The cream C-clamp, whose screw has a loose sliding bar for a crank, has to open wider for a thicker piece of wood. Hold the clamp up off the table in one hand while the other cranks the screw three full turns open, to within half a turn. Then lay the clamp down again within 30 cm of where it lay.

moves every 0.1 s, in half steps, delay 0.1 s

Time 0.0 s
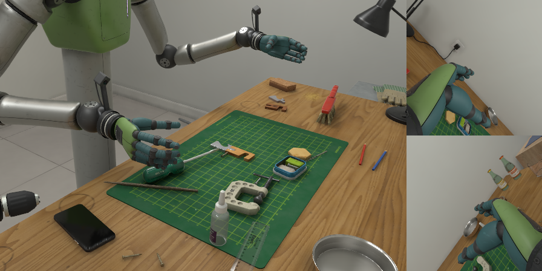C527 R489595434600504504504498400096t515488623i521606624m504606625r487607622l472604602e358597473 L570575559502500400400497498096t515512623i521394624m504394625r487393622l472396602e469607630

hold
Lt507496501i500497499m500499500
Lt537474501i501491496m500491499r500496499
Lt557443487i503475486m500478495r499487495l497496497
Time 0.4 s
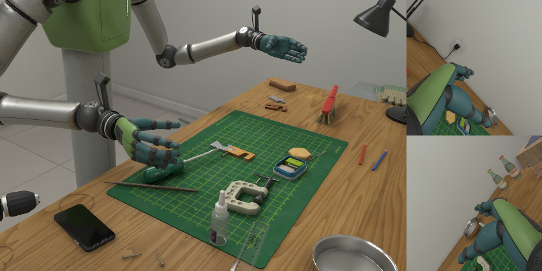C527 R489595434600504504504498400096t515488623i521606624m504606625r487607622l472604602e358597473 L570575559502500400400497498096t520509624i521393624m504393625r487393622l472396602e469607630

Lt549419466i505470479m500462483r497472485l494491493
Lt509414453i504473478m500465479r496470480l490484486
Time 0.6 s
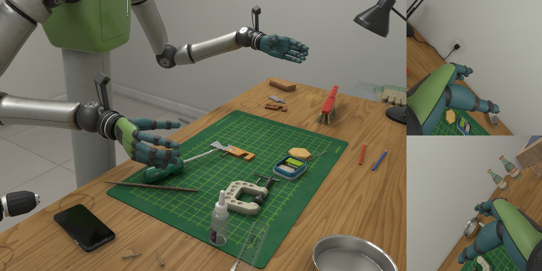C527 R489595434600504504504498400096t515488623i521606624m504606625r487607622l472604602e358597473 L570575559502500400400497498081t565473619i523378616m504377622r487384618l470394602e469607630

Lt485440464l491484485
Lt481469480i501495495r498491492l495493492
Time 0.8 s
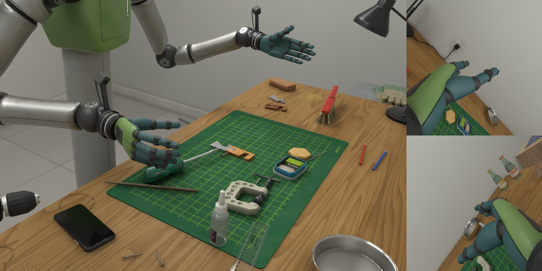C527 R489595434600504504504498400096t515488623i521606624m504606625r487607622l472604602e358597473 L570575559502500400400497498053t578429594i525365607m504355610r485366608l466388597e469607630

Lt489489493i501498497m501500500l498498497
Lt495503506i502506505m501526518r500512510l499501501
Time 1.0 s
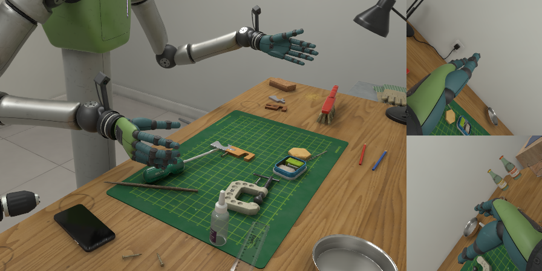C527 R489595434600504504504498400096t515488623i521606624m504606625r487607622l472604602e358597473 L570575559502500400400497498031t563401576i526361602m504348604r483358600l462381590e469607630

Lt491512514i502516512m501583516r503561521l502525513
Lt484518517i503518513m501605475r506598492l511566505
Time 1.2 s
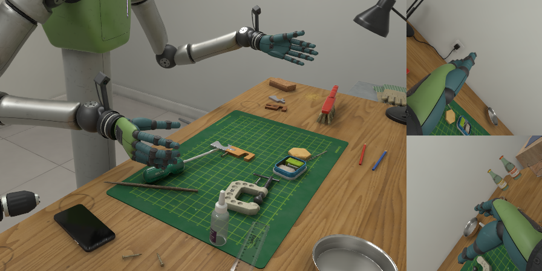C527 R489595434600504504504498400096t515488623i521606624m504606625r487607622l472604602e358597473 L570575559502500400400497498024t558398576i527364605m505355610r483360603l462383592e469607630

Lt478519515i502519510m501575444r506585449l516577471
Lt482510506i501511504m501528451r503540440l511548450
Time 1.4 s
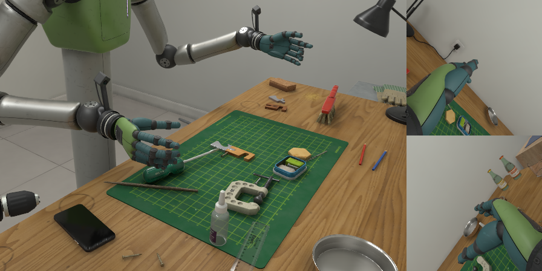C527 R489595434600504504504498400096t515488623i521606624m504606625r487607622l472604602e358597473 L570575559502500400400497498000t546412591i528382619m505450603r489443609l470433604e469607630

Lt491504501i500506501l507514463
Lt498502499i500503500m500500493
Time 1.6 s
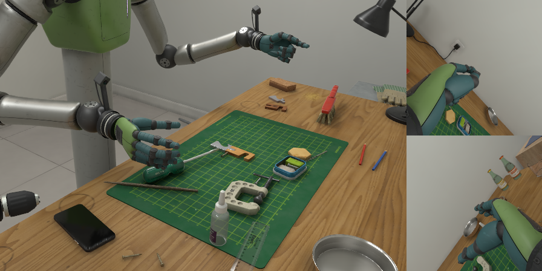C527 R489595434600504504504498400096t515488623i521606624m504606625r487607622l472604602e358597473 L570575559502500400400497498000t534419596i529391622m506460570r490463564l477464563e469607630

Lt500503501i500499499m500499495l501499495
R503500503500496500500t500506501i500494501m500494500r500494500l500496502 Lt500503500l500498497
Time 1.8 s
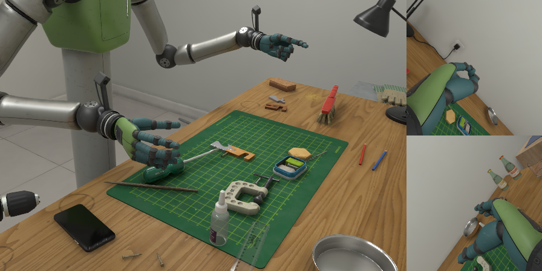C527 R489595434600504504504498400096t515488623i521606624m504606625r487607622l472604602e358597473 L570575559502500400400497498000t533419594i529392622m506461568r490462559l478464558e469607630

R507498506498492501500t500511501i500489501m500488500r500488500l500491504
R515496512496484500500t500511501i500488501m500488500r500488500 Lt499500499l500500499
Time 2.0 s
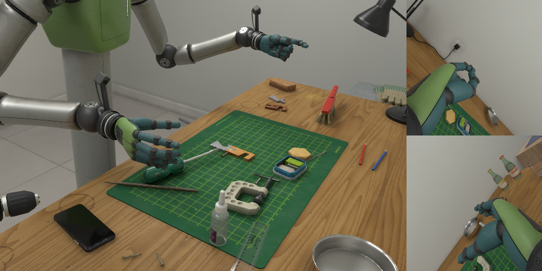C527 R489595435600504505506498400095t515492624i521601625m504603625r488603622l472602604e358596471 L570575559502500400400497498000t533422595i529391621m506460565r490462559l478462555e469607630

R521496518493478498500t500512500i500488500m500488500r500488500 Lt499500500
R528494519491472499500t500512500i500489500m500488500r500488500l501495503
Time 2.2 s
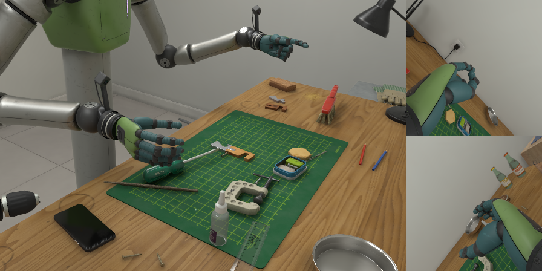C527 R491595436599503512512496401079t515499624i521593626m504594625r488594622l472596606e359596470 L570575559502500400400497498000t533422594i529390621m506460564r490462559l478462555e469607630

R532494522489468500500t500512500i500490500m500488500r500488500l501490503
R534496522487466500500t500504500i500499500m500499500r500495500l500490502
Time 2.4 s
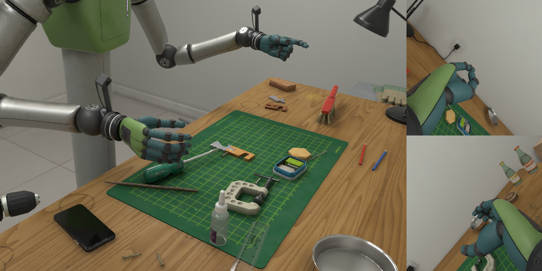C527 R493594439598504520520493402067t515505624i521587626m504588625r488588622l472595607e360596468 L570575559502500400400497498000t533422594i529390621m506460564r490462559l478462554e469607630

R534498522484466502500t501516499i500493500m500497500r500496500l500491501
R535500519482466504500t500503500i500496500m500496500r500497500
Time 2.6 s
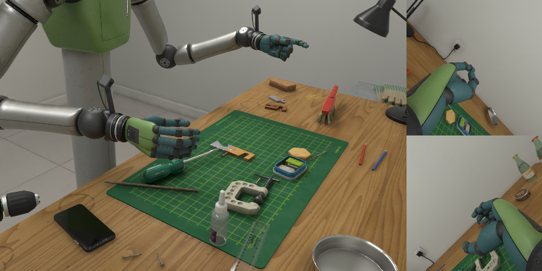C527 R498594442593505535536487407058t515511624i521584626m504584625r488582622l473585609e364597466 L570575559502500400400497498000t532422594i529390621m506460564r490462559l478462554e469607630

R535504519482468504500t500501500l500497500
R534504517481468505500t500507499i500495499m500497499
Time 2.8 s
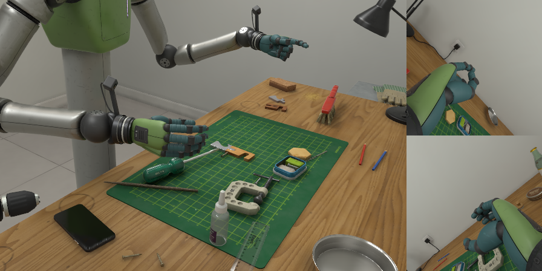C527 R501594445588509546547482414048t515517624i521579626m504581625r488580622l473582609e368598463 L570575559502500400400497498000t532422594i529390621m506460564r490462559l478462554e469607630

R533506515479470506500t500499500i500499500m500499500e536496459
R533508514477472508500i500501500e535486444
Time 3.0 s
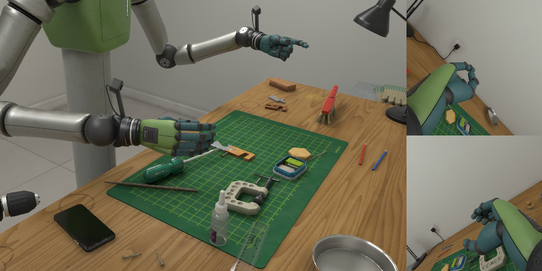C527 R505595447582514555557476422043t515520624i521577625m504579625r488579622l472581609e372598459 L570575559502500400400497498000t532422594i529390621m506460564r490462559l478462554e469607630

R532510512476474511500
R532512512474474512500
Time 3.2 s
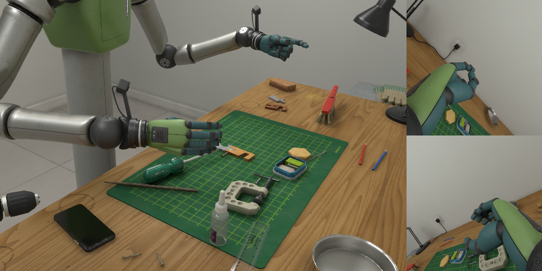C527 R508596449576521562565472430047t515516624i521578625m504579625r488579622l472581609e376596453 L570575559502500400400497498000t532422594i529390621m506460564r490462559l478462554e469607630

R529514510473474512500
R528516511473476514500
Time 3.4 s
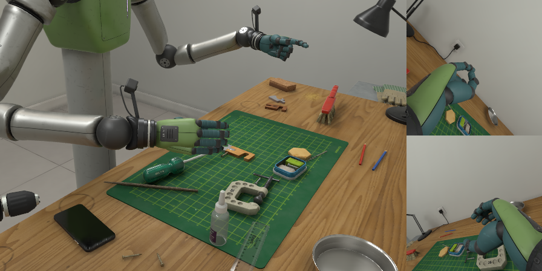C527 R511598451568531567573468440049t515515624i521579625m504579625r488579622l472581609e380594448 L570575559502500400400497498000t532422594i529390621m506460564r490462559l478462554e469607630

R526516507472480517500
R525518506472482517500
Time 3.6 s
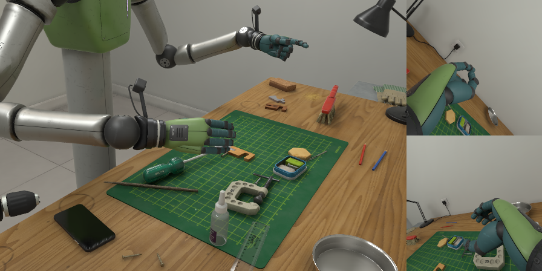C527 R514600452560541569580466450049t515515624i521579625m504579625r488579622l472581609e384589441 L570575559502500400400497498000t532422594i529390621m506460564r490462559l478462554e469607630

R524520506472484517500
R523522504471486519500
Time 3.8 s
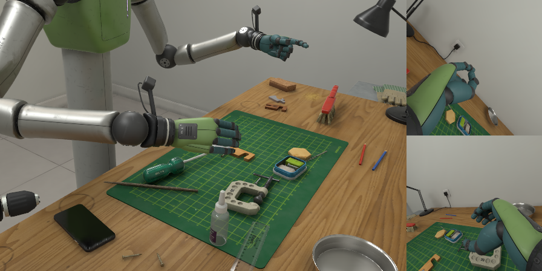C527 R517602453552552568585467460049t515515624i521579625m504579625r488579622l472581609e388584435 L570575559502500400400497498000t532422594i529390621m506460564r490462559l478462554e469607630

R521524505469488520500
R520526503469490520500
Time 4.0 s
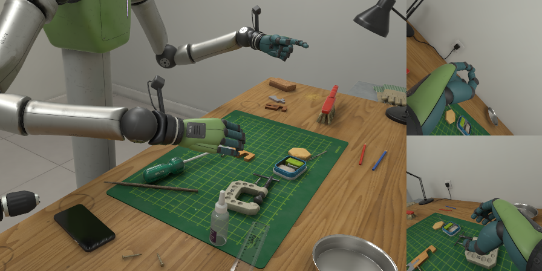C527 R519605454545563564589469468049t515515624i521579625m504579625r488579622l472581609e393579430 L570575559502500400400497498000t532422594i529390621m506460564r490462559l478462554e469607630

R518526504469492520500
R517528505469494520500
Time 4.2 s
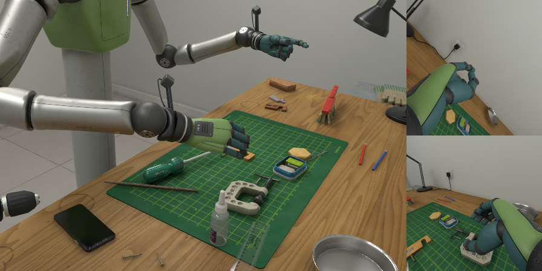C527 R521609454538573557593472475049t515515624i521579625m504579625r488579622l472581609e397576427 L570575559502500400400497498000t532422594i529390621m506460564r490462559l478462554e469607630

R517530505469496520500
R514530503470498522500
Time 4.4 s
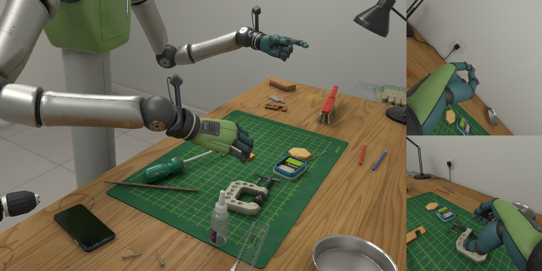C527 R522613455530582549595477480049t515515624i521579625m504579625r488579622l472581609e401576427 L570575559502500400400497498000t532422594i529390621m506460564r490462559l478462554e469607630

R512532504468498523500
R513534506467500521500
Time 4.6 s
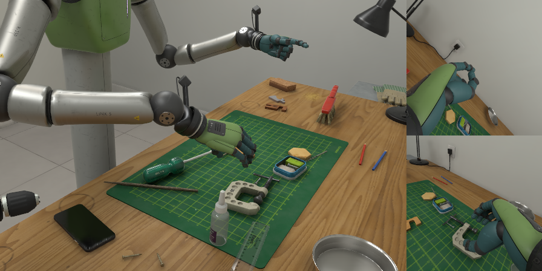C527 R523616455523589539597482483049t515515624i521579625m504579625r488579622l472581609e406577427 L570575559502500400400497498000t532422594i529390621m506460564r490462559l478462554e469607630

R510536505466502519500
R508534504470504517500
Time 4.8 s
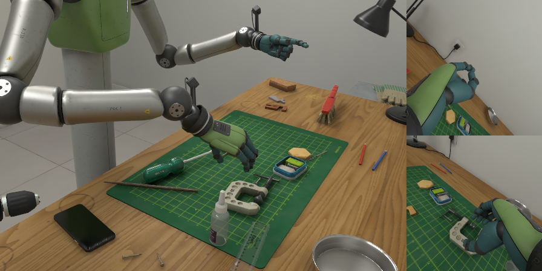C527 R524620455518594531598487485049t515515624i521579625m504579625r488579622l472581609e408578428 L570575559502500400400497498000t532422594i529390621m506460564r490462559l478462554e469607630

R506532504472504517500
R506530504473504514500
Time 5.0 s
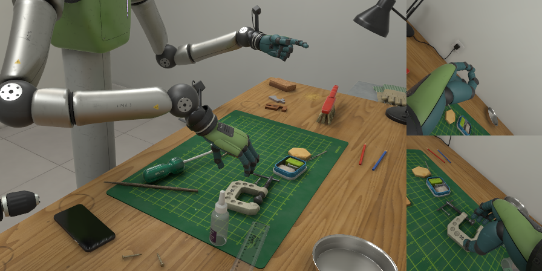C527 R525624455512597520598491485049t515515624i521579625m504579625r488579622l472581609e412580430 L570575559502500400400497498000t532422594i529390621m506460564r490462559l478462554e469607630

R503526503476504511500
R501520504484504508500
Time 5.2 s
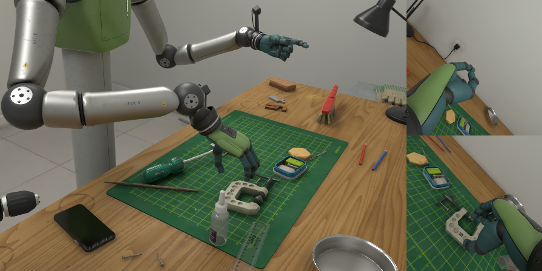C527 R525627455507599509599495484049t515515624i521579625m504579625r488579622l472581609e415582432 L570575559502500400400497498000t532422594i529390621m506460564r490462559l478462554e469607630

R503512503489502504500
R501508502492502503500e509500501
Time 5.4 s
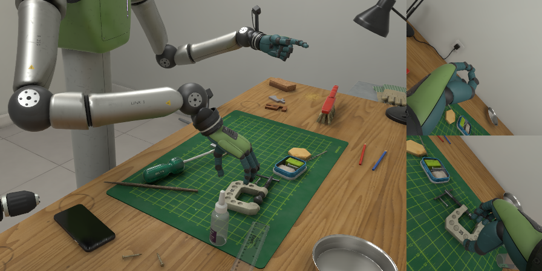C527 R525630455503600502598497483049t515515624i521579625m504579625r488579622l472581609e418584434 L570575559502500400400497498000t532422594i529390621m506460564r490462559l478462554e469607630

hold
hold
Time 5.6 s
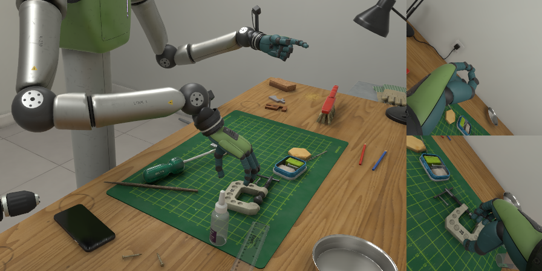C527 R525630455503600499598497482049t515515624i521579625m504579625r488579622l472581609e418584433 L570575559502500400400497498000t532422594i529390621m506460564r490462559l478462554e469607630

R500502500
R501510504
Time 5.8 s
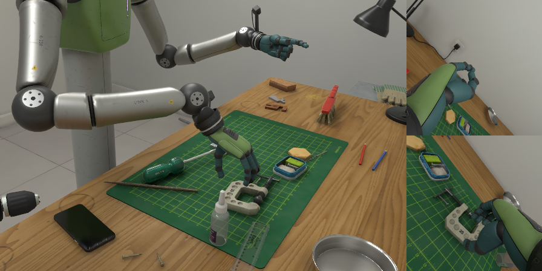C527 R525630455502600499598497482049t515515624i521579625m504579625r488579622l472581609e418584433 L570575559502500400400497498000t532422594i529390621m506460564r490462559l478462554e469607630

R503522508
R503536508
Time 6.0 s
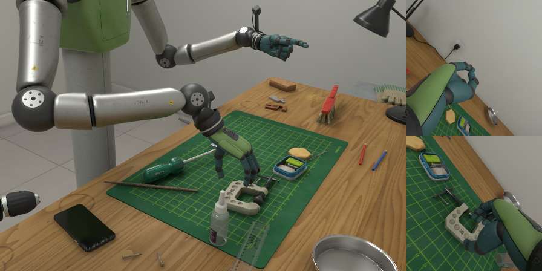C527 R526632456502600499598497482049t515515624i521579625m504579625r488579622l472581609e419585434 L570575559502500400400497498000t532422594i529390621m506460564r490462559l478462554e469607630

R502544506
R501542502
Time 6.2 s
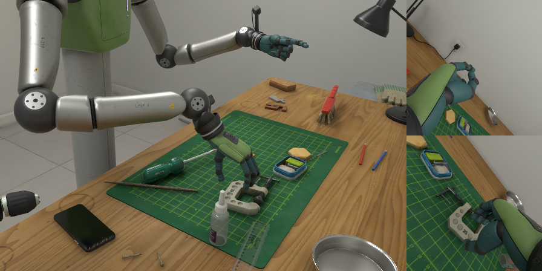C527 R526636457502600500598498482049t515515624i521579625m504579625r488579622l472581609e419587436 L570575559502500400400497498000t532422594i529390621m506460564r490462559l478462554e469607630

R501538502
R501530502
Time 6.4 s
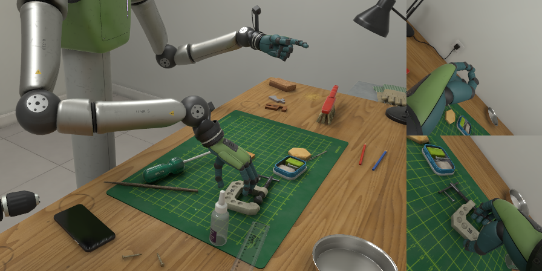C527 R526640457502600500598498482049t515515624i521579625m504579625r488579622l472581609e419588437 L570575559502500400400497498000t532422594i529390621m506460564r490462559l478462554e469607630

R500524500
R500516500
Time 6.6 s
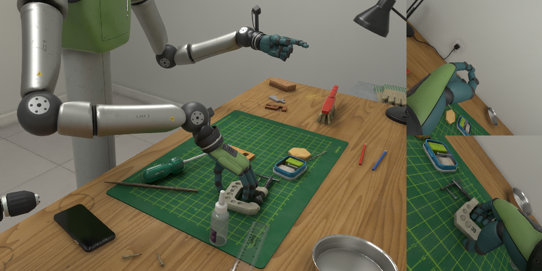C527 R526643457502600500598498482049t515515624i521579625m504579625r488579622l472581609e419589438 L570575559502500400400497498000t532422594i529390621m506460564r490462559l478462554e469607630

R498516501
hold
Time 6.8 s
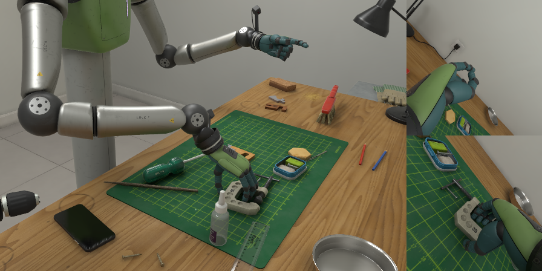C527 R526644457503600500598497482050t515514624i521579625m504579625r488579622l472581609e419589438 L570575559502500400400497498000t532422594i529390621m506460564r490462559l478462554e469607630

hold
R497508499t500503500i500497500m500497500r500497500l500497500
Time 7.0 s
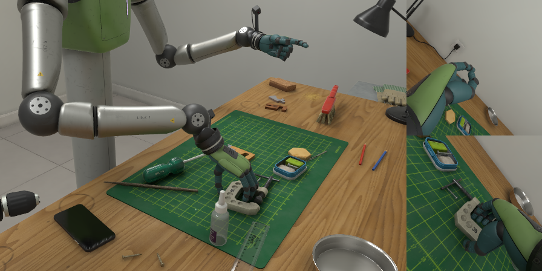C527 R526644457502600500598498482050t515514624i521579625m504579625r488579622l472581609e419589438 L570575559502500400400497498000t532422594i529390621m506460564r490462559l478462554e469607630

R497502499t500505500i500495500m500495500r500495500l500494500
R498500501i500495500m500495500r500495500l500494500
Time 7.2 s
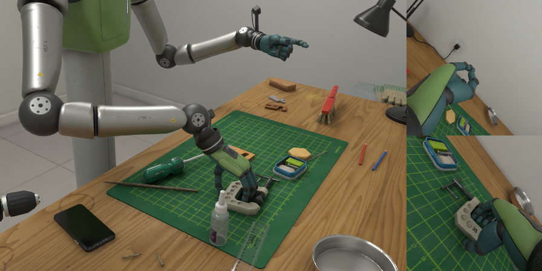C527 R526644457502600500598498482046t515515624i521576625m504576625r488577622l473578609e419589438 L570575559502500400400497498000t532422594i529390621m506460564r490462559l478462554e469607630

Rt500505500i500495500m500495500r500495500l500494500
Rt500504500i500495500m500495500r500495500l500494500
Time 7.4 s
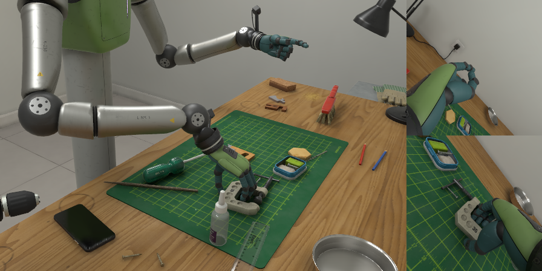C527 R526644457502600500598498482042t515517624i521574625m504574625r488574622l473575609e419589438 L570575559502500400400497498000t532422594i529390621m506460564r490462559l478462554e469607630

Rt500504500i500495500m500495500r500495500l500495500
Rt500504500i500495500m500495500r500495500l499495500
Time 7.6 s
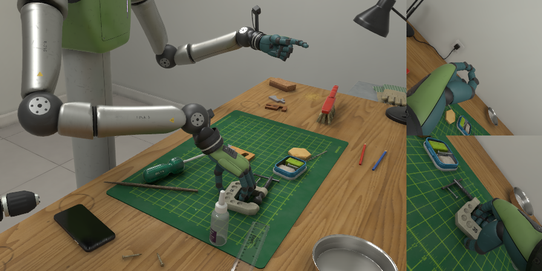C527 R526643457502600500598498482036t515519624i521570626m504570625r488570622l473571609e419589438 L570575559502500400400497498000t532422594i529390621m506460564r490462559l478462554e469607630

Rt500505500i500497500m500495500r500495500l499495500
Rt500505500i500500499m500495500r500495500l499495500
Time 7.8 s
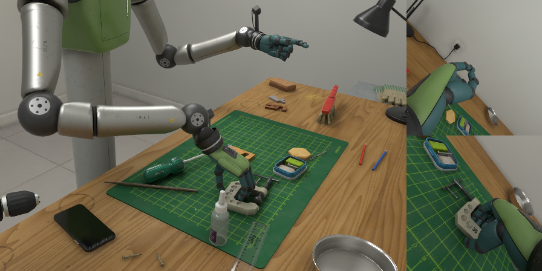C527 R526643457502600500598498482032t515521624i521569626m504567625r488567622l473569609e419589438 L570575559502500400400497498000t532422594i529390621m506460564r490462559l478462554e469607630

Rt500501500i500501500m500495500r500495500l499495500 L497500499
Rm500495500r500495500l499495500 L490498491503500497500
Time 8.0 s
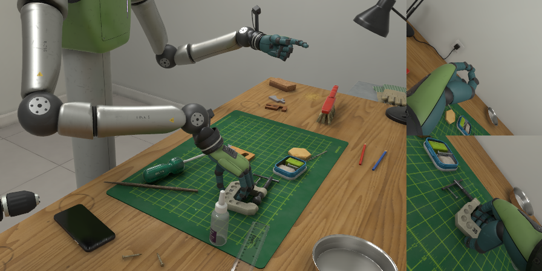C527 R526643457502600500598498482031t515521625i521569625m504564626r488564622l473566609e419589438 L570575559502500400400497498000t532422594i529390621m506460564r490462559l478462554e469607630

Rt501508499i500497500m500498499r500497500l499498500 L479498482508502493500
Rt502522494i500490497m500496497 L469498475513504489500
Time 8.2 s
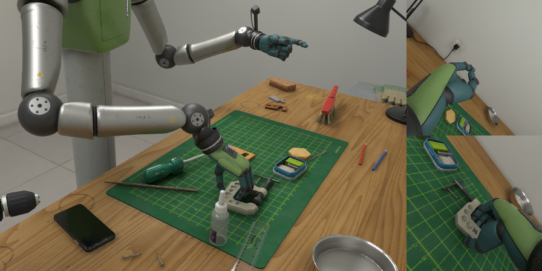C527 R526643457502600500598498482030t515521625i521569626m504563626r488561622l474564609e419589438 L568575557501503400400500499000t532422594i529390621m506460564r490462559l478462554e468607630

Rt503535488i499484495m500493496 L462498471517504483500
Rt503536487i499483495m500491496 L459498468518504480500
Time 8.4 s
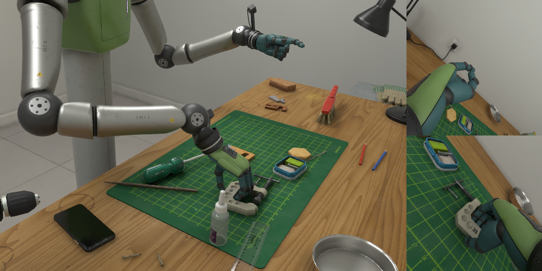C527 R526644457502600500598498482028t515523624i521568625m504564625r488561622l474565609e419589438 L565575555500507400400504500000t532422594i529390621m506460564r490462559l478462554e468607631

Ri500482494m501489496l499498500 L460498468519504482500
Rt502531489i500483495m501490496r500499500 L463498469519504482500
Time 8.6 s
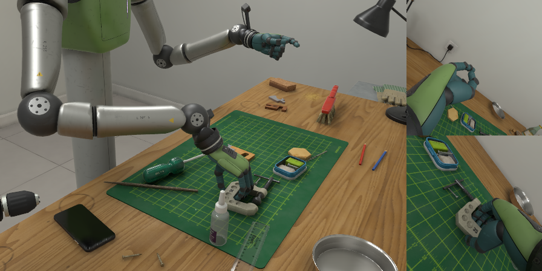C527 R526644457502600500598498482026t516525624i521568625m504564625r488561622l474565609e419589438 L559575551499516401401512503000t532422594i529390621m506460564r490462559l478462554e466608631

Rt502528491i500485496m501491497l498498500 L461500470519504482500
Rt501524493i500486496 L461500470519504482500
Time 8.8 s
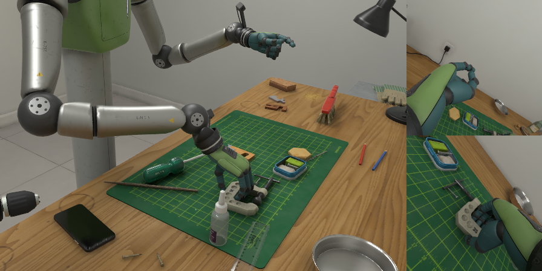C527 R526644457502600500598498482027t516524624i521568625m504564625r488561622l474564609e419589438 L555575547499523403402519505000t532422594i529390621m506460564r490462559l478462554e465608632

R500496500 L462500471519504482500
R500492500 L462500471519504482500
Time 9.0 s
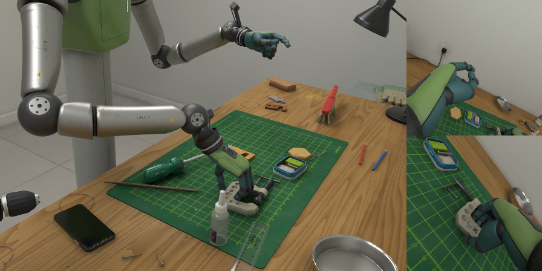C527 R526643457502600500598498482027t516524624i521568625m504564625r488561622l474564609e419589438 L551575544500531405403525508000t532422594i529390621m506460564r490462559l478462554e464608632

R500486500 L464500473519504482500
R502474499t502528491i499485496 L464500471519506482500
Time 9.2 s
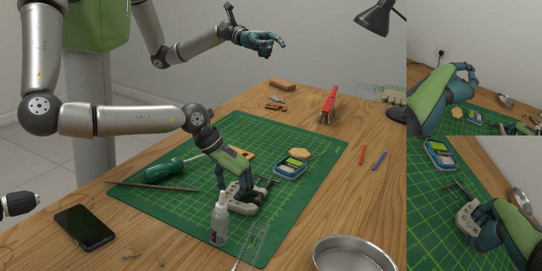C527 R526643457502600500598498482027t515524624i522568625m504564626r488561622l473563609e419588438 L547576541501537407405530511000t532422594i529390621m506460564r490462559l478462554e463608631

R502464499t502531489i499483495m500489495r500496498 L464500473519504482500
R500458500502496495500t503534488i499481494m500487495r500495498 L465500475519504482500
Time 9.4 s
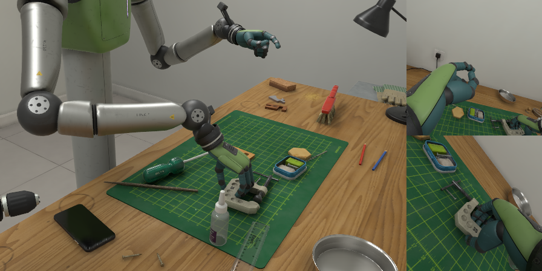C527 R526639457502600500598498482026t516525624i521568625m504565626r487562622l472563609e419588437 L543576538502544410408535515000t532422594i529390621m506460564r490462559l478462554e463609631

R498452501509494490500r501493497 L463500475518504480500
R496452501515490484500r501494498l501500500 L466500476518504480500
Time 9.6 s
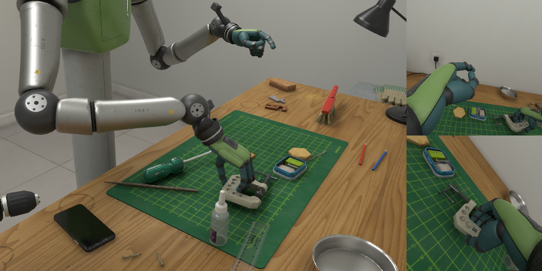C527 R526634457505600503599495484026t517525624i521568625m504564626r487562622l472563609e417586435 L540576535504550414411541519000t532422594i529390621m506460564r490462559l478462554e463609630

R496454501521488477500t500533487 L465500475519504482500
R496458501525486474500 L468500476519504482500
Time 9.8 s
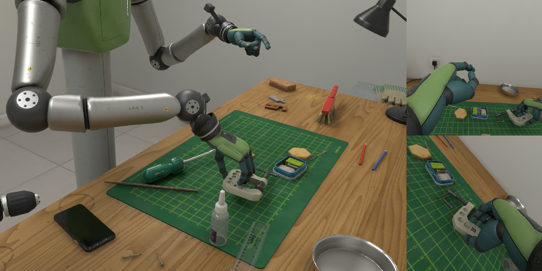C527 R526630458512599511599489488020t518528624i521559623m503566627r487563622l473563609e413583432 L536577533507556418414545524000t532422594i529390621m506460564r490462559l478462554e463609629

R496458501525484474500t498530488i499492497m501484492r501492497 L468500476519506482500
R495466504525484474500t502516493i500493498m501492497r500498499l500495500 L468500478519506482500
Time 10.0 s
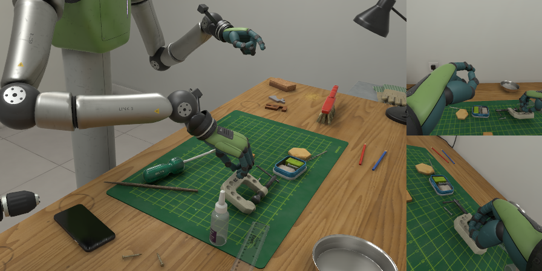C527 R526624458521595521598480492000t515547617i521556622m504553621r488556620l473563609e409580429 L532577530509561422418549529000t532422594i529390621m506460564r490462559l478462554e463609628

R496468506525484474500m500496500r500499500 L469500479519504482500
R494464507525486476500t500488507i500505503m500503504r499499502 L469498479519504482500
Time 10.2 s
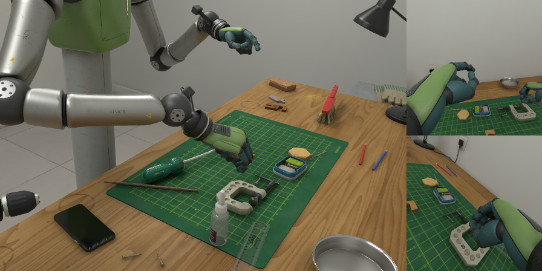C527 R526621459529591531596471496000t516548618i521556623m505552622r488555620l473559609e406577427 L529577528512566426422552534000t532422594i529390621m506460564r490462559l478462554e464609627

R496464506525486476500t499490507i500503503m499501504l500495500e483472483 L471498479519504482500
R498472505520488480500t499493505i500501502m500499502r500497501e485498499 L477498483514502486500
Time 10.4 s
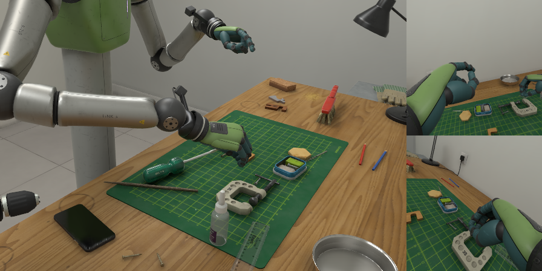C527 R525616460535585540593463498001t515541623i521559625m504554625r487555622l473557609e404573425 L526577526516571431426554539000t532422594i529390621m506460564r490462559l478462554e465609626

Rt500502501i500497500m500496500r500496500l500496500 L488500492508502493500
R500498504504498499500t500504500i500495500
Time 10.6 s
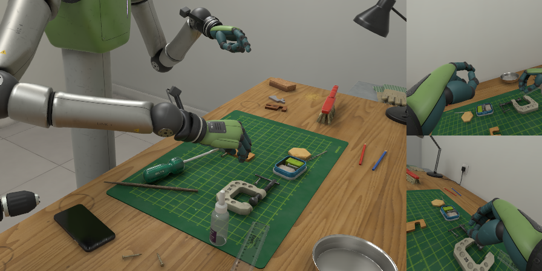C527 R525615460538581545591459498001t515539624i521558625m504552625r487553622l473555609e403574425 L525577525517572433427555541000t532422594i529390621m506460564r490462559l478462554e465610625

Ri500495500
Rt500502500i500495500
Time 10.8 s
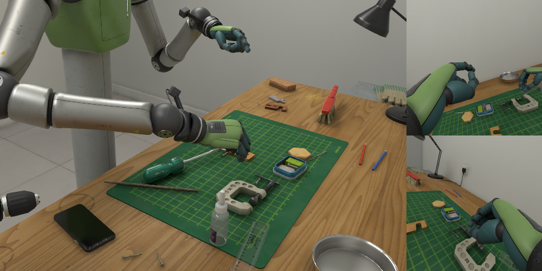C527 R525615461537581545591459498000t515542624i521555626m504551625r487551622l473553609e403574425 L525577525517573433428555541000t532422594i529390621m506460564r490462559l478462554e465609625

R500500500t500502499 L500500500
R500504500499502503500t500498500i500502500m500504501r500504501l499504501
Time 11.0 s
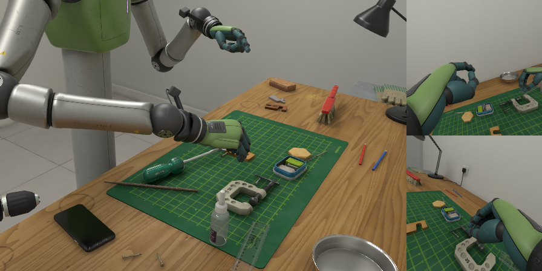C527 R525614461537581545591459498000t515542625i521553626m504551625r487551622l473553609e403574425 L525577525517573433428555541000t532422594i529390621m506460564r490462559l478462554e465609625

R500510500496506506500t500486500i500514501m500515501r500515501l496514502
R498514501491510510500t500476500i501522500m500520500r500525500l498520501
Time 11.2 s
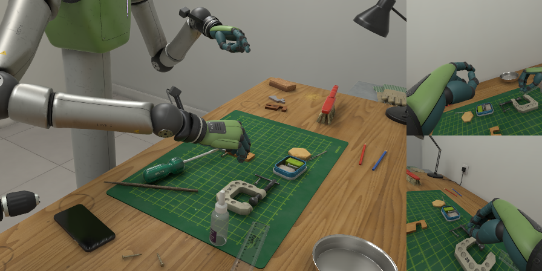C527 R525616461536582544592461497004t515538625i521557626m504556626r487556622l471559610e403574425 L525577525517573433428555541000t532422594i529390621m506460564r490462559l478462554e465609625

R498516501487512516500t500477500i499517500m500522500l500518500
R500518500485516518500i499513499r501510499l501512499e509518512
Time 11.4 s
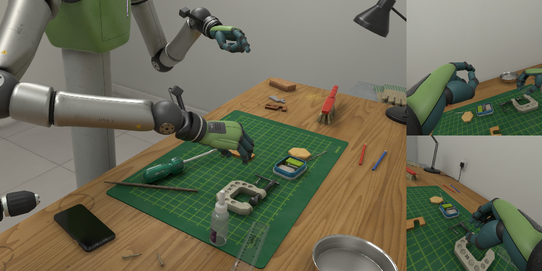C527 R525617461535585540593464495029t515525625i522570626m504567626r487570622l470570611e404574425 L525577525517573433428555541000t532422594i529390621m506460564r490462559l478462554e465609625

R502516499485518518500m500508500r500506500l502509498
R502516499484518519500r500504500
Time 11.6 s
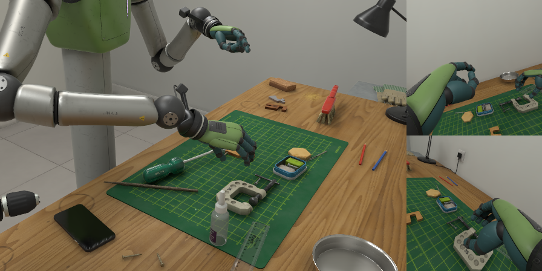C527 R525619460530590531595472490047t515516625i521577626m504578626r488576622l472578610e405577427 L525577525517572433428555541000t532422594i529390621m506460564r490462559l478462554e465609625

R501518502484518519500t500499500
R500516500484518519500l500501500
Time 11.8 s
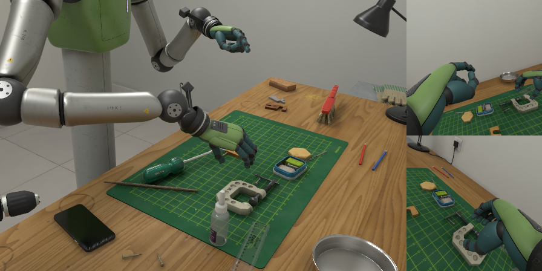C527 R525621460526593526596477487048t515515625i521579625m504579626r487579622l473581609e406579428 L525577525517572433428555541000t532422594i529390621m506460564r490462559l478462554e465609625

R500516500484516519500
R502516499485516518500
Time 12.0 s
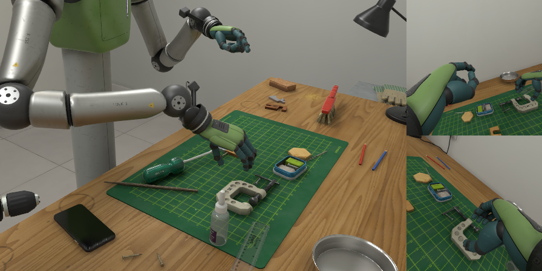C527 R525624460519597516597484480049t515515625i521579625m504579626r487579622l472582609e410583432 L525577525517572433428555541000t532422594i529390621m506460564r490462559l478462554e465609625

R503518501485518518500
R503518501484518519500
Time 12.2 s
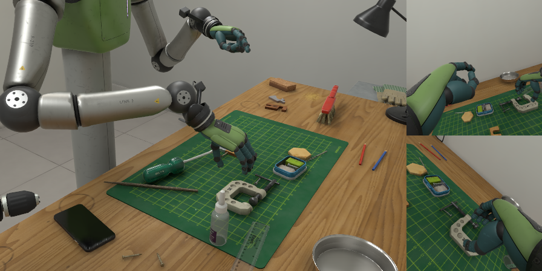C527 R525626460514599510596489475049t515515625i521579625m504579626r487579622l472582609e413586434 L525577525517572433428555541000t532422594i529390621m506460564r490462559l478462554e465609625

R501518502485516516500
R500516500488512513500
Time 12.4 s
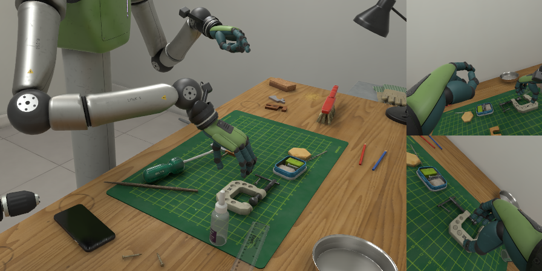C527 R524628459508600504595494469049t515515625i521579625m504579626r487579622l472582609e417588436 L525577525517573433428555541000t532422594i529390621m506460564r490462559l478462554e465609625

R499514498491508510500
R500508500494506507500
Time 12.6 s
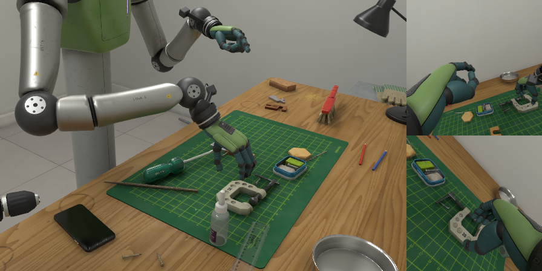C527 R524629459504600500594496466049t515515625i521579625m504579626r487579622l472582609e419589438 L525577525517572433428555541000t532422594i529390621m506460564r490462559l478462554e465609625

hold
R500500500
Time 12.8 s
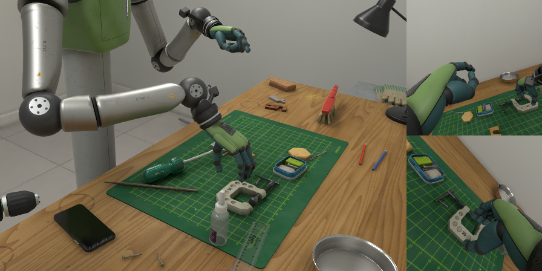C527 R524630459503600499594497465049t515515625i521579625m504579626r487579622l472582609e419589438 L525577525517572433428555541000t532422594i529390621m506460564r490462559l478462554e465609625

hold
hold
R500508500
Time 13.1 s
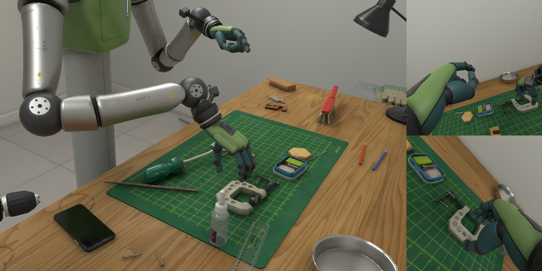C527 R524630459503600499594497465049t515515625i521579625m504579626r487579622l472582609e419589438 L525577525517572433428555541000t532422594i529390621m506460564r490462559l478462554e465609625

R501518497
R501530497
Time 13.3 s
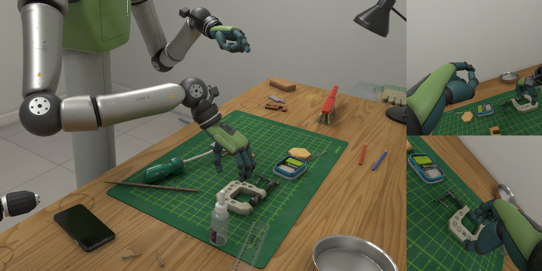C527 R524630459503600499594497465049t515515625i521579625m504579626r487579622l472582609e419589438 L525577525517572433428555541000t532422594i529390621m506460564r490462559l478462554e465609625

R499540498
R500542500
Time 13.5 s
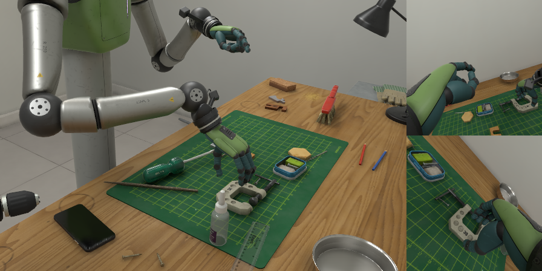C527 R524633459503600499594497465049t515515625i521579625m504579626r487579622l472582609e419590439 L525577525517572433428555541000t532422594i529390621m506460564r490462559l478462554e465609625

R500540500
R500530500
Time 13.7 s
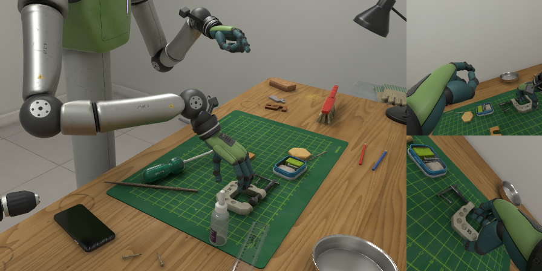C527 R524639459503600499594497465049t515515625i521579625m504579626r487579622l472582609e418592441 L525577525517572433428555541000t532422594i529390621m506460564r490462559l478462554e465609625

R500524500
R500516500
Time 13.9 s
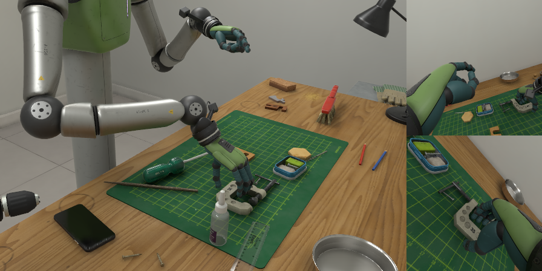C527 R524642459503600499594497465049t515515625i521579625m504579626r487579622l472581609e418592442 L525577525517572433428555541000t532422594i529390621m506460564r490462559l478462554e465609625

R500512500
R500506500
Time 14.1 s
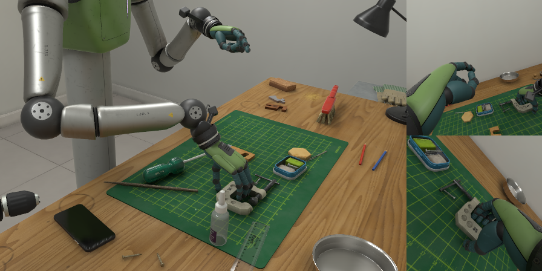C527 R524643459503600499594497465049t515515625i521579625m504579626r487579622l472581609e418593442 L525577525517572433428555541000t532422594i529390621m506460564r490462559l478462554e465609625

hold
hold
Rt500504500i500496500m500495500r500496500l500495500
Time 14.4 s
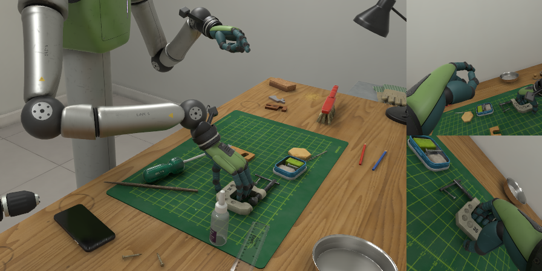C527 R525643459503600499594497465049t515514624i521579625m504579626r487579622l472581609e418593442 L525577525517572433428555541000t532422594i529390621m506460564r490462559l478462554e465609625

Rt500505500i500495500m500494500r500495500l500494500
Ri500495500m500494500r500495500l500494500
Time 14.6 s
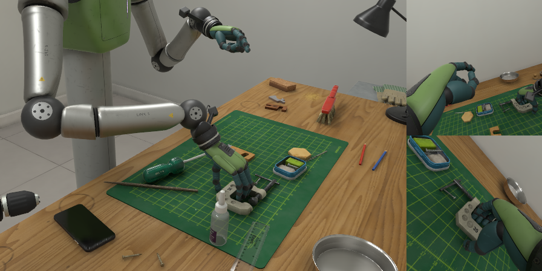C527 R524643459503600499594497465045t515515625i521576625m504575626r487576622l473577609e418593442 L525577525517572433428555541000t532422594i529390621m506460564r490462559l478462554e465609625

Rt500505500i500495500m500494500r500495500l500495500
Rt501505500i500495500m500494500r500495500l500495500
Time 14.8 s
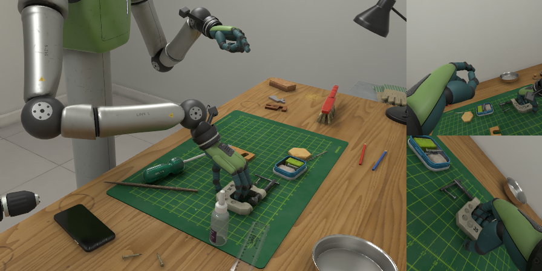C527 R524643459502600499594497465042t514515625i521573625m504571626r487574622l473574609e418593442 L525577525517572433428555541000t532422594i529390621m506460564r490462559l478462554e465609625

Rt501506500i500495500m500494500r500495500l500495500
Ri501500500m500494500r500495500l500495500
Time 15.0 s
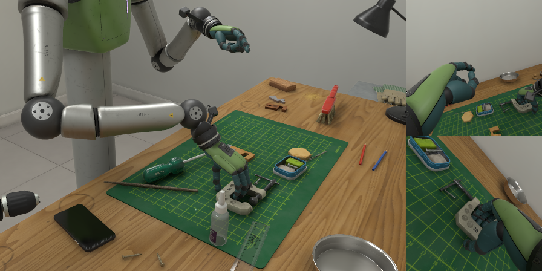C527 R524643459502600499594497465039t515516625i521571626m504568626r487570622l473571609e418593442 L525577525517572433428555541000t532422594i529390621m506460564r490462559l478462554e465609625

Rt500507500i500501500m500494500r500494500l500495500
Rt500507500m500499500r500494500l500495500
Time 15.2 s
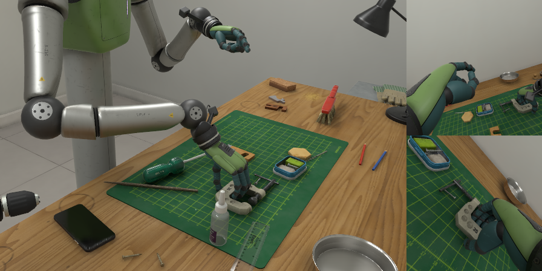C527 R525643459503600499594497465036t515517625i521571626m504565626r487567622l473568609e418593442 L525577525517572433428555541000t532422594i529390621m506460564r490462559l478462554e465609625

Rt500508500m500500499r500494500l500495500
Rt500509500m500501499r500494500l500495500
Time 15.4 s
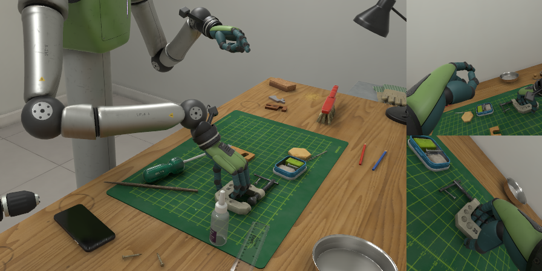C527 R524643459503600499594497465034t514519625i521572626m504565626r487563622l473565609e418593442 L525577525517572433428555541000t532422594i529390621m506460564r490462559l478462554e465609625

Rt501509499r500494500l499495500
Rt501506499i500498500m500499500r500501500l499501500
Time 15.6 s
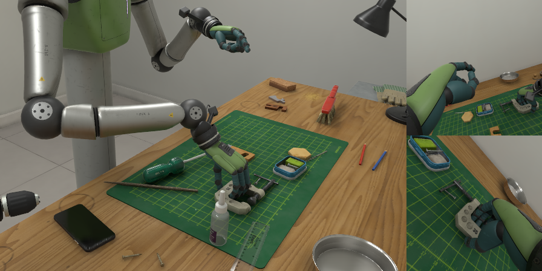C527 R524643459503600499594497465032t514521625i521572626m504566625r487560622l473562609e418593442 L525577525517572433428555541000t532422594i529390621m506460564r490462559l478462554e465609625

Rt502520495i500491498m500495498l499502500
Rt503532490i500484496m500492497
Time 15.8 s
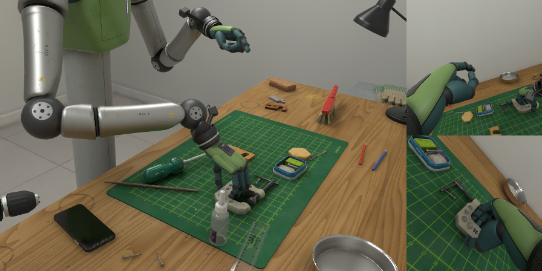C527 R524643459502600499594497465029t515523625i521569625m504565625r487561622l473563609e418593442 L525577525517572433428555541000t532422594i529390621m506460564r490462559l478462554e465609625

R499506498500500500500t504538486i500483495m501490496l499500500
Rt504536486r500498499
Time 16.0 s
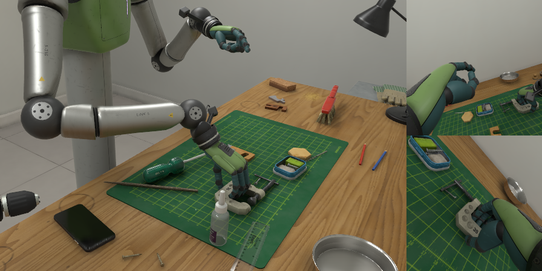C527 R524643459502600499594498465027t515525624i521569625m504565625r487562622l474564609e418593442 L525577525517572433428555541000t532422594i529390621m506460564r490462559l478462554e465609625

Rt504536486i499482494m501488496r501494498l499497500
Rm500488496
Rr500495498
Rl498499500
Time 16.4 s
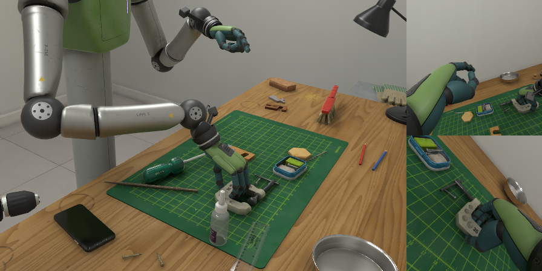C527 R524643459502600499594498466026t515525625i520568625m504565625r488561622l474562609e418593442 L525577525517572433428555541000t532422594i529390621m506460564r490462559l478462554e465609625

R500504500
R500500500
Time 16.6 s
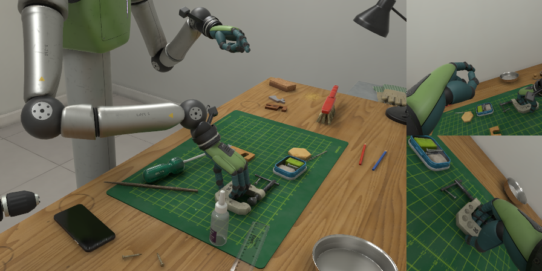C527 R524643459502600499594498466026t515525625i520569625m504564625r487561621l474562609e418593442 L525577525517572433428555541000t532422594i529390621m506460564r490462559l478462554e465609625

R500496500 L499500498
R500492500 L496498495501500497500
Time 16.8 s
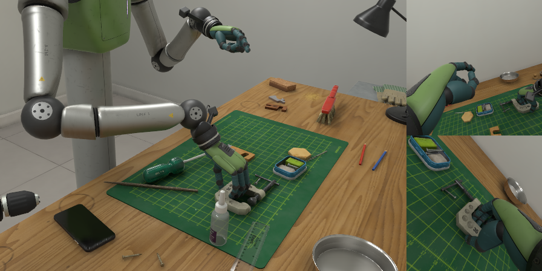C527 R524643459502600499594498465026t515525625i520569625m504565625r487560621l474562609e418593442 L525577525517572433428555541000t532422594i529390621m506460564r490462559l478462554e465609625

R500484500 L492498490503500497500
R502472499 L490498489507502495500
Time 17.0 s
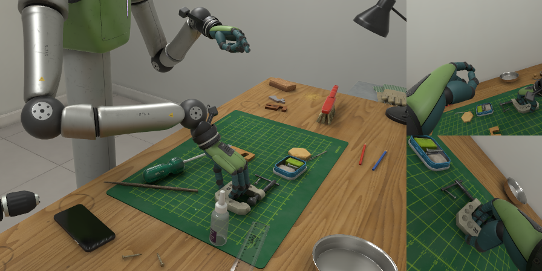C527 R524643459502600499594498465026t516525624i520569625m504565626r487561621l473562609e418592442 L524577524518573434428556542000t532422594i529390621m506460564r490462559l478462554e465610624

R502462499t502535486i500481494m501487495r501496499l500501500 L490500489508502493500
R500454500504498494500e495482481 L490500491508502493500
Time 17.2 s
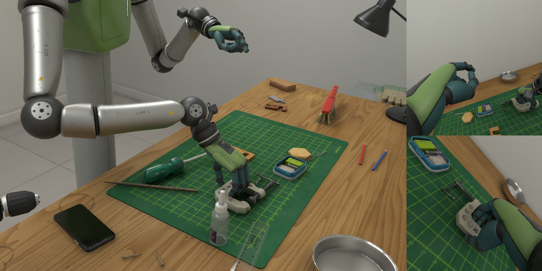C527 R524640459502600499594498465026t516526624i520569625m504565626r487561621l472562609e418592441 L523577523519574436430556544000t532422594i529390621m506460564r490462559l478462554e466610623

R498454501508492488500 L488498492508502493500
R497458499513488483500 L488498492508502493500
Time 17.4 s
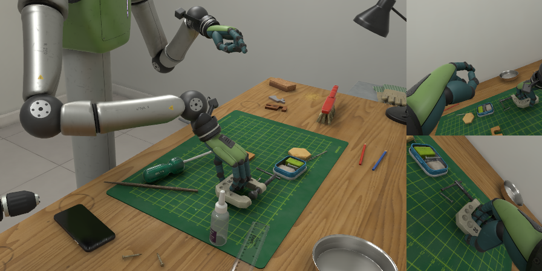C527 R524635459504600502594496467026t516526624i521569625m504565626r487561622l473563609e417589438 L522577522521576438431556546000t532422594i529390621m506460564r490462559l478462554e467609622

R496462501517484477500 L490498491506502493500
R496462501520482473500 L490500491506502493500
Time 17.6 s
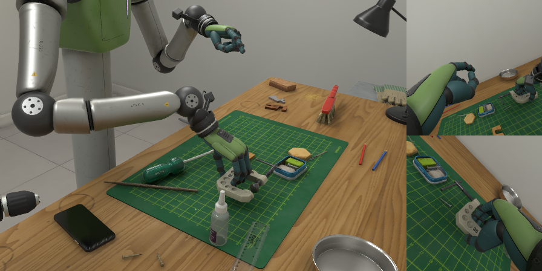C527 R524632459509599506595493470026t516526624i521569625m504565626r487561622l473563609e415588437 L521577522522576439433557548000t532422594i529390621m506460564r490462559l478462554e467609622

R496460501522482473500t501535486r500497499 L490500491508502493500
R496460501520482473500 L490498491508502493500
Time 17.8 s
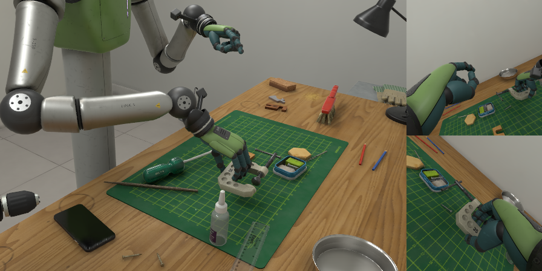C527 R524627460520597516596484477026t516526624i521569625m504565626r487561622l473563609e408584432 L520577520524578442435557550000t532422594i529390621m506460564r490462559l478462554e468609620

R497462503520482473500 L488498492508502493500
R497464503522482473500 L488498492508500493500
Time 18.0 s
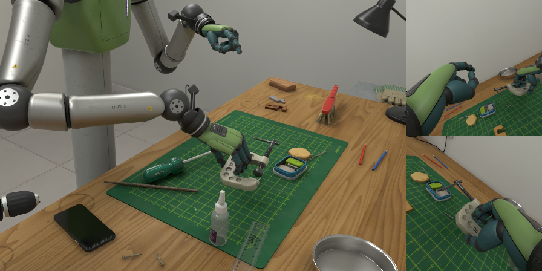C527 R524624460526594523596479480026t515526624i521569625m504565626r487561622l473563609e406582431 L519577520525578443437558552000t532422594i529390621m506460564r490462559l478462554e468609620

R497462503522482473500 L488498492508502493500
R496464508521482475500 L489498493508502493500
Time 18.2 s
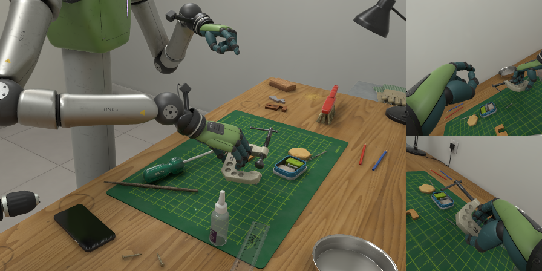C527 R524619461534587535594469486026t515526624i521569625m504565626r487561622l473563609e402575426 L518577518527580446439558554000t532422594i529390621m506460564r490462559l478462554e469609618

R498466507517486477500 L492498495506502493500
R501476504515490482500e500476487 L492498495504502494500
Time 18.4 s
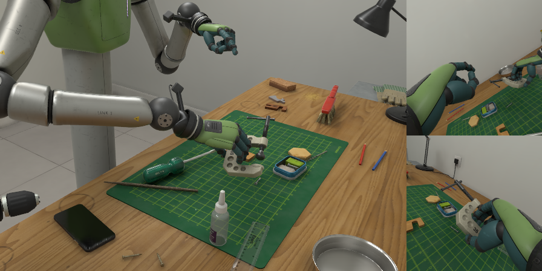C527 R524615463539581543592462489026t515526624i520569625m504565626r487561622l473563609e402569422 L517577518529580448441558556000t532422594i529390621m506460564r490462559l478462554e470609617

R501480502513492484500t500534486m500487494e484534521 L494498496505500496500
R496482508512490485500e478562538 L494498496505500496500
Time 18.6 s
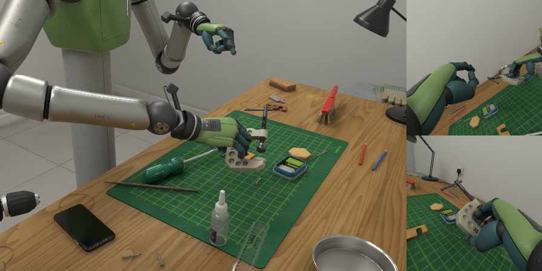C527 R524613463542577549590457490026t515526624i520569625m504565626r487561622l473563609e401572424 L516576517531581449442558557000t532422594i529390621m506460564r490462559l478462554e470609617

R496478508513488484500e482562543 L492498496505502496500
R500472513518486479500e490572555 L492498496506502493500
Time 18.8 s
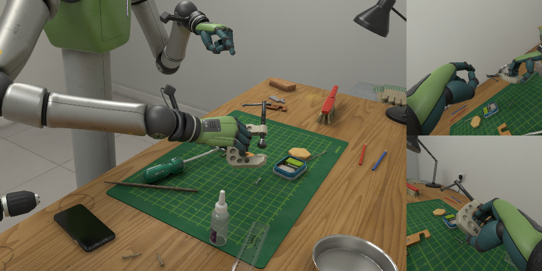C527 R524611463544572553588453491026t514525624i520569625m503565626r487561622l473563609e399578428 L516576517532581451443558559000t532422594i529390621m506460564r490462559l478462554e471609616

R499470515519484476500e496580565 L490498495506502493500
R498470518520482473500e506574568 L487496494506502493500
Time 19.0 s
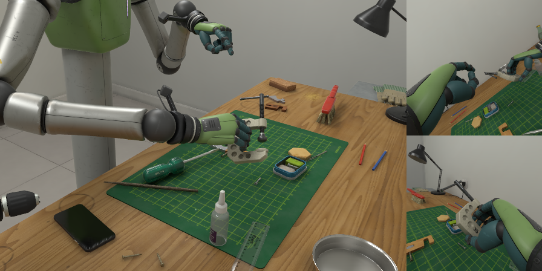C527 R524607465547564561584447492026t514525624i520569625m503565626r487561622l473563609e398587435 L515576517533582453445558560000t532422594i529390621m506460564r490462559l478462554e472608615

R499470520522482473500 L489496493508502493500
R500472523522482473500 L489496493508502493500
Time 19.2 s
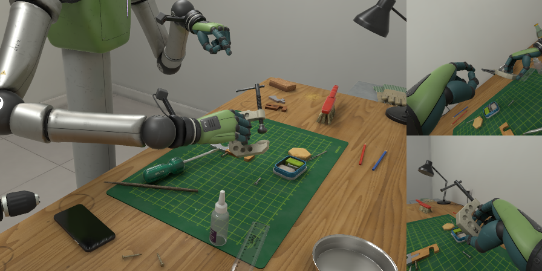C527 R524604467548555568579439493026t514525624i520569625m503565626r487561622l473563609e400594442 L514576516535582454447557562000t532422594i529390621m506460564r490462559l478462554e472608614

R501476525521482475500 L487496494508502493500
R500478530520482473500 L488496496508500493500e517492494
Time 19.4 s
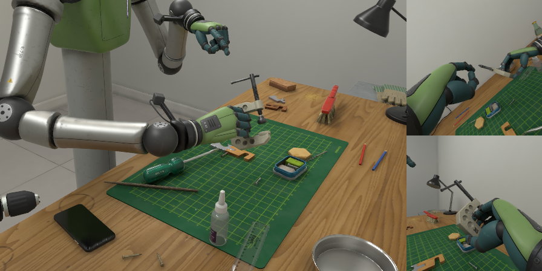C527 R524601469549544575573432492026t514525624i520569625m503565625r487561622l473563609e403598448 L512575515537582457449557564000t532422594i529390621m506460564r490462559l478462554e473608613

R501484532519484476500 L490496495506500493500e523488500
R500492530515488482500 L490496495505502496500e524488502
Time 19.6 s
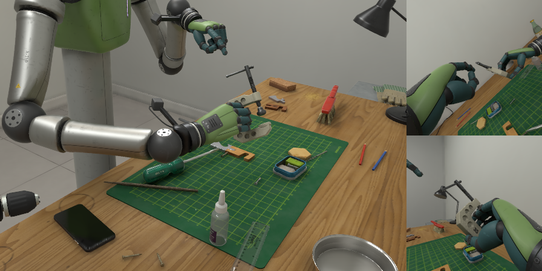C527 R524599472548536580569428492026t514525624i520569625m503565625r487561622l473563609e404600450 L511575515538583459450556566000t532422594i529390621m506460564r490462559l478462554e474607613

R501496521508492488500 L490496495503502497500e519490499
R500498511504496494500 Le511494500
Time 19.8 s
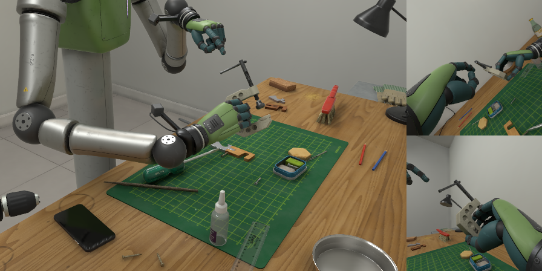C527 R524597476546527585563423490026t514525624i520569625m503564625r487561622l473563609e408604456 L510575514540583460452556567000t532422594i529390621m506460564r490462559l478462554e478606613

R499498503
L500500500
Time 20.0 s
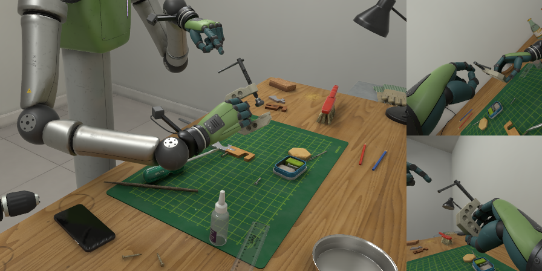C527 R524597476546525585562422490026t514525624i520569625m503564625r487561622l473563609e408604456 L510574514541582460452556568000t532422594i529390621m506460564r490462559l478462554e478605613

hold
L502506495
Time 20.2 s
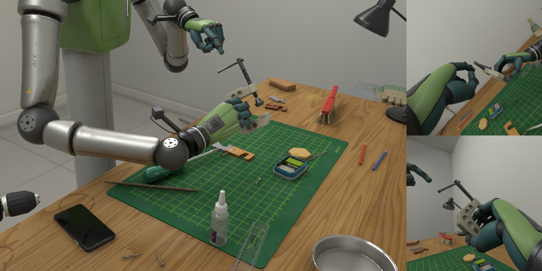C527 R524597476546525585562422490026t514525624i520569625m503564625r487561622l473563609e408604456 L510574514540582460452556568000t532422594i529390621m506460564r490462559l478462554e478605613

L507524478
L513540465
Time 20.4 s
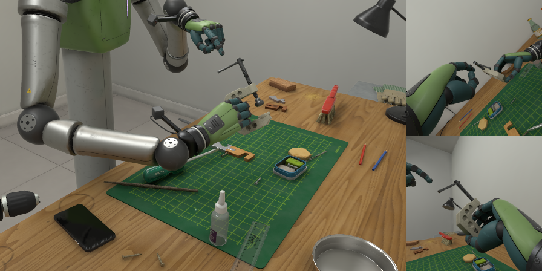C527 R524597476546526585562422490026t514525624i520569625m503564625r487561622l473563609e408604456 L511577512540583461452556568000t532422594i529390621m506460564r490462559l478463554e478606613

L517544464
L514536469
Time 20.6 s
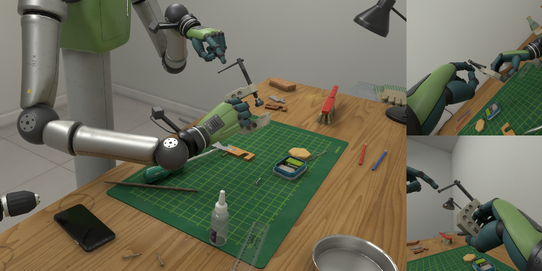C527 R524597476546526585562422490026t514525624i520569625m503564625r487561622l473563609e408604456 L513581508540583461452556568000t532422594i529390621m506460564r490462559l478463554e476607612

L502524470e512494491
L490510467e524488485
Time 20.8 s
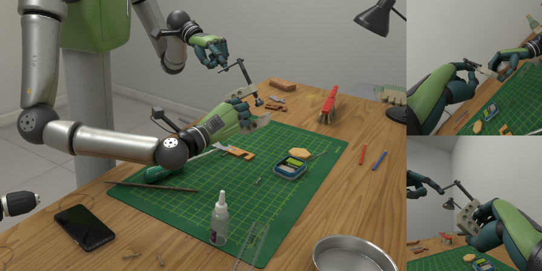C527 R524597476546526585562422490026t514525624i520569625m503564625r487561622l473563609e408604456 L513584505540583461452556568000t532422594i529390621m506460564r490462559l478463554e477606611

L485494461e517492464
L486478452e511492443
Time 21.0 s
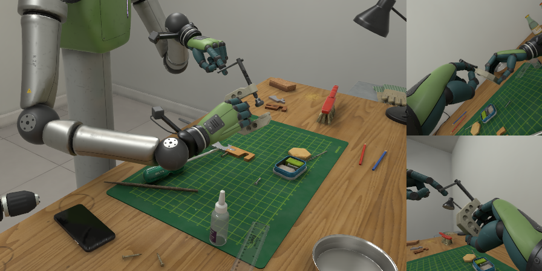C527 R524597476546526585562422490026t514525624i520568625m503564625r487561622l473563609e408604456 L512585502540583461452556568000t532422594i529390621m506460564r490462559l478463554e478606610

L498460441
L518448440
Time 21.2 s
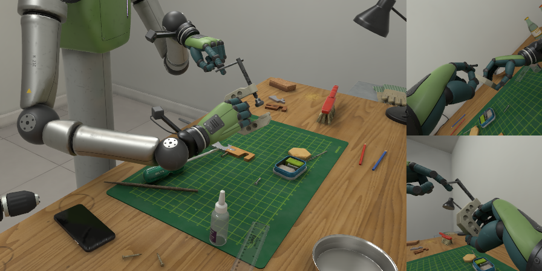C527 R524597476545525585562422490026t514525624i520568625m503564625r487561622l473563609e408604456 L511582496540583461452556568000t532422594i528391621m506460564r490462559l478463554e479605604

L542444452
L559446476e568448475
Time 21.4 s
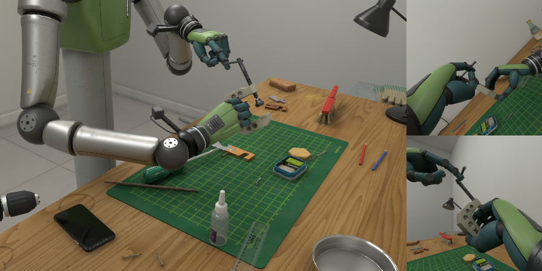C527 R524597476545525585562422490026t514525624i520569625m503564625r487561622l473563609e408604456 L516574489540583461452556568000t532422594i529391621m506460564r490462559l478463554e485600592

L575456507i500499500e584438520
L579474535e577444559
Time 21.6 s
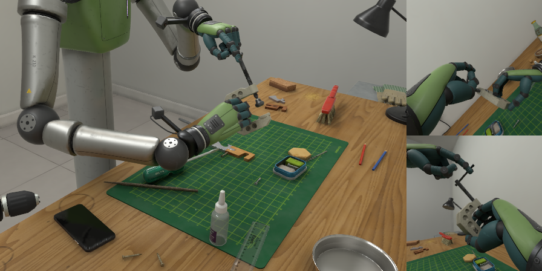C527 R524597476545526585562422490026t514525624i520569625m503564625r487561622l473563609e408604456 L521570488540583461452556568000t532422594i529391621m506460564r490462559l478463554e489597592

L565500561i500498500e546470583
L541524577
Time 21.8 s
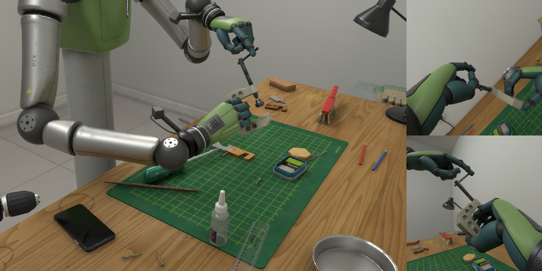C527 R524597476545526585562422490026t514525624i520569625m503564625r487561622l473563609e408604456 L531569495540583461452556568000t532422594i529390621m506460564r490462559l478463554e500589602

Rt500535487i500482495m502487494r501497499 L507544576
L477554566i500499500
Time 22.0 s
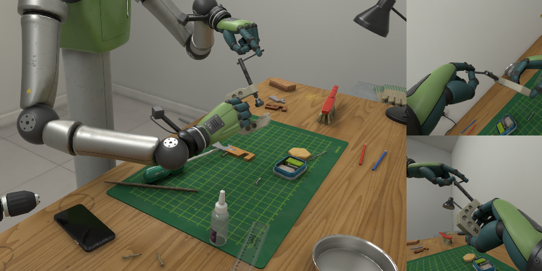C527 R524597476545526585562422491026t514525624i520568625m504564625r487561622l473563609e408604456 L532573504540582460452556568000t532422594i529388621m506460564r490462559l478463554e498592612

L453558545
L435554522
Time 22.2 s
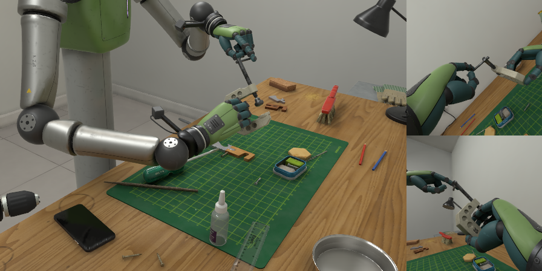C527 R524597476545526585562422491027t514524624i520568625m505564625r488561622l473563609e408604456 L529578508540582460452556567000t532422594i529387621m506460564r490462559l478463554e495593616

Rm500487494r500495498l499500500 L423542492i499501500
L419522464i499502500
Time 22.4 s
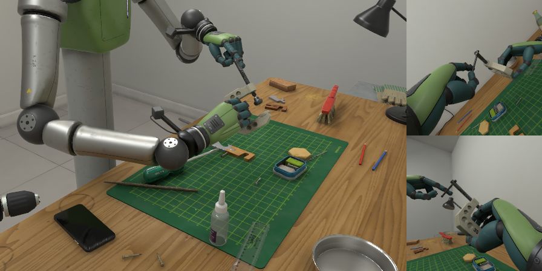C527 R524597476545526585562422491026t511524624i520566625m505564625r487562622l473563609e408604456 L519584509540582460452556567000t532422594i529387621m506460564r490462559l478463554e486600619

Rt504537486i500486495r501494498 L435496439
L462474425i501503501e503500405
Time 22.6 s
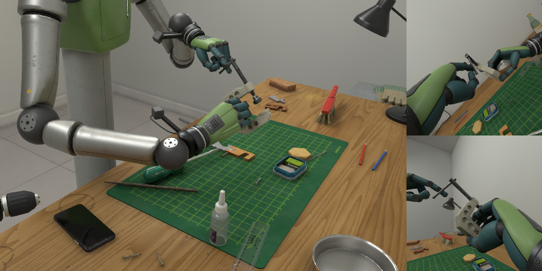C527 R524597476545526585562422490026t511524624i521566625m504564625r487562622l473563609e408604456 L513585504540582460452556567000t532422594i528388621m506460564r490462559l478463554e484602616

L494454426i501503501
L521444437
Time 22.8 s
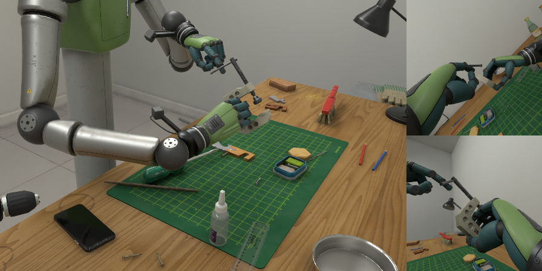C527 R524597476545525585562422490026t512524625i521567625m504564625r488561622l473563609e408604456 L510582496540583460452556567000t532422594i528391622m506460564r490462559l478463554e484602606

L547440455
Rt503537486i500484496r500497499 L565446480i501499499
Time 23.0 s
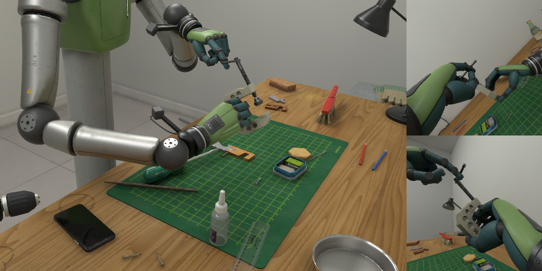C527 R524597476545525585562422490027t514524625i521568625m504564625r488560621l473563609e408604456 L515574489540583461452556568000t532422594i529393622m506460564r490462559l478463554e490597594

L579458511i501498499e554458512
L578478537e561454556
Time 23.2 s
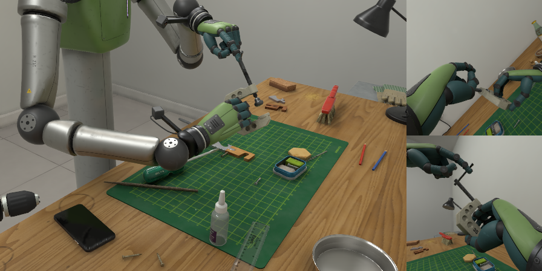C527 R524597476545526585562422490027t516525625i521568626m504564625r488560621l473563609e408604456 L524569489540583461452556568000t532422594i530392622m506460564r490462559l478463554e495592594

Rt500536486i500482494 L564502564i500497499e539474584
L539526577i499499500e505502594
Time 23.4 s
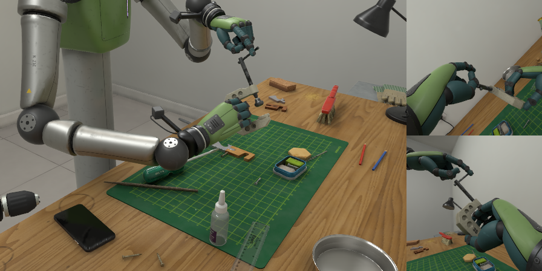C527 R524597476545526585562422490027t516525625i521568626m504564625r488560621l473563609e408604456 L530568494540583461452556568000t532422594i530391621m506460564r490462559l478463554e499590598

L504546575i499499500
L475556565
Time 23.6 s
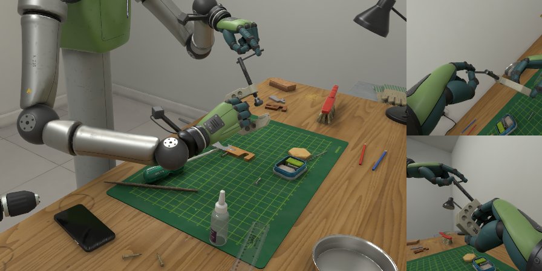C527 R524597476545526585562422491026t515524625i521568625m504564625r488560621l473563609e408604456 L532573504540582460452556568000t532422594i530389621m506460564r490462559l478463554e498591613

L449558542i499501500
L432552519
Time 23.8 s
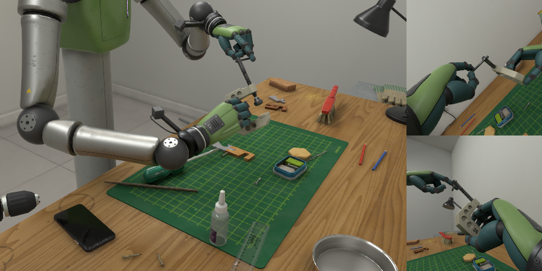C527 R524597476545526585562422491026t514524625i521568625m504564625r488560621l474564609e408604456 L529578509540582460452556567000t532422594i529389621m506460564r490462559l478463554e495593617

L421540489i499502501
R500498500502500499500t503536486i499484495r500495498 L422520463
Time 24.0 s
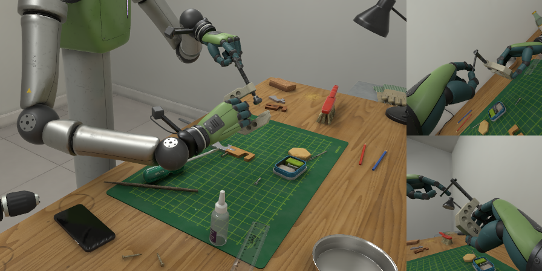C527 R524597476545526585562422491026t512524624i522567625m504564625r488562622l473563609e408604456 L519584509540582460452556567000t532422594i528389621m506460564r490462559l478463554e487600619

L439494437e484516421
L466472425e507498404
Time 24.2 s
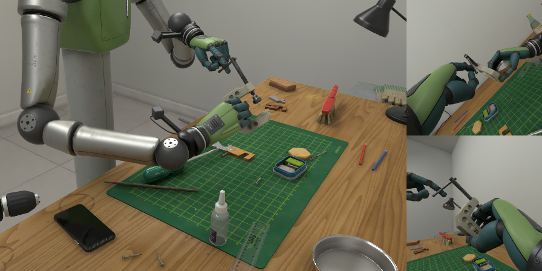C527 R524597476545525585562422490026t512524624i522567625m504564625r487562622l473563609e408604456 L513585504540582460452556567000t532422594i528390621m506460564r490462559l478463554e485602616

L496454425i501500500e522480404
R500498500 L522444439
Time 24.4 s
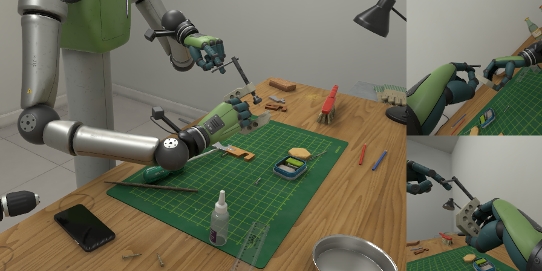C527 R524597476545525586562422490026t514524625i521567625m504564625r487561621l473563609e408604456 L511579494540583461452556567000t532422594i527392622m506460564r490462559l478463554e487600601

L549440459i502499499
L568446481i501498499
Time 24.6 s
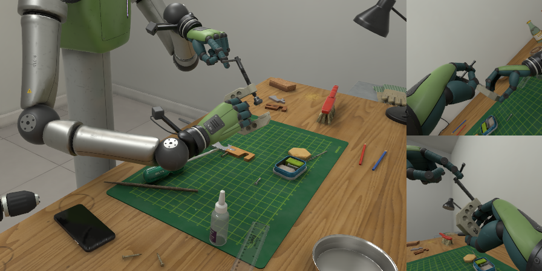C527 R524597476545525586562422490027t515524625i521568625m504564625r487560621l473563609e408604456 L514575490540583461452556568000t532422594i528392622m506460564r490462559l478463554e489598597

Rt502537486r501498499 L580460513i501497499e552458515
L577478542e558456560
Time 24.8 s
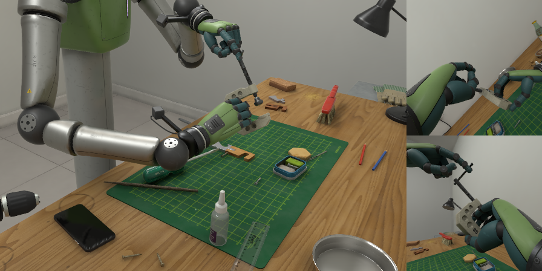C527 R524597476545525586562422490026t515524625i521568625m504564625r487559621l473563609e408604456 L522569489540583461452556568000t532422594i529391622m506460564r490462559l478463554e493594593

L560506565e536476587
L534528575i499499500
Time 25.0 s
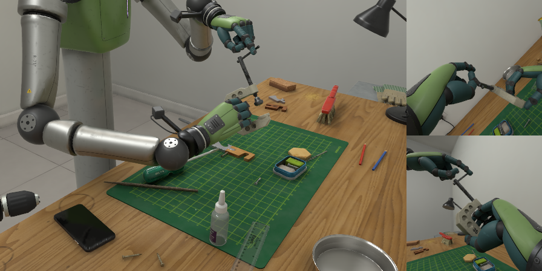C527 R524597476545525585562423490026t516524625i521568625m504564625r488560621l473563609e408604456 L530568494540583461452556568000t532422594i530390621m506460564r490462559l478463554e500589599

L500548575
L472556562
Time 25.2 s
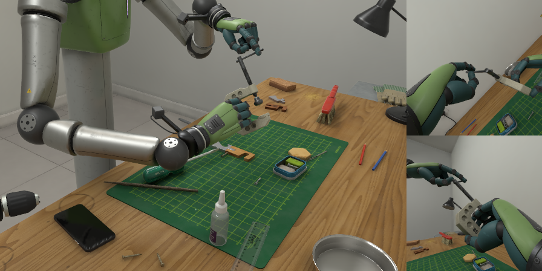C527 R524597476545526585562422490026t515524625i521568625m504564625r488560621l473563609e408604456 L531573505540582460452556568000t532422594i529388621m506460564r490462559l478463554e498591614

L448558543
L432550517
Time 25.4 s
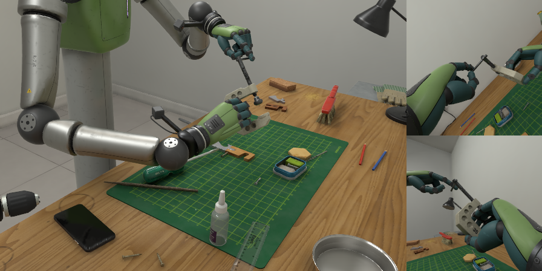C527 R524597476545526585562422490026t515524625i521568625m504564625r488560621l473563609e408604456 L528578509540582460452556567000t532422594i529388621m506460564r490462559l478463554e496593618

L422536486
L426518461i500502501
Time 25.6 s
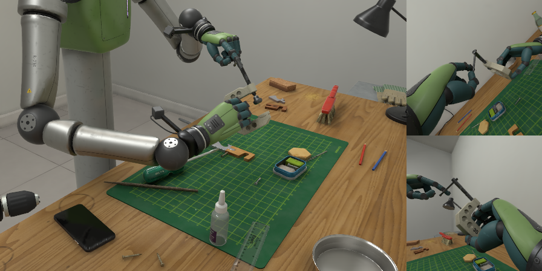C527 R524597476545525585562422490026t514524625i521567625m504564625r488561621l473563609e408604456 L518583509540582460452556567000t532422594i529388621m506460564r490462559l478463554e487599619

L448500451
L470488460e501502446
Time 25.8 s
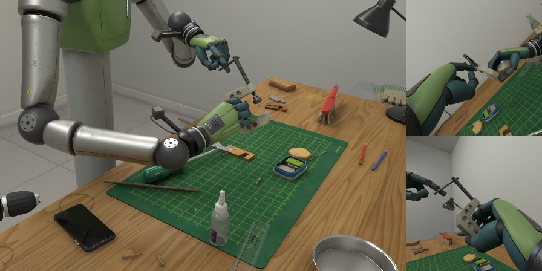C527 R524597476545525585562422490026t514524625i521567625m504564625r488561621l473563609e408604456 L512584503540582460452556567000t532422594i528389622m506460564r490462559l478463554e485602613

L486484486
L490482512
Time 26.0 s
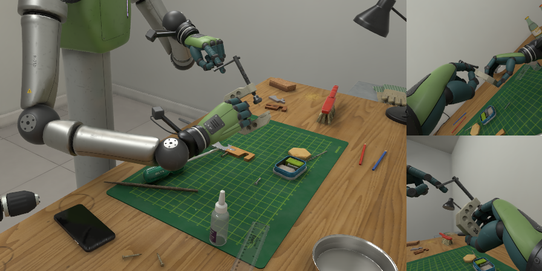C527 R524597476545525586562422490026t514524625i521567625m504564625r488561621l473563609e408604456 L510582501540583461452556568000t532422594i528390622m506460564r490462559l478463554e486601609

L485472529e496504506
L484466532i501499499e492504503
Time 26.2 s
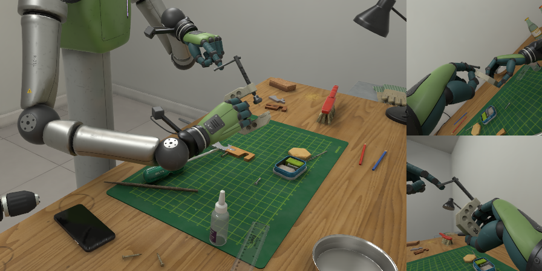C527 R524597476545525586562422490026t515524625i521567625m504564625r488561621l473563609e408604456 L509581503540583461452556568000t532422594i528390622m506460564r490462559l478463554e486601610

L489478521i500500499
hold
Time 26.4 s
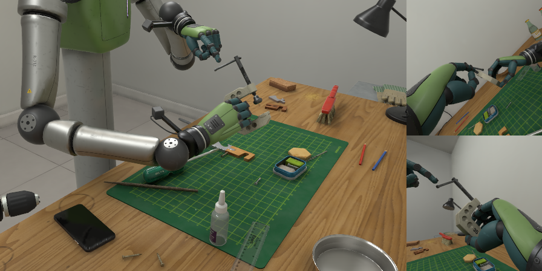C527 R524597476545525585562422490026t514524625i521567625m504564625r488561621l473563609e408604456 L507577507540582460452556567000t532422594i529390621m506460564r490462559l478463554e485602610

hold
R500500489495504504500 L498494505
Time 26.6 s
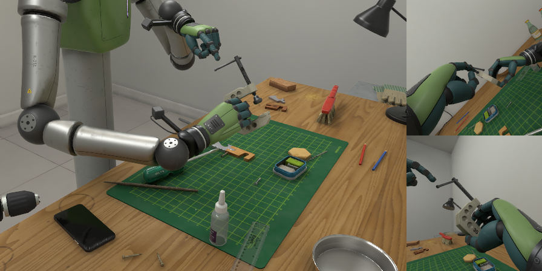C527 R524597476545525585562422490026t515524625i521567625m504564625r488561621l473563609e408604456 L507577507540582460452556568000t532422594i529390621m506460564r490462559l478463554e485602610

R501502478491508510500 L497484514
R498506471487512516500 L503476531
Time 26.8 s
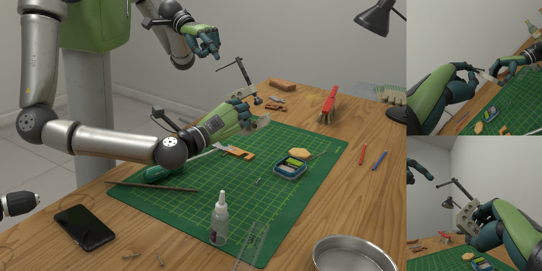C527 R524598474547530583565424491026t514524625i521567625m504564625r488561621l473563609e407603454 L507575508540583460452556568000t532422594i529390621m506460564r490462559l478463554e485601611

R498510471482516520500 L514474548
R500514472479516523500 L534482562
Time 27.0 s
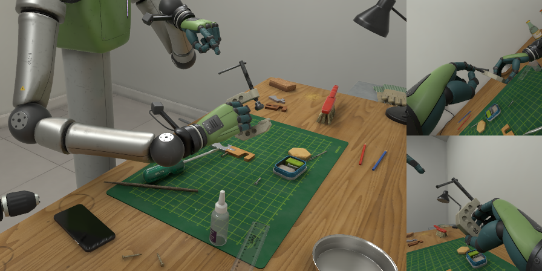C527 R524600471549539578570429492026t515524625i521567625m504564625r488561621l473563609e404600450 L508572513540582460452556568000t532422594i529390621m506460564r490462559l478463554e487600614

R501520474479518523500 L553490568
R500524477479518523500e475450443 L561498567
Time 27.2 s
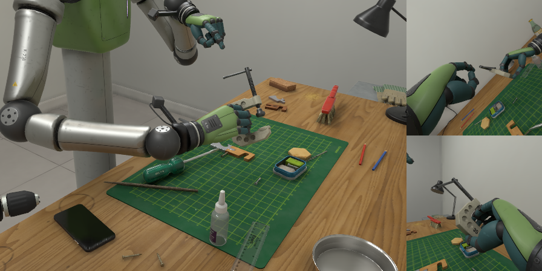C527 R524602468549550572576435493026t515524625i521568625m504564625r488561621l473563609e401596444 L514571521540583460452556568000t532422594i529390621m506460564r490462559l478463554e488598623

R499524481479518523500 L556502558
R499524481479518523500 L549504546
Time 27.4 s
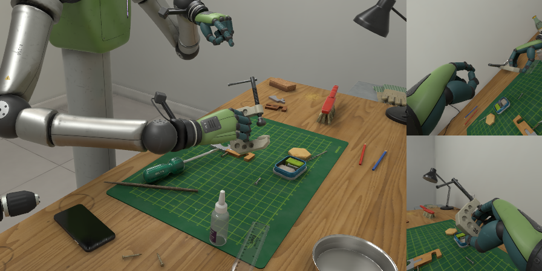C527 R524606466548560564581442493026t515524625i521568625m504564625r488561621l473563609e399589437 L520571527540583460452556568000t532422594i529390621m506460564r490462559l478463554e488595632

R501524485480518522500 L539506537
R501520487483516517500 L525504523
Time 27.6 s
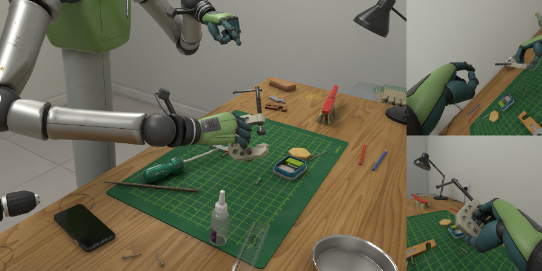C527 R524610464546569556586449491026t515524625i521568625m504564625r488561621l473563609e399581430 L524572531540583460452556568000t532422594i529390621m506460564r490462559l478463554e488593638

R498514490486512514500e513434455 L513502512
R497514492488510513500e514450469 L508500505
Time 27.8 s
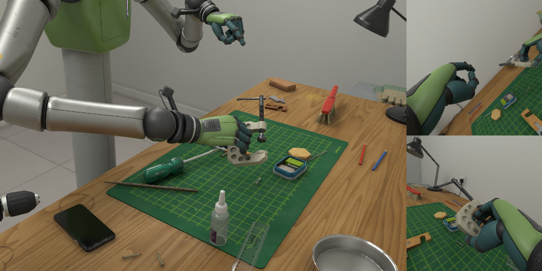C527 R524612463545574550588454490026t515524625i521568625m504564625r488561621l473563609e400573425 L526572533540583460452556568000t532422594i529390621m506460564r490462559l478463554e488592640

R500512496490508512500e513474484 L506502504
R501518497487510516500e505516509 L503502503
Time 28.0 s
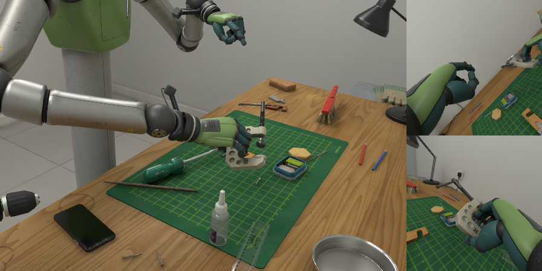C527 R524614463543578546590457490026t515524625i521568625m504564625r488561621l473563609e401571424 L526572533540582460452556568000t532422594i529390621m506460564r490462559l478463554e488592641

R503524497484514519500e499554532 L501500502
R504528492480518520500
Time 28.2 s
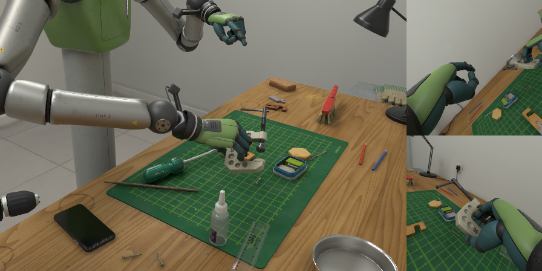C527 R524616462539583541592462489026t514524625i521568625m504564625r488561621l473563609e402572424 L527572533540582460452556568000t532422594i529390621m506460564r490462559l478463554e488592641

R503530490479520523500
R502532495479520523500
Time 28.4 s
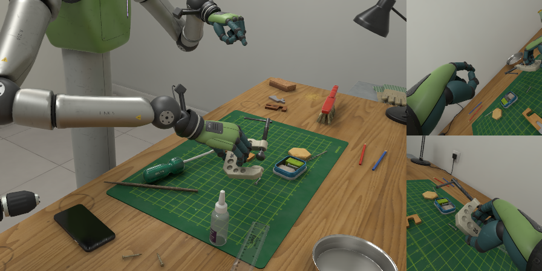C527 R524620461534588532594469485026t514524625i521568625m504564625r488561621l473563609e402579428 L527572533540582460452556568000t532422594i529390621m506460564r490462559l478463554e488592641

R503532497479518523500
R503532497479518523500
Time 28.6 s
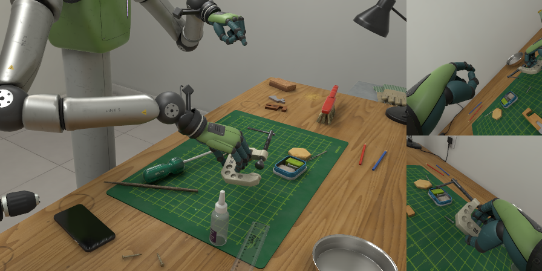C527 R524624460528593522595476480026t514524625i521568625m504564625r488561621l473563609e404584432 L527572533540582460452556568000t532422594i529390621m506460564r490462559l478463554e488592641

R506532498479518523500
R504532500479518523500
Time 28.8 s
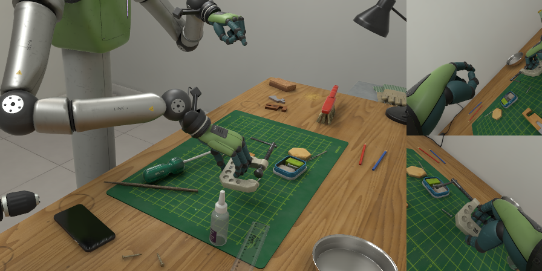C527 R525629459518598511595485474026t514525624i521568625m504564625r488561621l473563609e410589437 L527572533540582460452556568000t532422594i529390621m506460564r490462559l478463554e488592641

R504532500479516523500
R503532501482514520500
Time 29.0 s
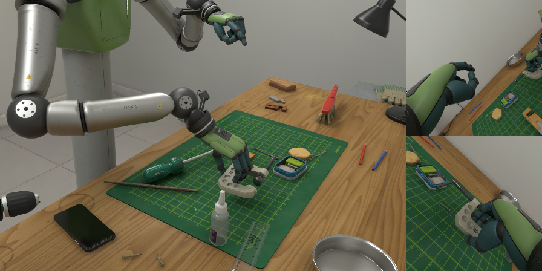C527 R525633459510599502595491469026t514525624i521568625m504564625r488561621l473563609e415592441 L527572533540582460452556568000t532422594i529390621m506460564r490462559l478463554e488592641

R502532499488510513500
R500532500494504507500
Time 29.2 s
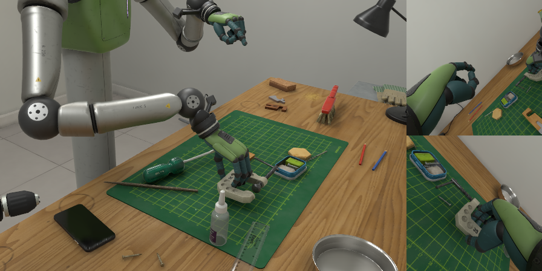C527 R525637459504600497594495466026t514525624i521568625m504564625r488561621l473563609e418594443 L527572533540582460452556568000t532422594i529390621m506460564r490462559l478463554e488592641

R500526500496502501500
R500522500
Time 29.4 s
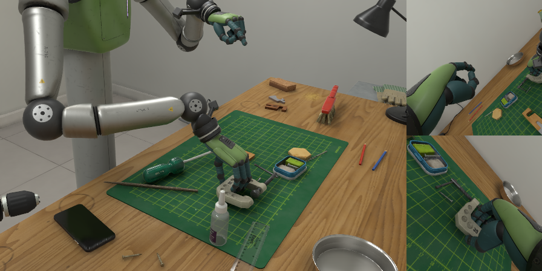C527 R525640459503600496594496465026t514525624i521568625m504564625r488561621l473563609e418595444 L527572533540582460452556568000t532422594i529390621m506460564r490462559l478463554e488592641

R500518500
R500512500
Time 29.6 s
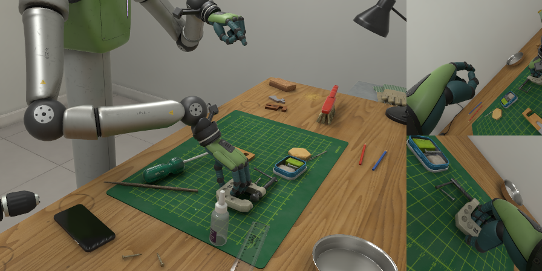C527 R525642459503600495593496465026t514525624i521568625m504564625r488561621l473563609e418595445 L527572533540582460452556568000t532422594i529390621m506460564r490462559l478463554e488592641

R500506500
hold
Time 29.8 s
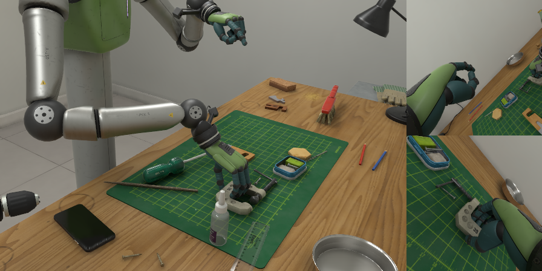C527 R525643459503600495593495465026t514525624i521568625m504564625r488561621l473563609e418596445 L527572533540582460452556568000t532422594i529390621m506460564r490462559l478463554e488592641

hold
R500502500t502521494i499490497m500492497r500498500
R500500500t500502500i500499500m500499500r500499500
Rt500499500i500501500m500501500r500501500l500501500
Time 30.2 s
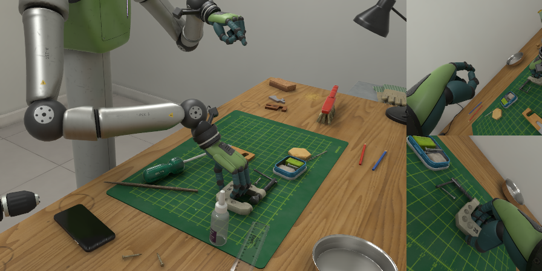C527 R525643459503600496594496465028t514524625i521569625m504565626r488562622l473563609e418596445 L526572533540582460452556568000t532422594i529390621m506460564r490462559l478463554e488592641

Rt500498500i500501500m500501500r500502499l500502500
Rt500499500i500502500m500502500l500503500
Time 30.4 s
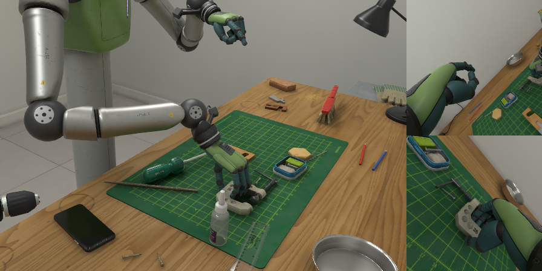C527 R525643458503600495593495465030t514523625i521570626m504566626r488563622l473564609e418596445 L527572533540582460452556568000t532422594i529390621m506460564r490462559l478463554e488592641

R498500501t500498500i500502500m500502500r500503500l500503500
R498494501t500493500i500507500m500508500r500511501l500511500
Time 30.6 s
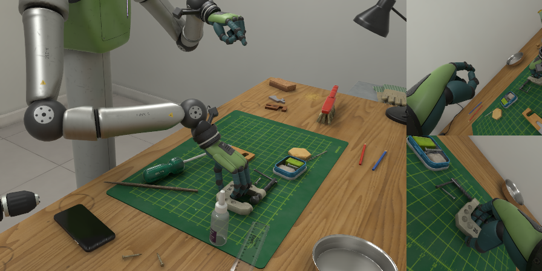C527 R525643459503600495593495465032t514522625i521571626m504567626r488564621l473566609e418596445 L526572533540582460452556568000t532422594i529390621m506460564r490462559l478463554e488592641

R500486500t501489499i500510499m500511499r500511501l500514500
R500474500t501493500i500507500r500511500
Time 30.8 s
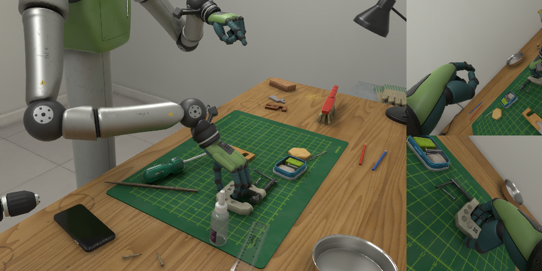C527 R525642459503600495593495465040t514518625i521575626m504572626r488570622l473572609e418596445 L526572533540582460452556568000t532422594i529390621m506460564r490462559l478463554e488592641

R498462501t500498500i500502500m500505500r500507500l500506500
R492450503499500498500t500501500e498484482
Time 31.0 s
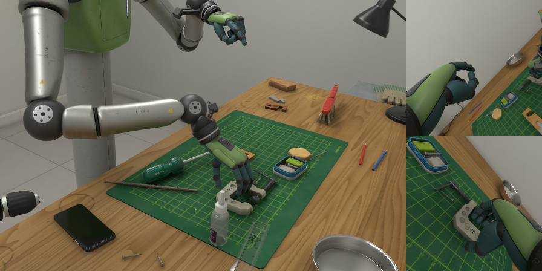C527 R524638459504600495593495465051t515513624i521580625m504578625r488578622l473580609e418595444 L526572533540582460452556568000t532422594i529390621m506460564r490462559l478463554e488592641

R489444504498500494500
R481442507497498486500t500501500
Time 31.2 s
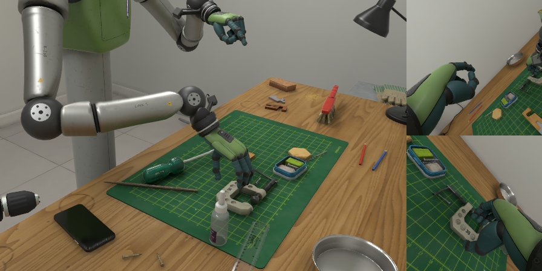C527 R523632459506600495593493465050t515514624i521579625m504579626r488579622l473581609e417593442 L526572533540582460452556568000t532422594i529390621m506460564r490462559l478463554e488592641

R476442511494498477500
R469446514491498469500
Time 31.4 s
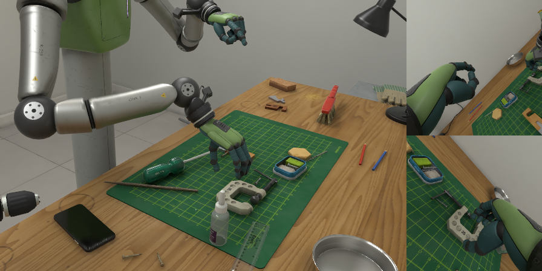C527 R522627460511599493593487466050t515514624i521579625m504579626r488579622l473581609e415592441 L527572533540582460452556568000t532422594i529390621m506460564r490462559l478463554e488592641

R462450514490498467500
R457454516489498466500
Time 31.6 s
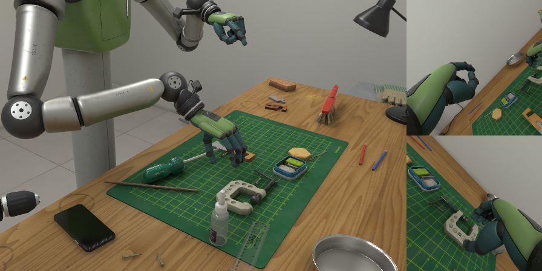C527 R519621461523597490591475467049t515515624i521579625m504579626r488579622l473581609e409592440 L527572533540582460452556568000t532422594i529390621m506460564r490462559l478463554e488592641

R452460520489498466500
R452468520490498467500
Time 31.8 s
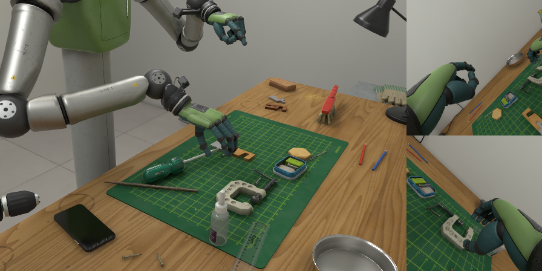C527 R514616462535593486587462468049t515515624i521579625m504579626r488579622l473581609e401592440 L527572533540582460452556568000t532422594i529390621m506460564r490462559l478463554e488592641

R456476518490498467500
R467486514493498475500
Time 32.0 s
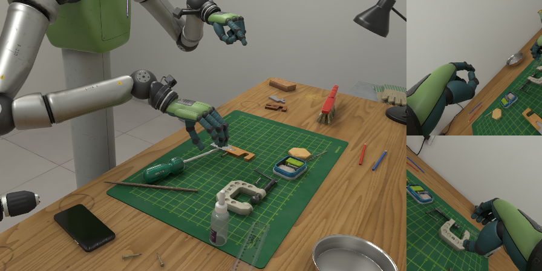C527 R508611464549585483580448471049t515515624i521579625m504579626r488579622l473581609e388592443 L526572533540582460452556568000t532422594i529390621m506460564r490462559l478463554e488592641

R476494511494498485500
R489498504497498492500
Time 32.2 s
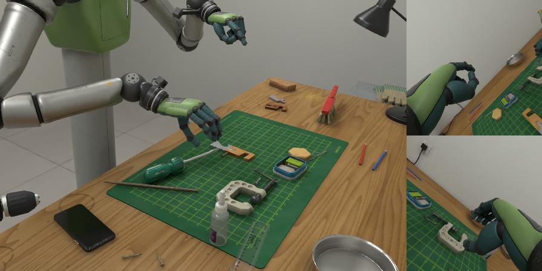C527 R506610465554582481577442472049t515515624i521579625m504579626r488579622l473581609e383593445 L526572533540582460452556568000t532422594i529390621m506460564r490462559l478463554e488592641

hold
hold
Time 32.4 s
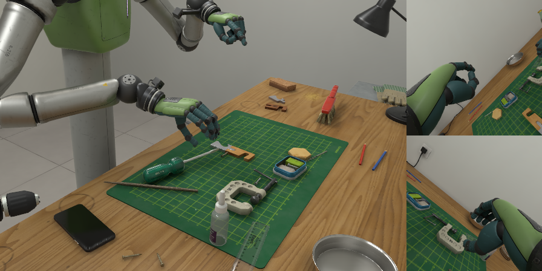C527 R505610465556581481576441473049t515515624i521579625m504579626r488579622l473581609e382592445 L526572533540582460452556568000t532422594i529390621m506460564r490462559l478463554e488592641

hold
hold
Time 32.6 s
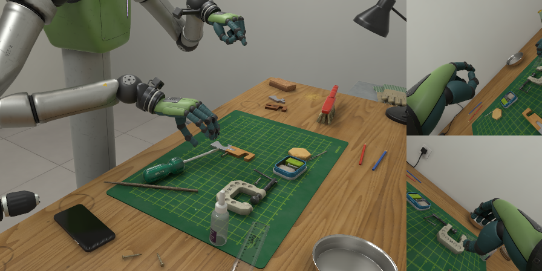C527 R506610465556581481576441473049t515515624i521579625m504579626r488579622l473581609e382592445 L526572533540582460452556568000t532422594i529390621m506460564r490462559l478463554e488592641

hold
hold
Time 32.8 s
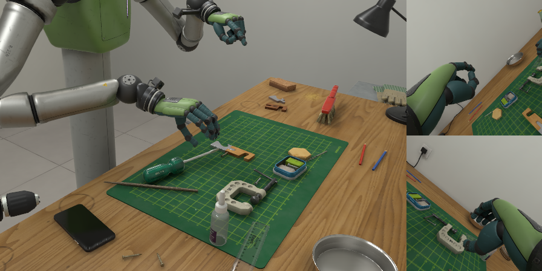C527 R505610465556581481576441472049t515515624i521579625m504579626r488579622l473581609e382592445 L526572533540582460452556568000t532422594i529390621m506460564r490462559l478463554e488592641

hold
hold
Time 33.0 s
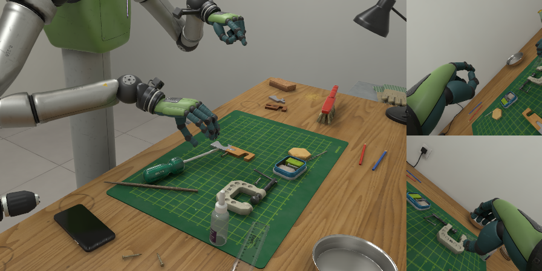C527 R505610465556581481576441472049t515515624i521579625m504579626r488579622l473581609e382592445 L526572533540582460452556568000t532422594i529390621m506460564r490462559l478463554e488592641

hold
hold
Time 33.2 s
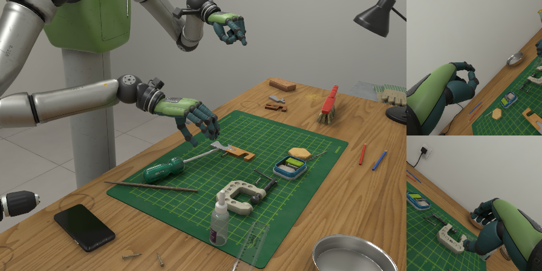C527 R505610465556581481576441472049t515515624i521579625m504579626r488579622l473581609e382592445 L526572533540582460452556568000t532422594i529390621m506460564r490462559l478463554e488592641

done
